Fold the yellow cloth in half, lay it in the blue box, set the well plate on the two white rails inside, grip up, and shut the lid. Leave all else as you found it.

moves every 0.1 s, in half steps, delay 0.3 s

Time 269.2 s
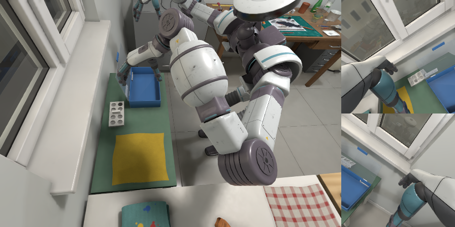C554 R479625518499600501401499486119t521486652i530630654m506630655e551640601 L480622381500600500599500514119t522514652i530370654m506370654e560612291

hold
B499501504
B498502514
B495504528
B493507542
B490509554
B488510563
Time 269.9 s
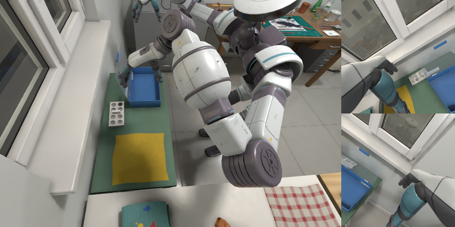C554 R478626514499600500401499484119t521486652i530630654m506630655e549640600 L483622377500600500599500517119t522514652i530370654m506370654e563612289

B487511571
B487512575
B486512577
B486512577
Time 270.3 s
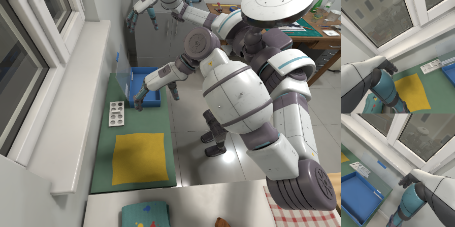C554 R474625483499600500405499468119t521486652i530630654m506630655e532640582 L501623349500600500595500533119t522514652i530370654m506370654e592612277

B487511573
B488510567
B489509557
B492508546
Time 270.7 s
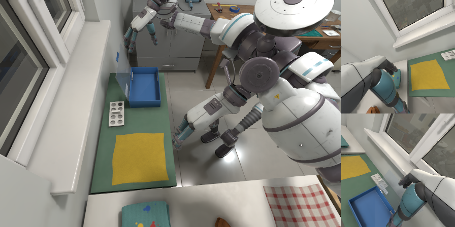C554 R477625441499600500415500448119t521486652i530630654m506630655e512640550 L534623316500600500585500553119t522514652i530370654m506370654e637612266

B494506533
B497503520
hold
hold
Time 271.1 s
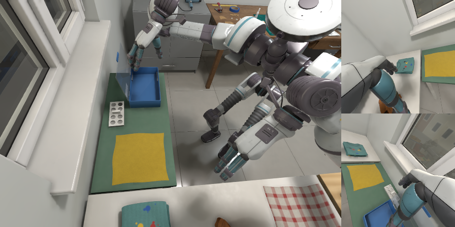C554 R485625413499600500424499435119t521486652i530630654m506630655e501640524 L561622298500600500576500566119t522514652i530370654m506370654e674612266

hold
hold
hold
hold
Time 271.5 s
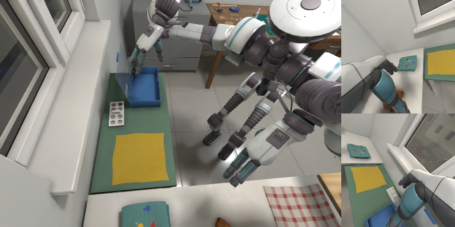C554 R486625409499600500426499433119t521486652i530630654m506630655e499640518 L564622296500600500574500567119t522514652i530370654m506370654e681612266

hold
hold
Re502494504
Re506476520
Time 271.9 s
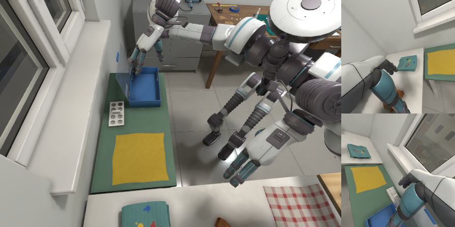C554 R486625409499600500426499433119t521486652i530630654m506630655e500640518 L564622296500600500574500567119t522514652i530370654m506370654e681612266

Re509462528
Re511460529
Re511464526
Re511468524
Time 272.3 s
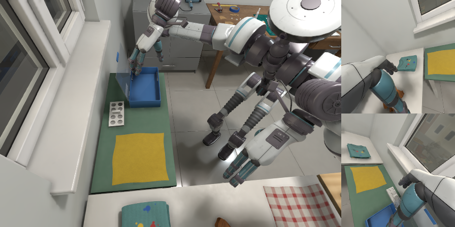C554 R486625409499600500426499433119t521486652i530630654m506630655e500638520 L564622296500600500574500567119t522514652i530370654m506370654e681611266

Re511468521
Re511470521
Re511472521
hold
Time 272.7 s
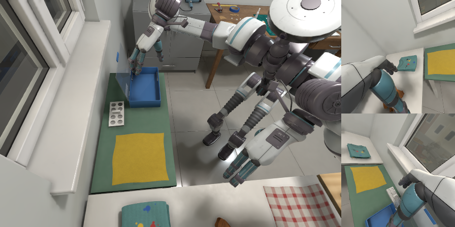C554 R486625409499600500426499433119t521486652i530630654m506630655e502630525 L564622296500600500574500567119t522514652i530370654m506370654e681612266

hold
hold
hold
R499512486501504499500t500503501i500497501m500497500 L482514502500504500500t500497501i500503501m500503500
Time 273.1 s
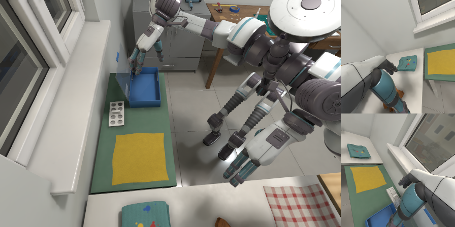C554 R486625409499600500426499433119t521486652i530630654m506630655e504625528 L564622296500600500574500567119t522514652i530370654m506370654e681612266

R498524473501510496500t500506501i500494501m500493500 L463528504499508501500t500494501i500506501m500507500
R494534462501514493500t500509501i500491501m500490500 L448542503499510501500t500491501i500509501m500510500
R493536461501516493500t500511501i500490500m500489500 L442546503500510503500t500489501i500510500m500511500
R496540458503516494500t500511500i500490500m500489500 L439546504499512504500t500489500i500510500m500511500
R497542456503516494500t500511500i500490500m500489500e477516454 L439548506499512504500t500489500i500510500m500511500
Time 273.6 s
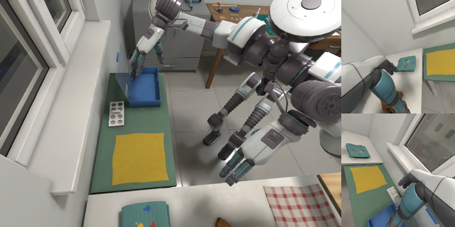C554 R486628406500600500423500436118t521489653i530626655m506627654e502626525 L561625297500600500576500565117t522511653i530374655m506373654e678613266

R497544453501518493500t500510500i500489500m500489500 L438548508499512504500t500490500i500511500m500511500
R494542454501518493500t500510500i500489500m500489500 L437550507499512504500t500490500i500511500m500511500e462520503
R494544454501518493500t500511500i500489500m500489500 L435548505499514504500t500489500i500511500m500511500
R494544454501518493500t500510500i500490500m500489500 L436548504499514504500t500490500i500510500m500511500
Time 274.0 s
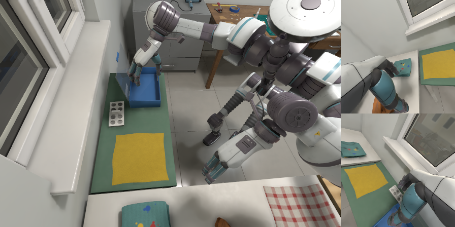C554 R485636398506600501417506445090t522503653i530613655m506613654e497630515 L548635298498600499581502559090t522497653i530387655m506387654e670618266

R496544455501518493500t500509500i500489500m500489500 L437548507499512504500t500491500i500511500m500511500
R494546456501518493500t500509500i500495500m500495500 L437548507499512504500t500491500i500505500m500505500
R493546458501518496500t500507500i500495500m500495500 L435548505497514503500t500493500i500505500m500505500
R493546458501518499500t500504499i500494499 L435546505499514501500t500495499i500505499
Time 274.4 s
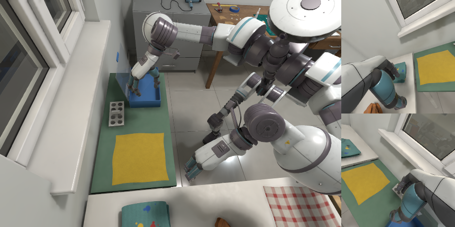C554 R484645388512599501410511457064t522515653i530600655m506600655e493635504 L535645299496600499586504551064t522485653i530400655m506400655e662623266

R494546456501514501500t500499500i500498500m500499500 L435548505500514500500t500502500i500502500m500501500e455520510
R494546456502512504500t500501500i500499500m500499500 L434546507500516500500t500499500i500501500m500501500e454518512
R491548459502512507500t500507499i500496499m500497499 L434546507500518500500t500493499i500504499m500503499e451522515
R490548461500510508500t500501500i500501500m500499500 L432546505500516500500t501484497i500510498m500506499e454520514
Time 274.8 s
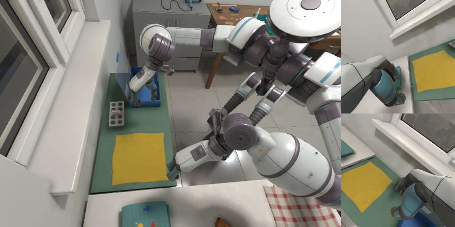C554 R483654379516599500406515469048t522524653i530592655m506592655e490640494 L521655300495600498591505542048t522476653i530408655m506408654e652629268

R490548461499510510500i500501500 L432546505501516499500t500499500i500501500m500501500
R492548462500510511500t500497501 L432544505501516499500t499505501i500496501m500498501
R492548462500510511500t500499500 L434544504500516500500
R492548462500510511500e497506468 L435544505500516500500
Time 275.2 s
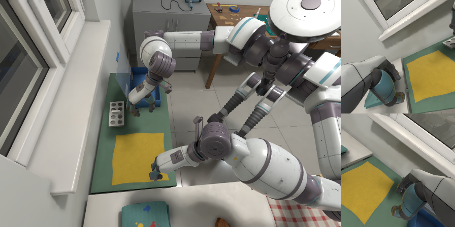C554 R481664370512599500403512477042t522527653i530588654m506590654e489644485 L507665302497600499595504531037t522470652i530413654m506411654e642633271

R492542468500508511500e495490476 L438542505500516500500
R492534473499506510500e496492477 L444536505500514500500t500501500
R495530479499506507500 L455530504500510500500
R494524483500506506500 L465522503500508500500
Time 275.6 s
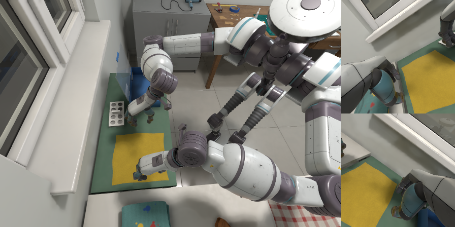C554 R479675362505600500401505485046t521525653i530591654m506591654e489648477 L493675303499600500598501519044t521474653i530410655m506409655e630637276

R497514489 L480514501
hold
hold
hold
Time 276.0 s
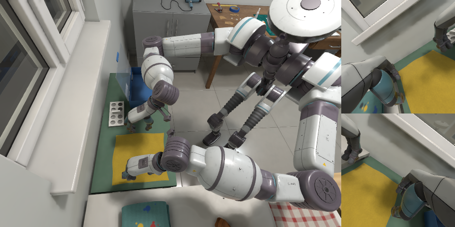C554 R477681357499600500401499489046t521525653i530591654m506591654e488648472 L483681304500600500599500511045t521475653i530409655m506409655e621640280

hold
hold
R503526503 L499526504500502500500
R507552504500502500500 L499550510
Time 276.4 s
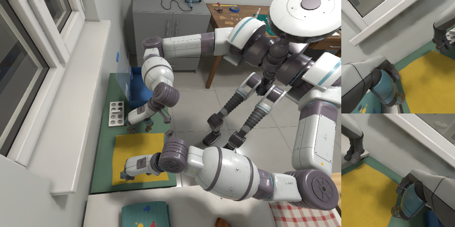C554 R477681356499600500401499490046t521525653i530591654m506591654e488648471 L482682304499600500599501511045t521475653i530409655m506409655e621640281

R509568505 L499568510500502500500e502530504
R506564503 L497562506e504526504
R503552503 L500552503e504522504
R501536501 L500536503
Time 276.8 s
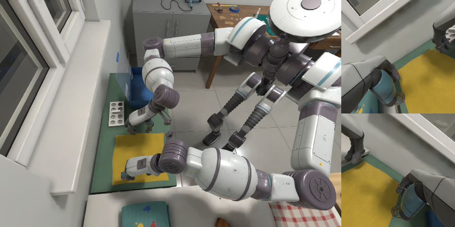C554 R478687357499600500400499490046t521525653i530591654m506591654e489651472 L482687305499600500600501510045t521475653i530409655m506409655e621643281

R501526501 L501526501
R501524501 L500522500
R501522501 L499512499
R500522500 L499510499
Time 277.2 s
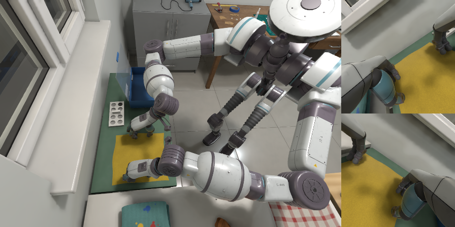C554 R478698357499600500400499491046t521525653i530591654m506591654e490655474 L482698306499600500600501509045t521475653i530409655m506409655e621648282

hold
hold
R500514500t500500501 L499508499
R500508500
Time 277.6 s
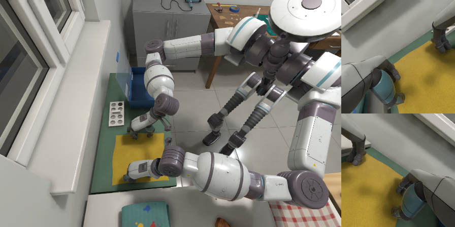C554 R478698357499600499400499491046t521525653i530591654m506591654e490655474 L482699306499600500600501509045t521475653i530409655m506409655e621649282

Rt500499501 L499506499t501501500
R500508500 L499506499m499500499
hold
hold
Rt500502500i500499500m500498500 Lt500499500i500502500m500501500
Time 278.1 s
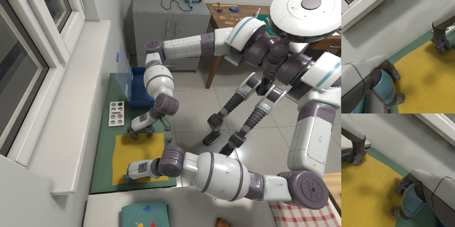C554 R478698357499600500400499491046t521525654i530591654m506591654e490655474 L482699306499600500600501509046t521475653i530409655m506409654e621649282

Rt500506500i500495500m500495500 Lt500496501i500505500m501504501
Lt500496500
Ri500495500m500495500 Lt500495500i500505500m500504500
Rt500507499i500495500m500495500 Lt500494500i500505500m500505500
Ri500495500m500495500 Li500505500m500505500
Rt500507499i500495500m500495500 Lt500499500i500505500m500505500
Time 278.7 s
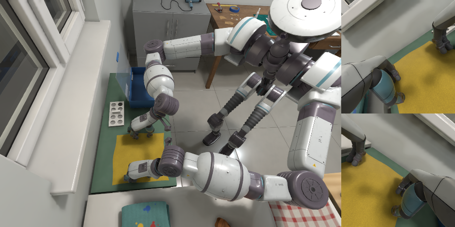C554 R479698357499600500400499491040t521527654i530587654m506587654e490655474 L482699306499600500600501509041t521474653i530414655m506412655e621649282

Rt500506500i500495500m500495500 Li500505500m500505500
Rt500506500i500495500m500494500 Li500505500m500505500
Rt500506500i500495500m500494500 Li500505500m500505500
Rt500507499i500495500m500494499 Li500505500m500505500
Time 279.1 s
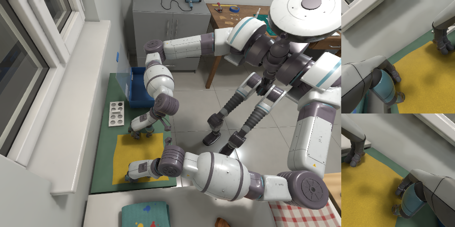C554 R478698357499600500400499491032t521530653i530581655m506584655e490655474 L482699306500600500600500509034t521474654i530420655m506418654e621649282

Rt500508499i500495500m500494499 Li500505500m500505500
Rt500508499i500495500m500494500 Li500505500m500505500
Rt500508499i500495500m500495500 Li500506500m500505500
Rt500508499i500494500m500495500 Li500506500m500506500
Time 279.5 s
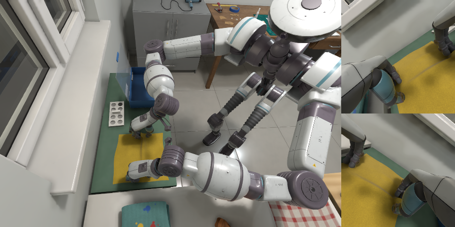C554 R479698357499600500400499490024t521532654i530575655m506577655e490655474 L482699306500600500600500509029t521474654i530426655m506424655e621649282

Rt500507500i500494500m500495500 Li500506500m500506500
Ri500493499m500495500 Li500506500m500506500
Rt500505500i500498499m500495500 Li500507499m500506499
Rt500507500m500494500 Lm500507500
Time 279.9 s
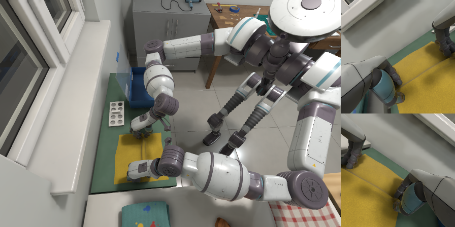C554 R478698357499600500400499491011t521540653i530571655m506571655e490655474 L482699306499600500600501509023t521475654i530432655m506430655e621649282

Rt500507499m500494499 Lt501491499m500502499
Rt500508499m500494499 Lt501487499i500504499m500502499
Rt500509499m500499499 Lt501484498i500506498m500503498
Rt501507498i500497499m500499499 Li500506498
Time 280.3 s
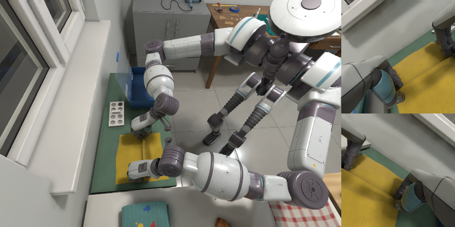C554 R478698357499600500400499491004t521543654i530569655m506566655e490655474 L482699306499600500600501509016t521474654i530439654m506436655e621649282

Rt501510497i500494499m500497499 Lt501488498m500503499
Rt501513496i500492498m500495499 Lm500503499
Lt500491498
Lt500490498m500502500
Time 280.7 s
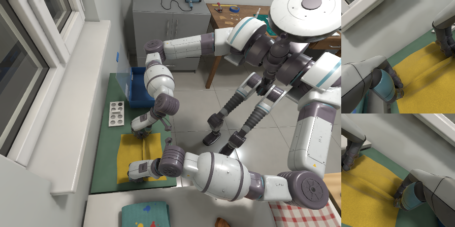C554 R479698357499600500400499490000t521546654i530567654m506564654e490655474 L482699306499600500600501509002t522464653i530444653m506439653e621649282

Rt501513496
Rm501496498 Lm500501500
Lt500490498
hold
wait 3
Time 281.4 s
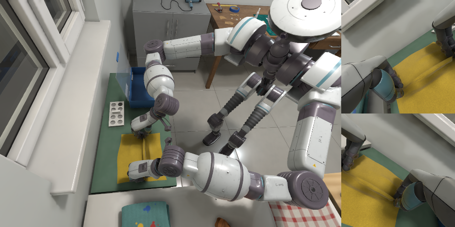C554 R479698357499600500400499491000t521547654i530565654m506562655e490655474 L482699306499600500600501509000t522463653i530443653m506442653e621649282

R499508501
hold
Rm500496498
L497504497
hold
Lt500490498
hold
R497506500
hold
hold
R500506500
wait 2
R499500501 L499498499
R499490501 L499490499
R499476499 L497476500t500490497
R500462497 L499462501
R501454496 L500454503
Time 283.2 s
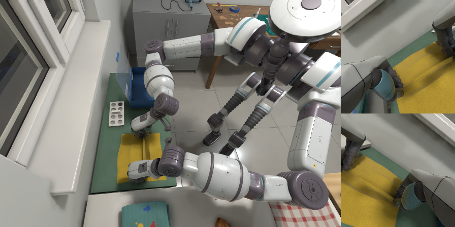C554 R478698357499600500400499491000t521547654i530566654m506561654e490655474 L482699306499600500600501509000t522462653i530443653m506442653e621649282

R500452497 L502452504e497472494
R500456497e491468495 L500456503
R500460497e490456496 L499460501
R500476500e493466499 L500478500
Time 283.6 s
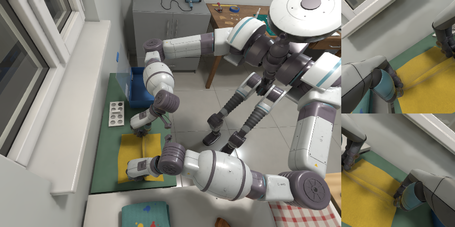C554 R478691357499600500400499491000t521548654i530566654m506561654e489652473 L482692306499600500600501509000t521461653i530442653m506442653e621646282

R500492500 L500492500
hold
hold
hold
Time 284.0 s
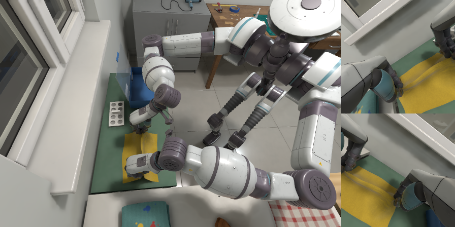C554 R478683356499600500400499491000t521548654i530566654m506561654e488645472 L482684307499600500600501509000t521461653i530442653m506442653e620641281

hold
R499474504499494501500 L509472505500494503500
R497448509499488504500 L519444512499486504500
R498424514499482507500 L530418520497480506500
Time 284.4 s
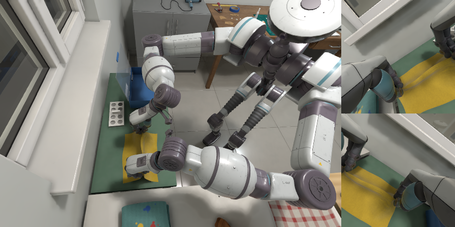C554 R478683356499600500400499491000t521548654i530566654m506561654e488645472 L482685307499600500600501509000t521461653i530442653m506442653e620641281

R502416521499478507500 L538412527499478507500e521460484
R508422529499476507500 L547416538499478507500
R518432536496476507500 L557430547497476506500
R528446543496476507500 L566446558496476507500
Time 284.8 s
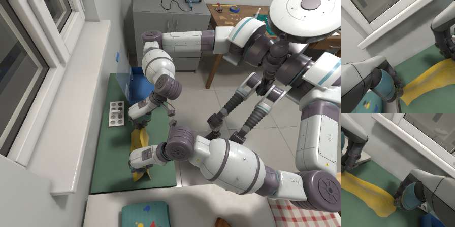C554 R478672358495600499402495481000t521548654i530566654m506561654e487641475 L486672309496600499598505520000t521461653i530442653m506442653e623638279

R534456548496476507500 L573456562496478507500e521478489
R537464551496478507500 L576464565496478507500e515478492
R539466552496478507500 L575466567497478506500e506478497
R539468552496478507500 L573470568496478504500e493480502
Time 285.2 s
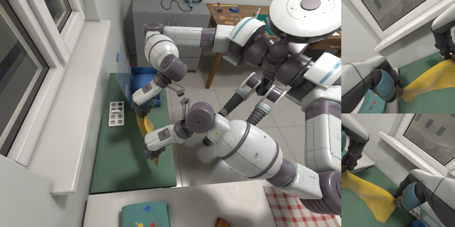C554 R482658366490599496407489464000t521549653i530566655m506559653e488634486 L498658319489599495593512536000t521461653i530442653m506442653e628632276

R537470548496480507500 L569470564496480504500e489480503
R531476540497484506500 L557476553497484503500e483484506
R522482529497488503500 L542482537499488501500e487484505
R510492512 L523492519499492499500
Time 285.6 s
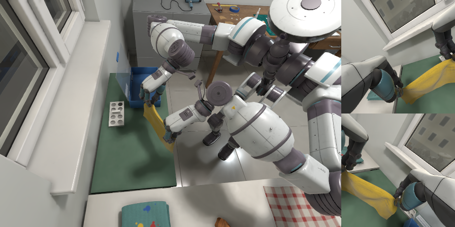C554 R490651377484598491415482450000t521549653i530566655m506559653e492631502 L514651333484598491585519550000t521461653i530442653m506442653e631627275

R502496504
R499502499501498499500
hold
R500500500
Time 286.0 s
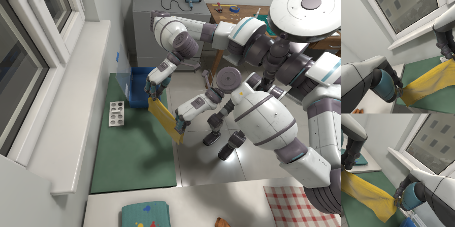C554 R494648382483598488419479445000t521549653i530566655m506559653e495628512 L521647339482598488580521556000t521461653i530442653m506442653e629624275

hold
hold
hold
hold
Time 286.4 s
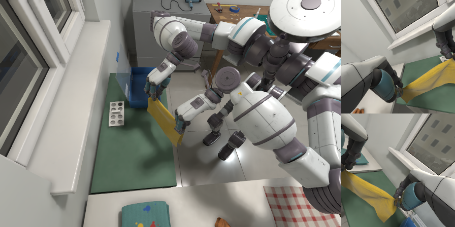C554 R494648382483598488420479444000t521549653i530566655m506559653e495628512 L521647339483598488580520556000t521461653i530442653m506442653e628624276

B500500499
B500500491
B500500478
B500500462
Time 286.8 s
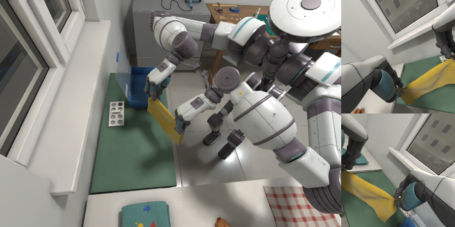C554 R494648382483598488420480444000t521549653i530566655m506559653e495628512 L521647339483598488580520556000t521461653i530442653m506442653e628624276

B500500449
L499500504 B500500438
B500500430
B500500426
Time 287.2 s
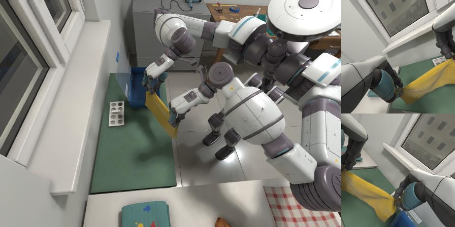C554 R490648394482598490416480450000t521549653i530566655m506559653e499628521 L514647350483598490584520550000t521461653i530442653m506442653e618624278

B500500425
B500500428
B500500433
B500500443
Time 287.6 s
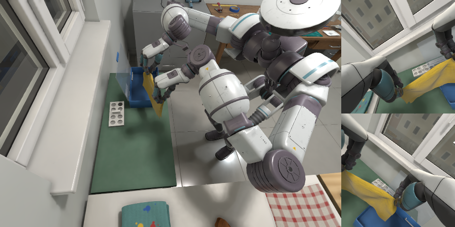C554 R484648430481598493407479469000t521549653i530566655m506559653e518628551 L498647382481598493593520531000t521461653i530442653m506442653e587624289

B500500454
B500500468
B500500483
hold
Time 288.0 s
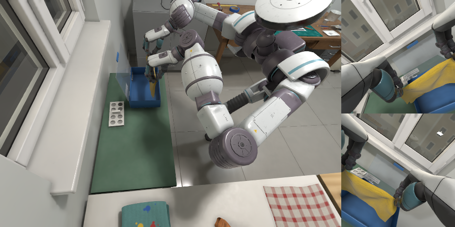C554 R485648463480598497403479486000t521549653i530566655m506559653e542628576 L490647413480598497597520514000t521461653i530442653m506442653e558624306

hold
hold
hold
hold
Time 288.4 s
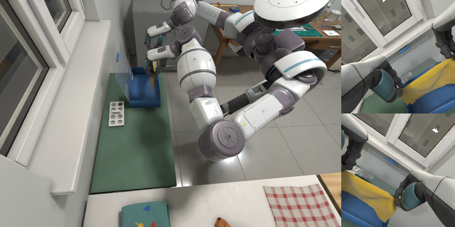C554 R486648470480598498403479490000t521549653i530566655m506559653e551628583 L489647420480598498597520509000t521461653i530442653m506442653e550624313

hold
hold
hold
hold
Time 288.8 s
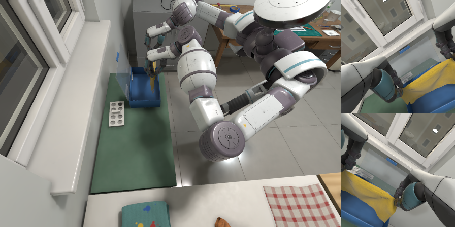C554 R486648470480598498403479490000t521549653i530566655m506559653e551628583 L489647420480598498597520509000t521461653i530442653m506442653e551624312

hold
R502528500500500502500 L502526500500500502500
R504556499499500506500 L502554499499500506500
R504574499498500508500 L502574499500500508500e511542490
R502574500498500508500 L500576500500500508500e511542490
R496574499500500508500 L494574499500500508500e510540494
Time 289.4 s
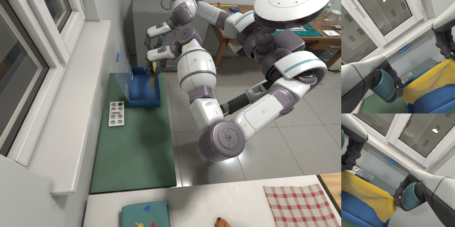C554 R486649470479598498403479491000t521549653i530566655m506559653e551629583 L489649420479598498597521509000t521461653i530442653m506442653e551625312

R488570499500500510500 L486568499500500510500
R478562497499500512500 L478560497499500512500
R472554497499500514500 L472554495499500512500
R468550496499500514500 L468548496499500514500e509530496
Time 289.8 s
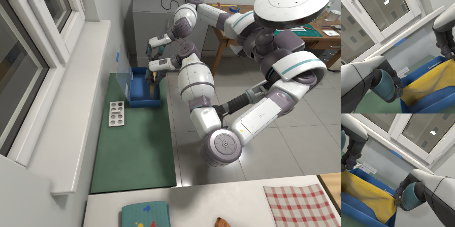C554 R486665470474596497404474491000t521549653i530566655m506559653e555634585 L488664420474596497596527509000t521461653i530442653m506442653e553634310

R466546498497500512500 L466544498499500514500e506524499
R468540496498500510500 L466538496499500512500
R470534497498500510500e491492496 L470534497500500508500
R474526496e481462493 L476526496501500506500
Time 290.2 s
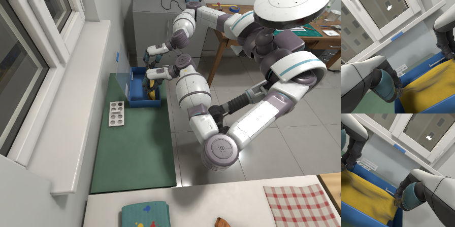C554 R480677469465594497407465491000t521549653i530566655m506559653e556640585 L483676419465594496593535509000t521461653i530442653m506442653e554642310

R481514495e477444492 L482518498
R486508499e481442493 L486512499499502504500
Re489456495 L488512499
R497502503 L490514500500500502500
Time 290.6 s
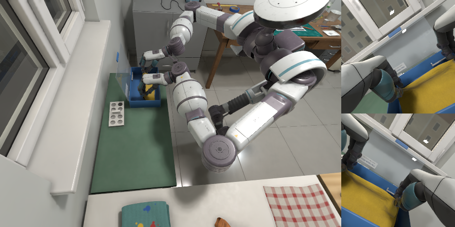C554 R473684469459591496409459491000t521549653i530566655m506559653e554639584 L476683419459591496591541509000t521461653i530442653m506442653e555646311

L490512500501500502500
hold
hold
hold
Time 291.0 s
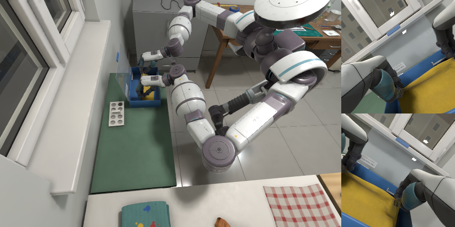C554 R471685468459591496409459491000t521549653i530566655m506559653e551630583 L473686418458590496590543508000t521461653i530442653m506442653e555648311

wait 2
R498502500 L498502500
R488512499503500497500 L490508498500500502500
R476524496501500494500 L482516498499498504500
R470530495502500492500 L478522499499498504500
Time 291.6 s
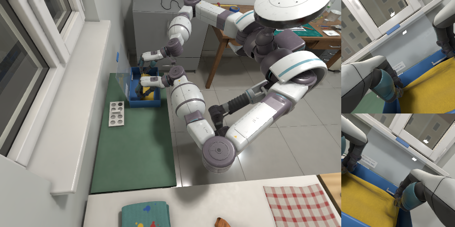C554 R471685469459591496409459491000t521549653i530566655m506559653e551630583 L472686418457590496590543508000t521461653i530442653m506442653e556648311

R470530497502500492500 L478524499499500504500e497506503
R472526497502500492500 L480520497
R476520498501500494500 L484516496499500504500
R484512496501500496500 L490510500
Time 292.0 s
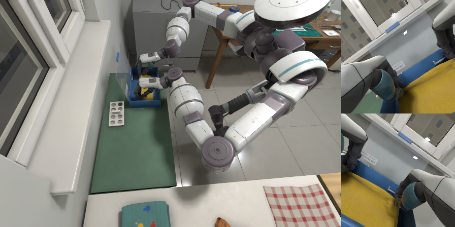C554 R467689468463593497408463491000t521549653i530566655m506559653e549631581 L469689418455589495589545509000t521461653i530442653m506442653e555650312

hold
R500500500 L500500500
hold
hold
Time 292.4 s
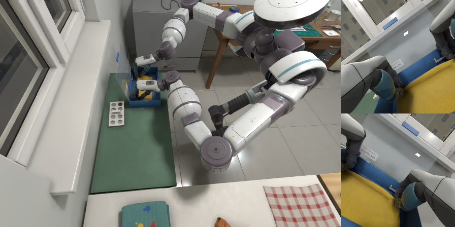C554 R463694468467594498406467491000t521549653i530566655m506559653e546632578 L466693417453588495588547509000t521460653i530442653m506442653e555652312

hold
Rt501509497i499495498m500501500 L500500500t501492498i499502499m500499500
R502498500t501500499i500502499m500509501 L502498500t501496499i500490502m500491501
R504496501t501491500i500510500m500515501 L502496500t501501500i500483502m500487500
R504494501t501487500i500512500 L502496500t501503500i500484500m500481501
Ri500511500m500513500 L502496500i500484500
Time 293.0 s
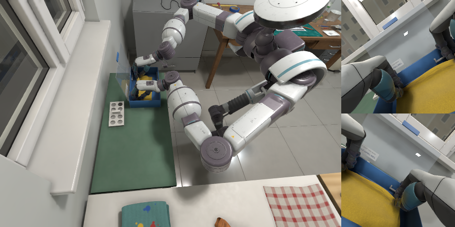C554 R463694467467594498406467491000t521549653i530566655m506559653e546632578 L465693417453588495588547508000t521460653i530442653m506442653e555652312

R502498500i500505500 L502496499
R502496500m500505500 L502494499m500495501
R502488500500500498500 L502490500500500498500i500499500
R504470501499500496500m500502501e501478502 L504472501502500492500m500497501
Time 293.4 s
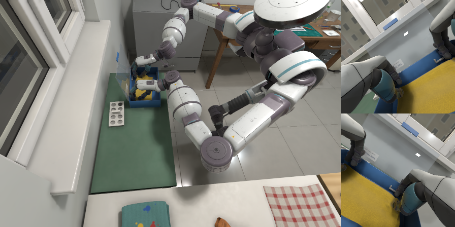C554 R463693468467594498406467491017t522539653i530578654m506574654e546632579 L466692417453588495588547508016t521462653i530426654m506425653e555651312

R506452501500500492500 L506454499501500488500m500500501
R509440506500500490500m500500501 L508442492501502486500e497454489
R511440515502500490500m500499500 L511446482500506484500m500501500e506450477
R514442528501500494500 L513454464500518482500e527448455
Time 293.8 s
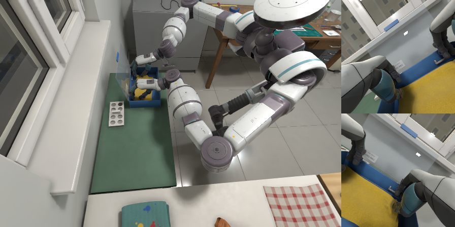C554 R464690468468595498406468491022t522537653i530579654m506579654e546630579 L467689417455589495589545509022t522463653i530421655m506420654e555650312

R515444541 L515464448498528481500
R516448551500500498500 L514470433498532481500
R515452557 L513474431500534482500
R513454559501500496500 L506480433500534484500e562460439
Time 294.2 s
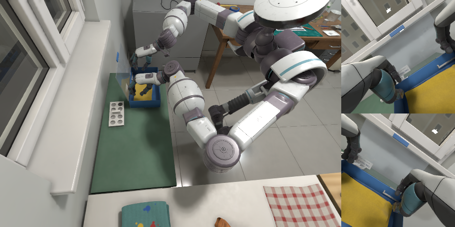C554 R466678471474597498404474491023t522536653i530579654m506579655e549624582 L469679414465594498594535503022t522463653i530421655m506421655e557640307

R513462559 L496488439499536485500e553462451
R511468556499500494500 L490496446500538490500
R508472553500500490500 L487502452501538494500
R506474553500500490500 L482508455500538498500
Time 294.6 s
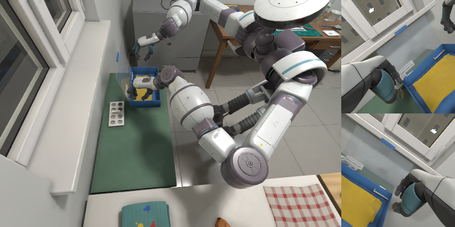C554 R470668482475597498404475490022t522536653i530579654m506579655e560621590 L472674400478597503595523480022t522463653i530421655m506421655e569632293

R506476553502502490500 L477512457500538498500
R507480555502502490500 L475514459500538498500
R506482553500500490500 L472512462500538498500
R506482551500500490500 L471512466498538500500
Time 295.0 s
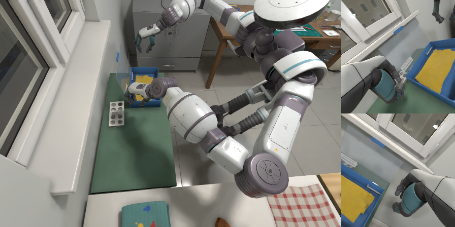C554 R472662494481598498402481490022t522536653i530579654m506579655e570620595 L470673390484598507587518455022t522463653i530421655m506421655e577628286

R505482548502500490500 L470514472500538500500
R505482548502500492500 L463520473504538501500e479526518
R504484550500500492500 L455524473509536504500
R505486548499500494500 L449524480512534509500
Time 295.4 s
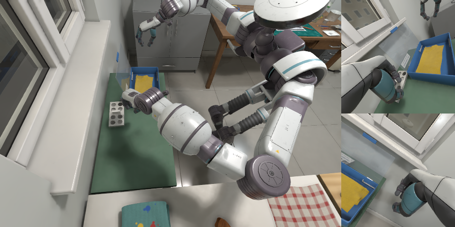C554 R474657505488599499401488491022t522536653i530579654m506579655e578620599 L465676383488599511572516432022t522463653i530421655m506421655e578630286

R504490544501500494500 L448526483516532510500
R503494540501500494500 L448528475518530511500
R502496533501500494500 L452528460518524512500
R502496527501500496500 L459524439516516512500
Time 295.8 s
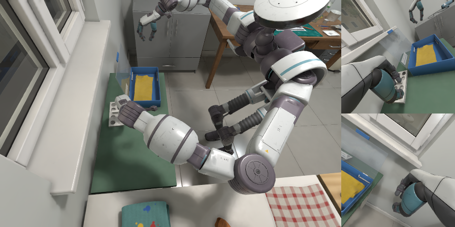C554 R476654515493600499401493490022t522536653i530579654m506579655e584620601 L456680378489597520551523417022t522463653i530421655m506421655e573638291

R502496519501500496500 L467520422516508512500e494532515
R500496516501502496500 L474518413518504512500e498526510
R501498515 L476518410516504512500e497524514
R501500513500500498500 L480516421514504510500e490518516
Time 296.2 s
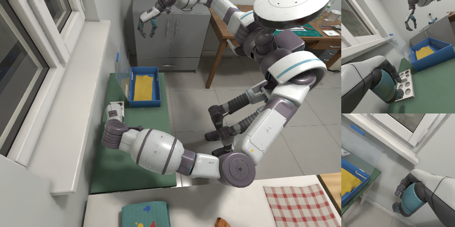C554 R476653523497600500401497490022t522536653i530579654m506579655e588620602 L446685371486593534533537413022t522463653i530421655m506421655e567650299

R500500508 L484512440511502507500
R499500506500500498500 L491508469505500503500
hold
hold
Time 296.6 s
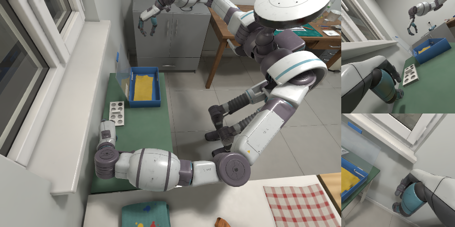C554 R477652526499600501400499491022t522536653i530579654m506579655e589620603 L441689353480586547527551418022t521463653i530421655m506421655e566655302

hold
hold
R500500498
L499500498
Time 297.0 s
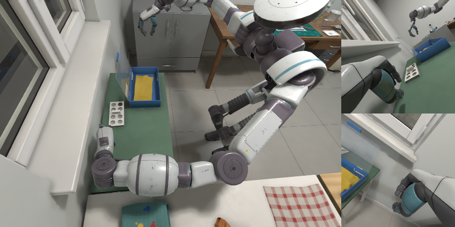C554 R476652526499600501400500491022t522536653i530579654m506579655e589620603 L440690349479585549526553419022t522463653i530421655m506421655e565656303

R500500498
hold
hold
hold
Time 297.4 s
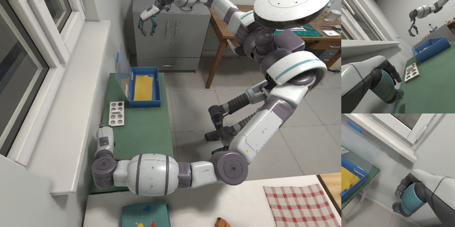C554 R477652526499600501400500491022t522536653i530579654m506579655e588620602 L440690349479585549526553419022t522463653i530421655m506421655e565656303

Rt510479500i500486496m500492500
Rt509471501i501484495
Rt509472502i501485495
Rt509483501i500485493
Rt509488500i499486492
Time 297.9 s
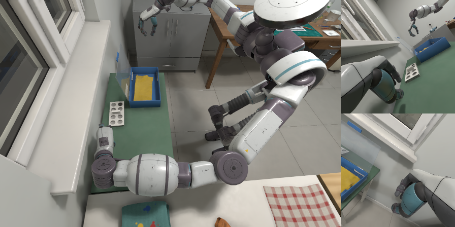C554 R477652526499600501400500491027t526527654i530572653m506575655e588620602 L440690349479585549526553419022t522463653i530421655m506421655e565656303

Rt510487498i498486492
Rt509487498i498490493
Rt509487497i499493494
Rt510489496i499496495
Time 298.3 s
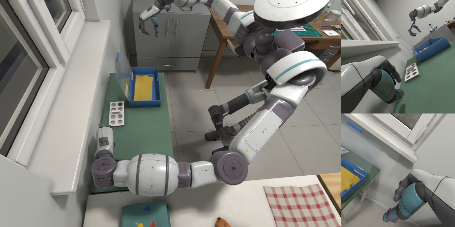C554 R477652526499600501400500491040t538502655i530553644m506571655e588620602 L440690349479585549526553419022t522463653i530421655m506421655e565656303

Rt513493496i500497496
Rt514497496i500497496
Rt514499496i500497496
R499502496t514500496i500498496
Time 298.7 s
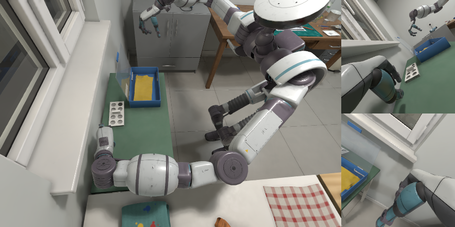C554 R477652526499600501400500491051t550486651i528544636m506571655e588620602 L440690349479585549526553419022t522463653i530421655m506421655e565656303

R499508471501500496500t512500496i499499496
R499514444501500494500t511500496i500499496
R499520418504500493500t511501496i500499496
R500524405504500493500t510501496i500498495e421488469
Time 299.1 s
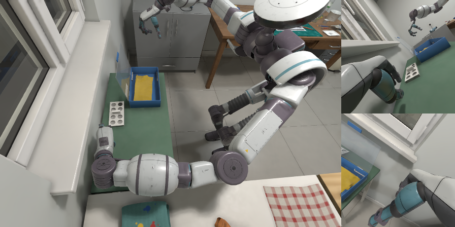C554 R477653525500600501400500491051t568484646i529541631m506571655e588620602 L440689349479585549526553419022t522463653i530421655m506421655e565656303

R500526399504500491500t510501496i500498495e414484463
R500526399504500491500t510501496i500499496e410482456
R502530400504498491500t510501496i500499496
R499530403504498491500t511502495i500499496
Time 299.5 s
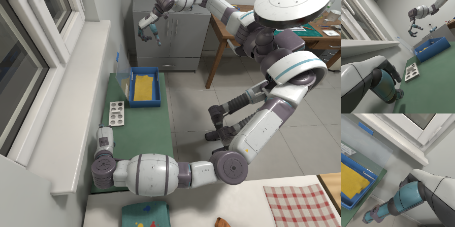C554 R477657508505600503401505491049t581485641i528539625m506571655e575619598 L440690349479585549526553419022t522463653i530421655m506421655e565656303

R499536411504500491500t512503494i500499496
R500546422504500493500t512503493i500499495
R499556434504500493500t512502492i500500496
R499560446506500493500t511503492i500500496
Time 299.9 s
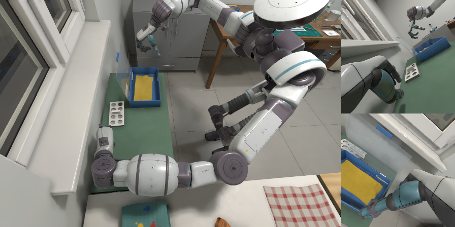C554 R477663488512599506401513491047t594487635i528538620m506571655e557616588 L440689349479585549526553419022t522463653i530421655m506421655e565656303

R500556457504498493500t509502493i500500496e459506463
R500544467503498495500t509502494i500500496
R500524484t507502494i500500495
Rt508503494i500500496
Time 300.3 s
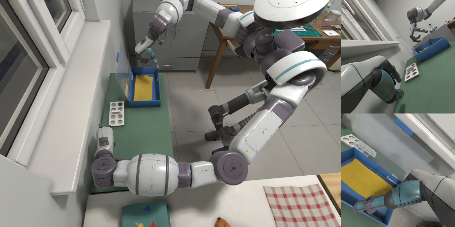C554 R477675474518598510402519491043t609491625i528537615m506571655e543618577 L440690349479585548526553419022t522463653i530421655m506421655e565656303

Rt508504493i500500496
Ri500501496 L500498500
Rt508503492i500501496
Rt508503492i500501496
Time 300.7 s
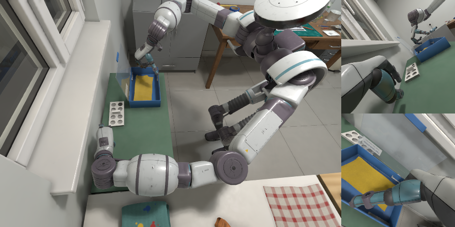C554 R477679471519597512403521491040t618494618i528537609m506571655e539619573 L440690349479585549526553419022t522463653i530421655m506421655e565656303

R500514500t508503492i500501496
R502540500t508504490i500501495
R504558501t509504489i500501496
R504562499t508504490i500501496
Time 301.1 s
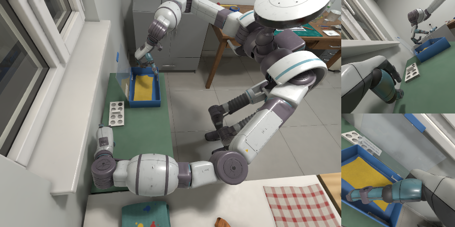C554 R477679471519597511403520491037t628498608i528538604m506571655e539619573 L440689349479585549526553419022t522463653i530421655m506421655e565656303

R504552499t507505491i500501496
R504538501t507506489i500501496
R502528500t507505488i500502496
R502526500t507506488i500502496
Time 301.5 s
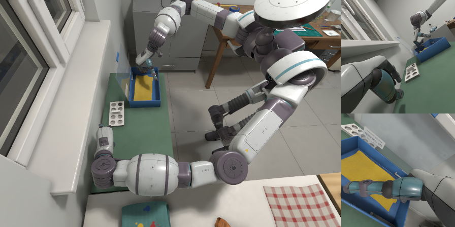C554 R477691471520597512403521491033t638503596i528540598m506571655e539623573 L440689349479585549526553419022t522463653i530421655m506421655e565656303

R502520500t506506487i500502496
Rt506506487i500502496
R502508500t505506487i500502496
Rt504506487i501502496
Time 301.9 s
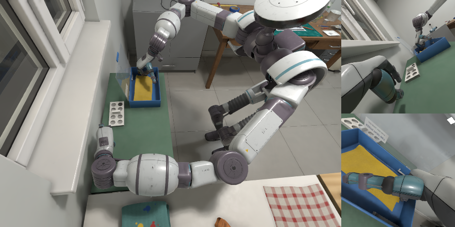C554 R478697471519597511403520491025t646510582i528542593m506569654e539625573 L440689349479585549526553419022t522463653i530421655m506421655e565656303

Rt504506488i501502496
R506504501t503505491i501502497
R515502499t502504491i500503497
R523502499t502505492i500503497e505494505
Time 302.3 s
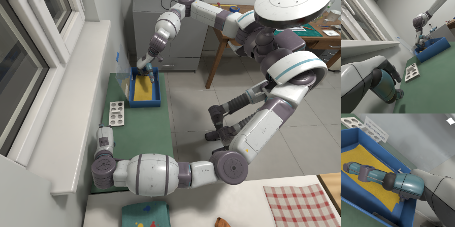C554 R478697471519598512402520491018t652518565i529544588m506568653e539626573 L440689349479585549526553419022t522463653i530421655m506421655e565656303

R527502500i500503497
R529502501i500503497
R529504501t500500499i500503497
R522504501i501503497
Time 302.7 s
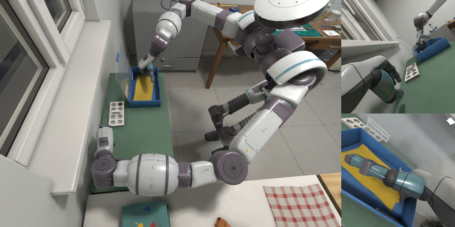C554 R481697471519598511402520491014t655524554i529548584m506568653e540625574 L440689349479585549526553419022t522463653i530421655m506421655e565656303

hold
hold
hold
R510504500
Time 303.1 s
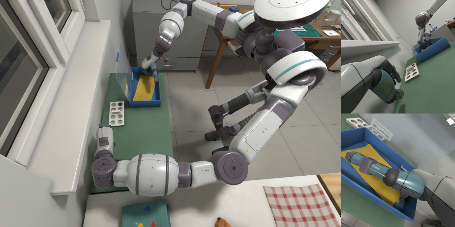C554 R485697471519598511402520491015t656524552i530552580m506569653e542625575 L440689349479585549526553419022t522463653i530421655m506421655e565656303

R518502500
R518494500
R512484503
R498464501
R483444502
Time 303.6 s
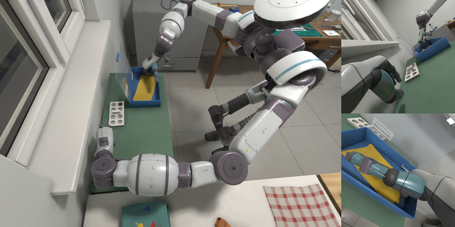C554 R487697471519598511402520491016t656524552i530552579m506569653e542625576 L440689349479585549526553419022t522463653i530421655m506421655e565656303

R469428501e495470497
R463424501e490466489
R462432503
R470446503
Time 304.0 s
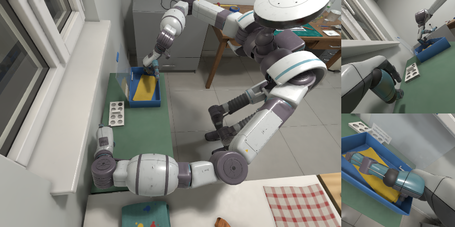C554 R487690472519598511402520491017t655524552i530552579m506571655e543623577 L440689349479585549526553419022t522463653i530421655m506421655e565656303

R483470502
hold
R500500500
hold
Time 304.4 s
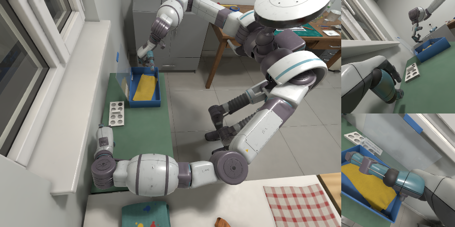C554 R480676472519597511403520491017t655524552i530552579m506571655e541618575 L440689349479585549526553419022t522463653i530421655m506421655e565656303

R499498504t495491519i499494514m500508500 L499500506
R495486528497500503500t475475554i500500549 L498502533
R493470554496500507500t444468578i500528572m500507500 L497504565
R491458580495502511500t409477577i499534558 L494504591e491512512
R490452592493502513500t388497551i499533527 L493502599e488510516
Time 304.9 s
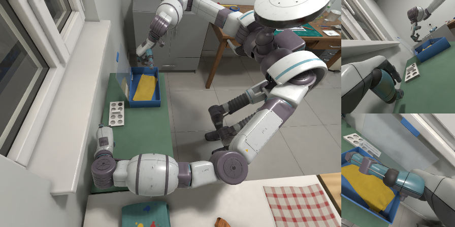C554 R479674473519597511403520491018t655523555i530550582m506572655e541617575 L440689349479585549526553419022t522463653i530421655m506421655e565656303

R489450596493500513500i501511505 L493506589e488510516
R491450597493500513500t456508505i500501501 L495508571e490510514
R495456598495502511500t488507500 L497512555
R498460600496502509500t497509500i500498500 L496516540
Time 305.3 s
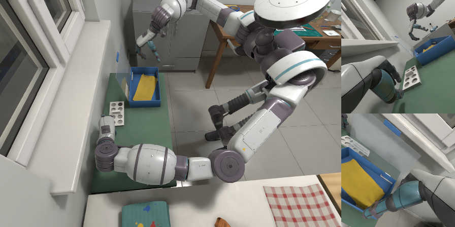C554 R477667487512599508401513491067t566491648i529578654m506579655e554617585 L438690366479585548526553419022t522463653i530421655m506421655e564658306

R502466601494500509500t499511500 L499526522
R505472598494500509500t500511500 L500528502
R507480582496500507500t500511500 L504520476499494498500
R504488559t500511500 L511510455497488495500t500501501
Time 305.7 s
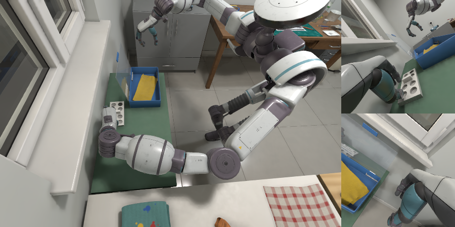C554 R476657507504600504401504491057t522502653i529579655m506579655e572618596 L438693378479585548526553419022t522463653i530421655m506421655e562660309

R501496531t500512500 L529508441492484492500e544482445
Rt500512500 L545508441488484491500t499505502e553472433
Rt500512500 L559506451484486488500t499508502
Rt500512500 L566502465483490486500t500509502
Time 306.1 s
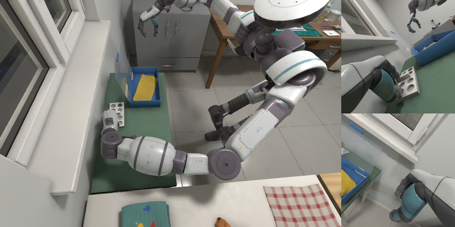C554 R477653525499600500400499490044t521515653i530579655m506579655e588620602 L438696375478586547530551420018t522459652i530421655m506421655e564662307

Rt500507500 L548484481482496488500t501511502
R500500500t500506500 L521466497484502490500
Ri500499500 L502458517480504489500t501503501
Rt500506498i500497499m500498499 L494464532475506486500t500498500e456436518
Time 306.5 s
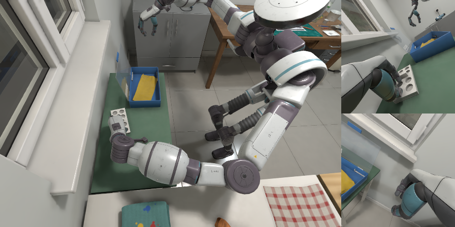C554 R477653526499600500400499491029t521529654i530579655m506579655e589620603 L449697365481592535542540418018t520460653i530421655m506421655e575655294

Rt500502500i500501500m500501500 L492470543471506485500t500496499e441430531
Rt500501500i500501500m500501500 L490472549469506484500
L494478544470506487500
L494484534478504490500
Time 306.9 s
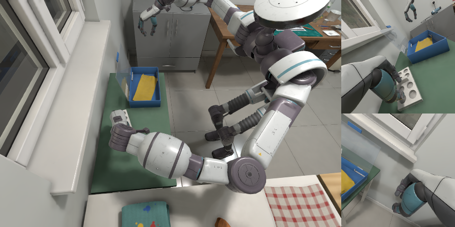C554 R477652526499600501400499491022t521536653i530578655m506579654e589620603 L452690367489597521542524413025t521467654i530421655m506421655e572645293

L498492516487502495500
hold
L500498498
L500500500
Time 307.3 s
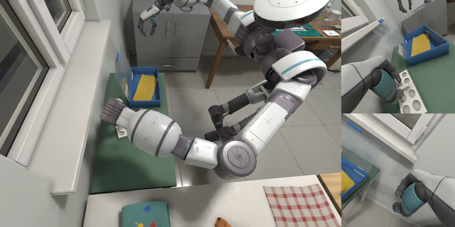C554 R477653526499600501400500491022t521536653i530579654m506580654e589620603 L451686375499600502540502408022t521464653i530421655m506421655e561634301

hold
hold
L500502502
L501502502
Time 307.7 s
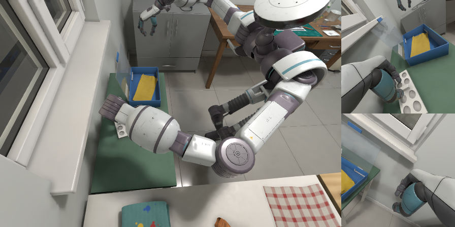C554 R477652526499600501400499491022t521536653i530579654m506580654e589620603 L451685375500600499540500408022t521464653i530421655m506421655e560632302

R500500502
hold
hold
hold
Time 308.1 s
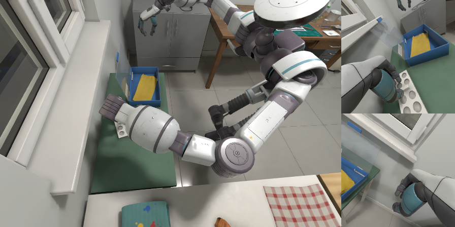C554 R477652526499600501400499491022t521536653i530579654m506580654e589620603 L451685375500600499540500408022t521464653i530421655m506421655e560633302

L502518500500502500500t500503500i500496500m500497500
L504534501500504500500t500504500m500496500
L503540503i500496500e500514502
L500532502
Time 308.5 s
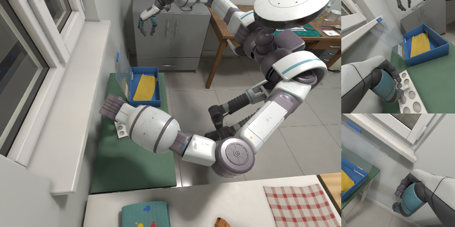C554 R477652526499600500400499491022t521536653i530579654m506580654e589620603 L451685376500600499540500408022t521464653i530421655m506421655e560633302

L500530500
L502528500
L500518500
hold
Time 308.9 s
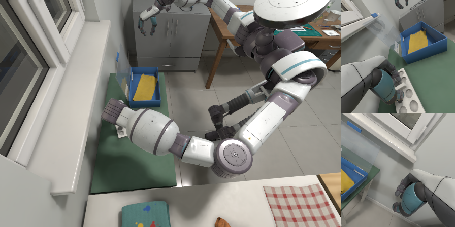C554 R476653526499600501400500491022t521536653i530579654m506580654e589620603 L451692376500600499538500408030t521467653i530417655m506417655e560636302

hold
hold
hold
hold
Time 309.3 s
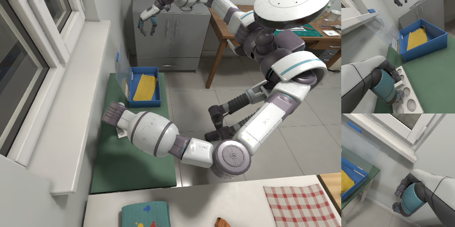C554 R477652526499600501400499491022t521536653i530579654m506580654e589620603 L451696376500600499538500408030t521467653i530417655m506417655e560638303

L500498498
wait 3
Lt500497500i500503500m500502500
Lt500494500i500506500m500506500
Li500506500
Lt500495500i500506500m500506500
Lt500496500i500506500m500506500
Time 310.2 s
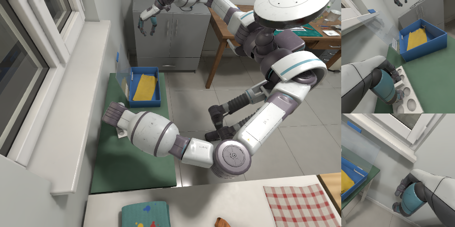C554 R477652526499600501400499491022t521536653i530579654m506580654e589620603 L451696376500600499538500408029t521467653i530417655m506417655e560638303

Lt500496500i500506500m500506500
Lt500496500i500507500m500506500
Lt500495500i500507499m500506499
Lt500495498i500505498m500502498
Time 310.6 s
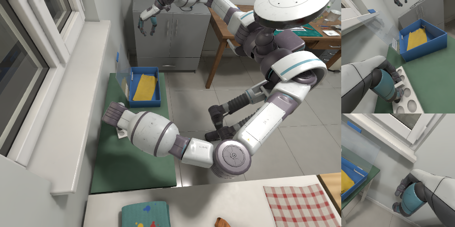C554 R477653526499600501400499491022t521536653i530579654m506580654e589620603 L451696376500600499538500408016t522461653i530424655m506424655e560638303

Lt501482494i500511495m501505497
Lt503471488i499517492m501508495
Lt503469488i499519492m501510496
Li499520492
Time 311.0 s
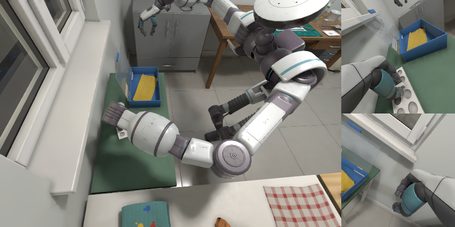C554 R477652526499600501400499491022t521536653i530579654m506580654e589620603 L451696376500600499538500408009t522459654i530430655m505429655e560638303

L500500500t504470488m500510496
hold
hold
hold
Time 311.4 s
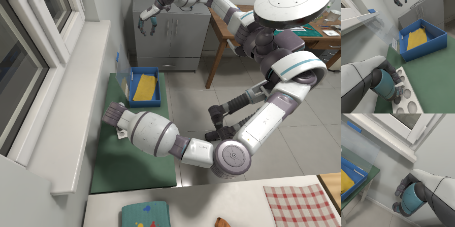C554 R477652526499600501400499491022t521536653i530579654m506580654e589620603 L451696376500600499538500408007t521457653i529430654m506429654e560638303

hold
hold
hold
hold
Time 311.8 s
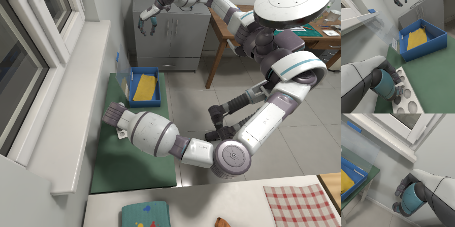C554 R477652526499600501400499491022t521536653i530579654m506580654e589620603 L451696376500600500538500408007t521457653i529430655m505429654e560638303

hold
L505474497
L514446495500498500500e510470484
L533426500500488500500e529458466
L553426509500478500500e542454455
L569424521500470500500e552450449
L577430531500466500500e555448450
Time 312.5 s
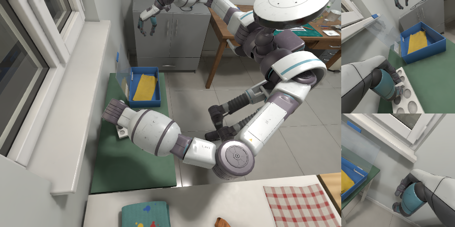C554 R476653526500600500400500491022t521536653i530579654m506580654e589620603 L453689375499600500540500408007t521457653i529430655m505429654e561635301

L576444543500464500500e544452463
L567458553500462498500e530458476
L561476564502462499500e515466489
L557486571502462499500
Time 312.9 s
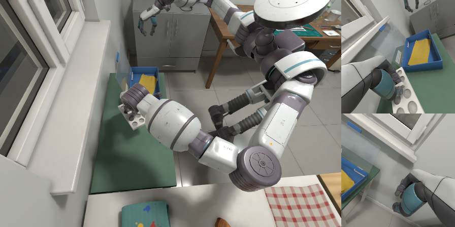C554 R477653526499600500400499491022t521536653i530579654m506580654e589620603 L468674380499600499559500419007t521457653i529430655m505429654e571625291

L547490579500462498500
L537492587500460498500
L520494597500460498500e437480555
L505498608499462496500e421478573
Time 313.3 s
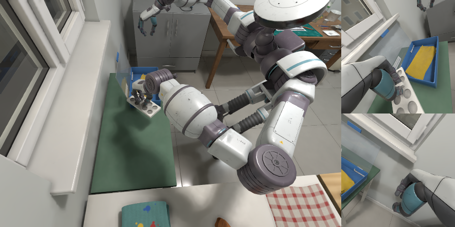C554 R477653526499600500400500491022t521536653i530579654m506580654e589620603 L480669393499600499579500439007t521457653i529430655m505429654e575617288

L491498613499462496500e410476593
L485500614499462498500e409480606
L481502613499462498500e414484611
L481504613499464498500e417490622
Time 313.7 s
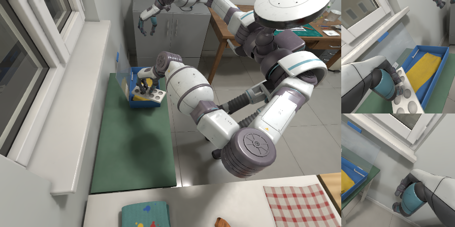C554 R477652526499600501400499491022t521536653i530579654m506580654e589620603 L484668414502600499593498464007t521457653i529430655m505429654e563613299

L479504612499470498500e427490622
L479508612499474498500e437492623
L477508612500476498500e445496625
L480510608500480498500e454502621
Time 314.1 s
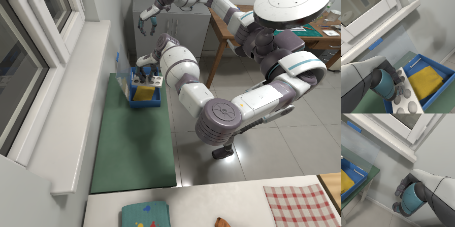C554 R477653526500600501400500491022t521536653i530579654m506580654e589620603 L480669438504600499599496490007t521457653i529430655m505429654e545610322

L482512590500484498500
L486506567500488498500
L492506533
L498500510500498500500
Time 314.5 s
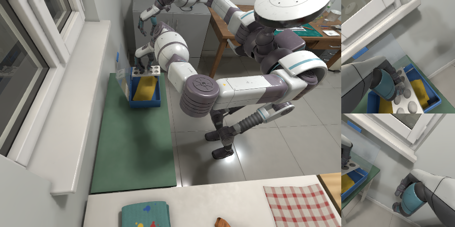C554 R476652526499600501400500491022t521536653i530579654m506580654e589619603 L476670461507600499600493506007t521457653i529430655m505429654e533609347

hold
hold
R500500500 L494516501505500495500
L489536502506500491500
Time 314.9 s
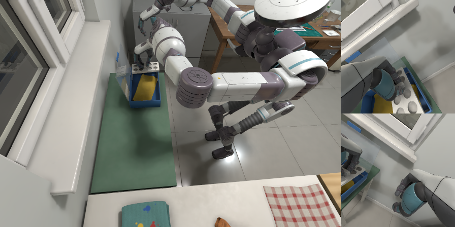C554 R476653526499600501400500491022t521536653i530579654m506580654e589619603 L474671467508600500599492510007t521457653i529430655m505429654e530610358

L487546501506500491500e498526500
L489542502503500497500e497520503
L491528502499500504500
L493518502498500508500
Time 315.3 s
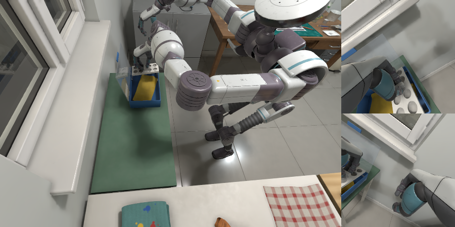C554 R477653526499600501400499491022t521536653i530579654m506580654e589619603 L473676468512599503599488510007t521457653i529430655m505429654e530613357

L498510501499500514500
L504512501499500520500
L505512503500500518500
L505510505499500514500
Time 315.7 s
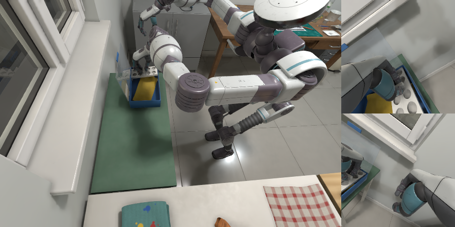C554 R477652526499600501400499491022t521536653i530579654m506580654e589620603 L471682468509600502599491510007t521457653i529430655m505429654e529617358

L502510509
L499510512
L498516508e497502512
L500520502
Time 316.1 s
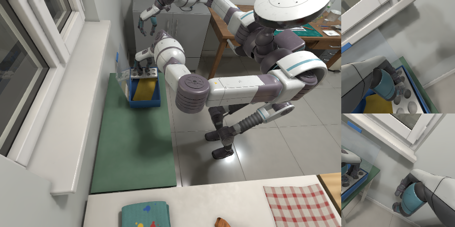C554 R476652526499600501400499491022t521536653i530579654m506580654e589620603 L472684469497600502599503510007t521457653i529430655m505429654e530617358

L500524500t503471488
L500524500
L502514500
hold
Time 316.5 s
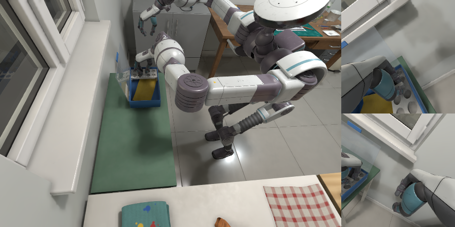C554 R477653526499600501400499491022t521536653i530579654m506580654e589620603 L472687470497600501599503510007t521457653i529430655m505429654e529618359

hold
L498504500t502478492i500516494m501507497
L498500500500500500500t501492498i500505498m500502499
Lt500501500i500499500m500499500
L500496500
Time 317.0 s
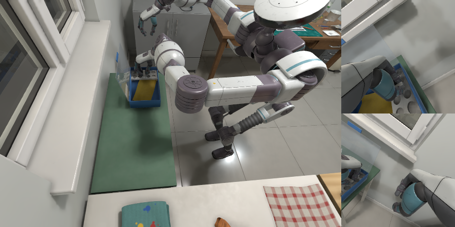C554 R477652526499600501400499491022t521536653i530579654m506580654e589620603 L472689470497600501599503510007t521457653i529430655m505429654e529620359

L500470500498498500500i500499500m500499500
L499440498t500500499i500499500m500499500e501458504
L496416491498498500500t500502500i500497500m500497500
L495408478498498501500t500506500i500492500m500493500
L491404467497498503500t500510500i500490499m500490499e510448476
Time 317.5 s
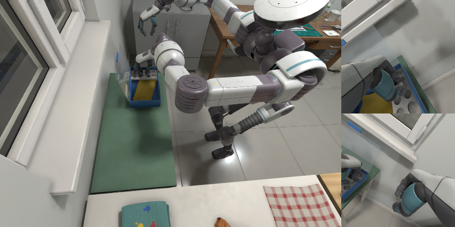C554 R476653526499600501400500491022t521536653i530579654m506580654e589620603 L472687470497600501599503510011t521459653i529428655m505428655e529619359

L487402460499498506500t500507501i501492500m501492500e513444470
Re498498500 L488402458498500508500t500503500i501496500e519444465
L488400458498500508500e519442463
L482402456498500508500e520450468
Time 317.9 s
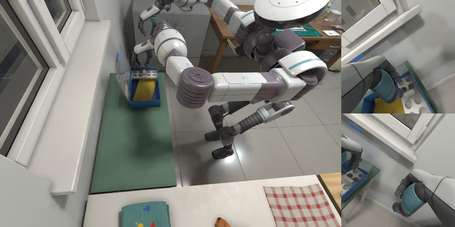C554 R477653526499600500400499491022t521536653i530579654m506580654e589620603 L471668466495600499599505512023t521464653i529421655m505421654e530608357

L474410455498500508500e521458466
L462414452500500508500e520462468
L453422449500500508500e520468468
L438434448498500508500e516474477
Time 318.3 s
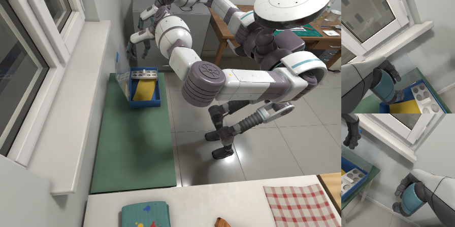C554 R477652526499600500400499491022t521536653i530579654m506580654e589620603 L467648457490599498599510512030t521467653i530417655m506417654e534597349

L427452452499500506500e507490489
L419482460e499508498
L422514473e492520506
L448540485e490526506
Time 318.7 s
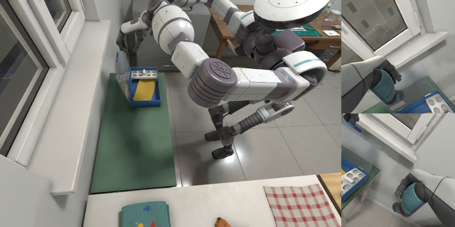C554 R477652526499600501400499491022t521536653i530579654m506580654e589620603 L457631447484599498598516512030t521467653i530417655m506417654e538590343

L481552493e495524497
L504552499
L510548500
L506528501
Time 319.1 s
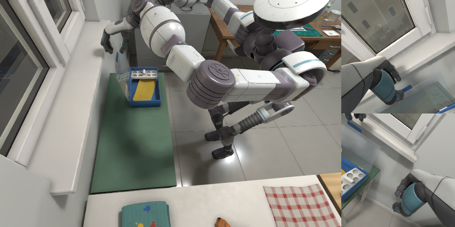C554 R476653526500600501400500491022t521536653i530579654m506580654e589620603 L442632440484599498598516512030t521467653i530417655m506417655e537593344

hold
hold
hold
R502508467
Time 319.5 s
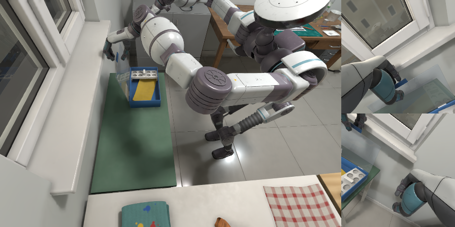C554 R477652526499600501400499491022t521536653i530579654m506580654e589620603 L443641440483598498598517512030t521467653i530417655m506417655e537597342

R503516435
R504524408
R504526398e432492475
R505528392e423488469
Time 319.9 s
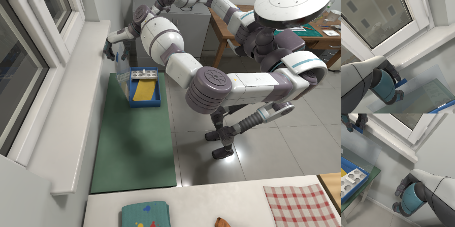C554 R477654522499600500400499490022t521536653i530579654m506580654e588620602 L444641440483598498598517512030t521467653i530417655m506417655e537597342

R505526392
R505526392500498500500
R506528390
R505530392e414498446
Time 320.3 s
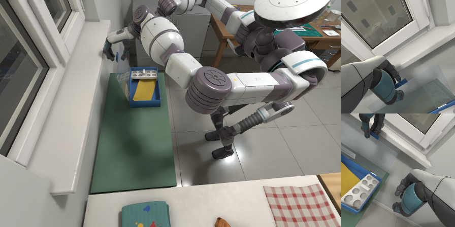C554 R478659501499600501400500491022t521536653i530579654m506580654e574618597 L443641440483598498598517512030t521467653i530417655m506417655e537597342

R505532394e416494441
R505532394e415498434
R505536396e418504431
R505544402e425512435
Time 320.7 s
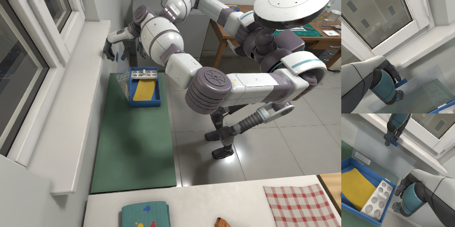C554 R479665478500600501401500490022t521536653i530579654m506580654e556618587 L443641440483598498598517512030t521467653i530417655m506417655e537597342

R502546416e437514437
R501558443e458520459
R500562473
R501560496
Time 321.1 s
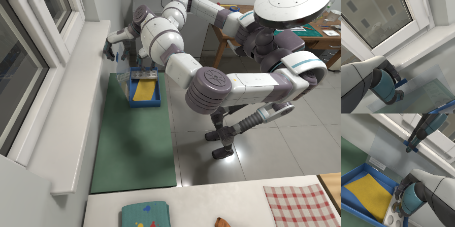C554 R479673457500600501401500490022t521536653i530579654m506580654e539618573 L443641440483598498598517512030t521467653i530417655m506417655e537597342

R501546504
R500528510
R499512514
R498504516
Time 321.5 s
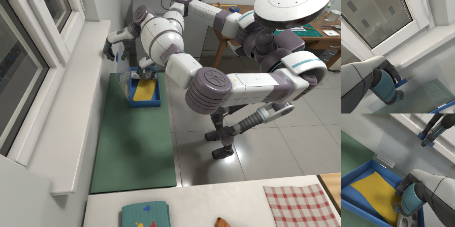C554 R479685452500600501401500490022t521537653i530579654m506580654e533623567 L443641440483598498598517512030t521467653i530417655m506417655e537597342

R499504514
R500508510
R499512506
R500512502
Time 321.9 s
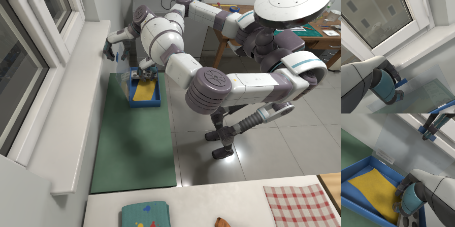C554 R479688455499600501401500490022t521537653i530579654m506580654e535625569 L443641440483598498598517512030t521467653i530417655m506417655e537597342

hold
hold
R502480500m499501502
R502450500
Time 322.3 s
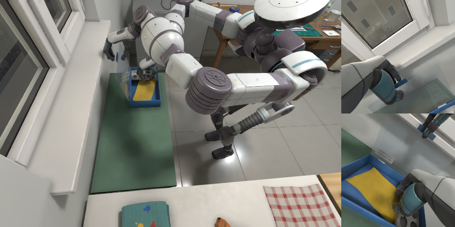C554 R479689455499600501401499490022t521537653i530579654m506578653e536625570 L443641440483598498598517512030t521467653i530417655m506417655e537597342

R500424508m500500501e509464513
R500420525
R499428553
R500442578m500500499
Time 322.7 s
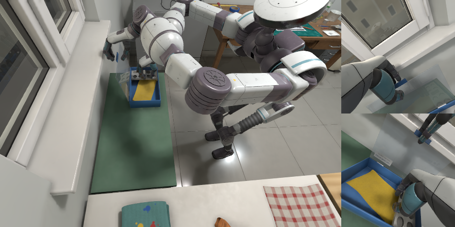C554 R479682456499600501401499490022t521536653i530579654m505580655e536624570 L443641440483598498598517512030t521467653i530417655m506417655e537597342

R500452595
R499454598
R496460600e579492556
R495464599e580492552
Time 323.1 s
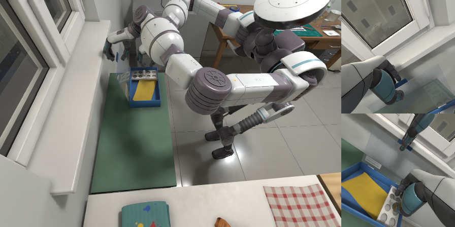C554 R479668468499600501401499490022t521536653i530579654m506579655e544618578 L443641440483598498598517512030t521467653i530417655m506417655e537597342

R492472601
R490474602
R489480604
R489480604500498500500
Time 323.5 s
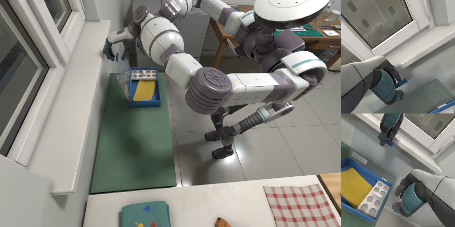C554 R478660489499600501401499490022t521536653i530579654m506579654e561617590 L443641440483598498598517512030t521467653i530417655m506417655e537597342

R489480604
R491482599
R493486581
R498492559
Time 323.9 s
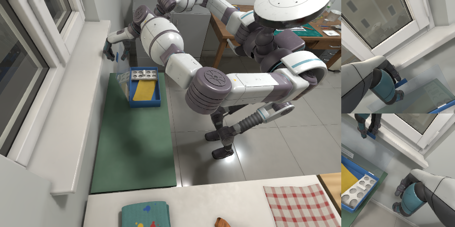C554 R476656511499600500401500489022t521536653i530579654m506579654e577618598 L443641440483598498598517512030t521467653i530417655m506417655e537597342

R498496533
hold
hold
hold
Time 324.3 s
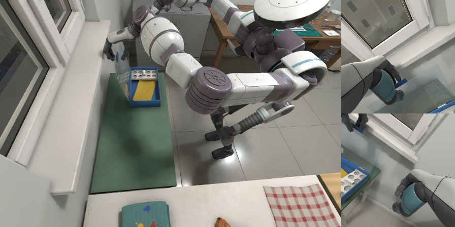C554 R475653526499600500401499489022t521536653i530579654m506579654e588620602 L443641440483598498598517512030t521467653i530417655m506417655e537597342

hold
L530500505499500504500
L562500509498500508500e512492474
L586502509498500516500e516488469
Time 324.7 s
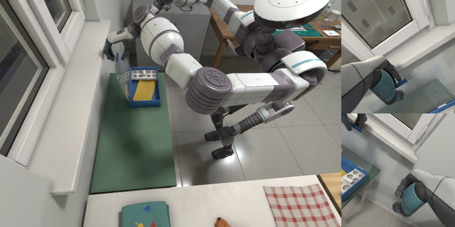C554 R475653527499600500401499489022t521536653i530579654m506579654e588620602 L443641440483598498598517512030t521467653i530417655m506417655e537597342

L595506508497500522500e516490469
L598518511495500528500e512494474
L598528511496500534500e506504485
L596540513495500536500e498510500
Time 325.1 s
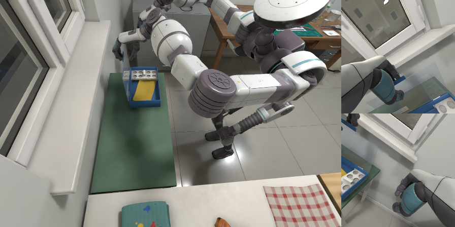C554 R475653527499600500401499489022t521536653i530579654m506579654e588620602 L456641441474596497596526512030t521467653i530417655m506416655e539596338

R500500500 L592550512496500534500e489520512
Re500504500 L586564510495498530500e482530524
L578570511496498526500e477534534
L566578510496500517500e477544536
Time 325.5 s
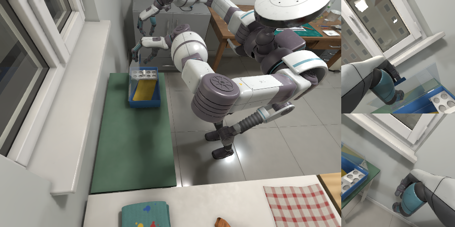C554 R475653527499600500401500489022t521536653i530579654m506579654e588619603 L475646444451587495586550510030t521467653i530417655m506416655e540596334

L551580508496500509500e479546536
L536576505497498503500e482544531
L526570504e485544519
L518564502e490544516
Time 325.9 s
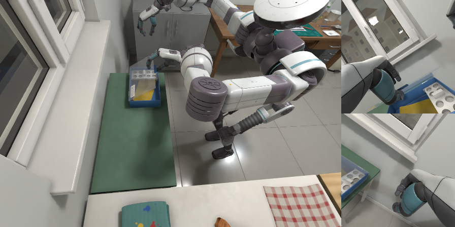C554 R475653527499600500401499489022t521536653i530579654m506579654e588620602 L490660446437577493576564509031t521468653i530417655m506416655e537603340

L512556501t501499501e492534515
L512544501e495528513
L514538501e495528511
L516530502e496520509
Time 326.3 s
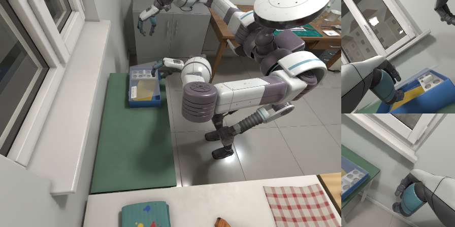C554 R475653527499600500401499489022t521536653i530579654m506579654e588620602 L495674446436576492576565509031t521468653i530417655m506416655e534613344

L516528502e496518509
L514524501t500499499e497516505
L510524500t500500499e498518508
L506522501e498516508
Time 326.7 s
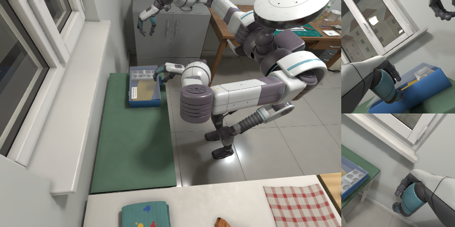C554 R475653527499600500401499489022t521536653i530579654m506579654e588620602 L498682446436576492576565509030t522467654i530417655m506416655e532618347

L502526500e499518506
L500522500m500504499e500514502
Lm500506499e500506498
Li500503499m500507499
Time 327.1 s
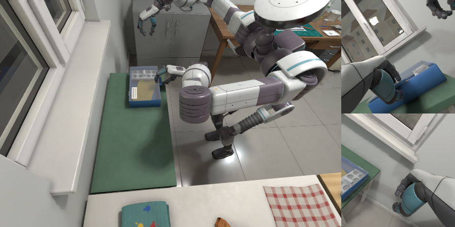C554 R476653527499600501401499489022t521536653i530579654m506579654e588620602 L501686447435576492575565509033t522467653i530415655m506412655e532621349

Lm500508499
L500508500i500504499m500509499
L512494501m500510498
L525474498501500494500
L530450487503500486500m500509498e510470467
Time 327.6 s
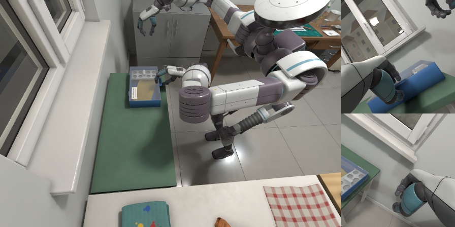C554 R476653527499600500401499489022t521536653i530579654m506579654e588620602 L501687447435575492575566509033t522467653i530415655m506412655e532622349

L525432473504500476500i500499500m500499500e521456439
L518426453503500470500m500495501e535450414
L509428436503500470500e548448394
L497434425505500472500e560452387
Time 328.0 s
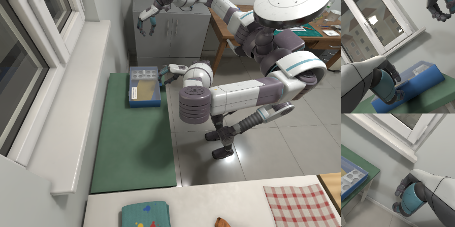C554 R475653527500600500401500489022t521536653i530579654m506579654e588620602 L505682446438578492578562509026t522467653i530419654m506422653e532620347

L491440420504500476500e568456387
L487446417503500478500e575460395
Re498498500 L486450421503500480500
L489458436502500482500
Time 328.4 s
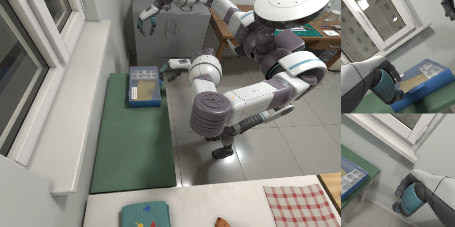C554 R475653527499600500401499489022t521536653i530579654m506579654e588620602 L507668434456590494589545511029t522467653i530418654m506417654e542609327

L493474453501500486500
L494480476
hold
hold
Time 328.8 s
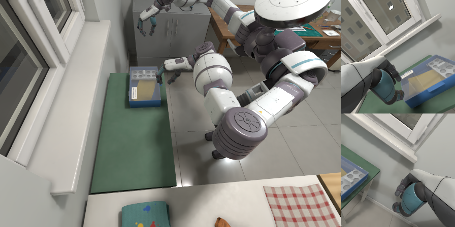C554 R476653527500600500401500489022t521536653i530579654m506579654e588620602 L506658418470595496595530511029t522467653i530417654m506417654e556603307

hold
hold
hold
hold
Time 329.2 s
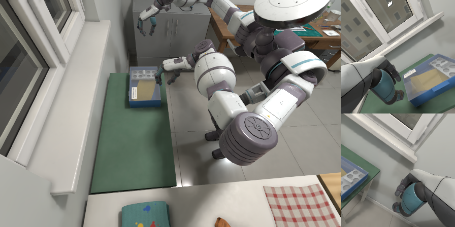C554 R475653527499600500401499489022t521536653i530579654m506579654e588620602 L505655415472596496595528512029t522467653i530417654m506417654e560602304

hold
hold
hold
hold
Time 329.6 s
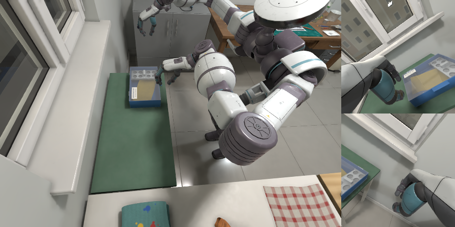C554 R475653527499600500401499489022t521536653i530579654m506579654e588620602 L505655415472596496595528512029t522467653i530417654m506417654e559602304

hold
hold
hold
hold
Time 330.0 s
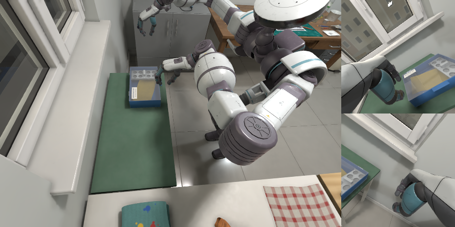C554 R475653527499600500401499489022t521536653i530579654m506579654e588620602 L505655415472596496595528512029t522467653i530417654m506417654e559602304

done
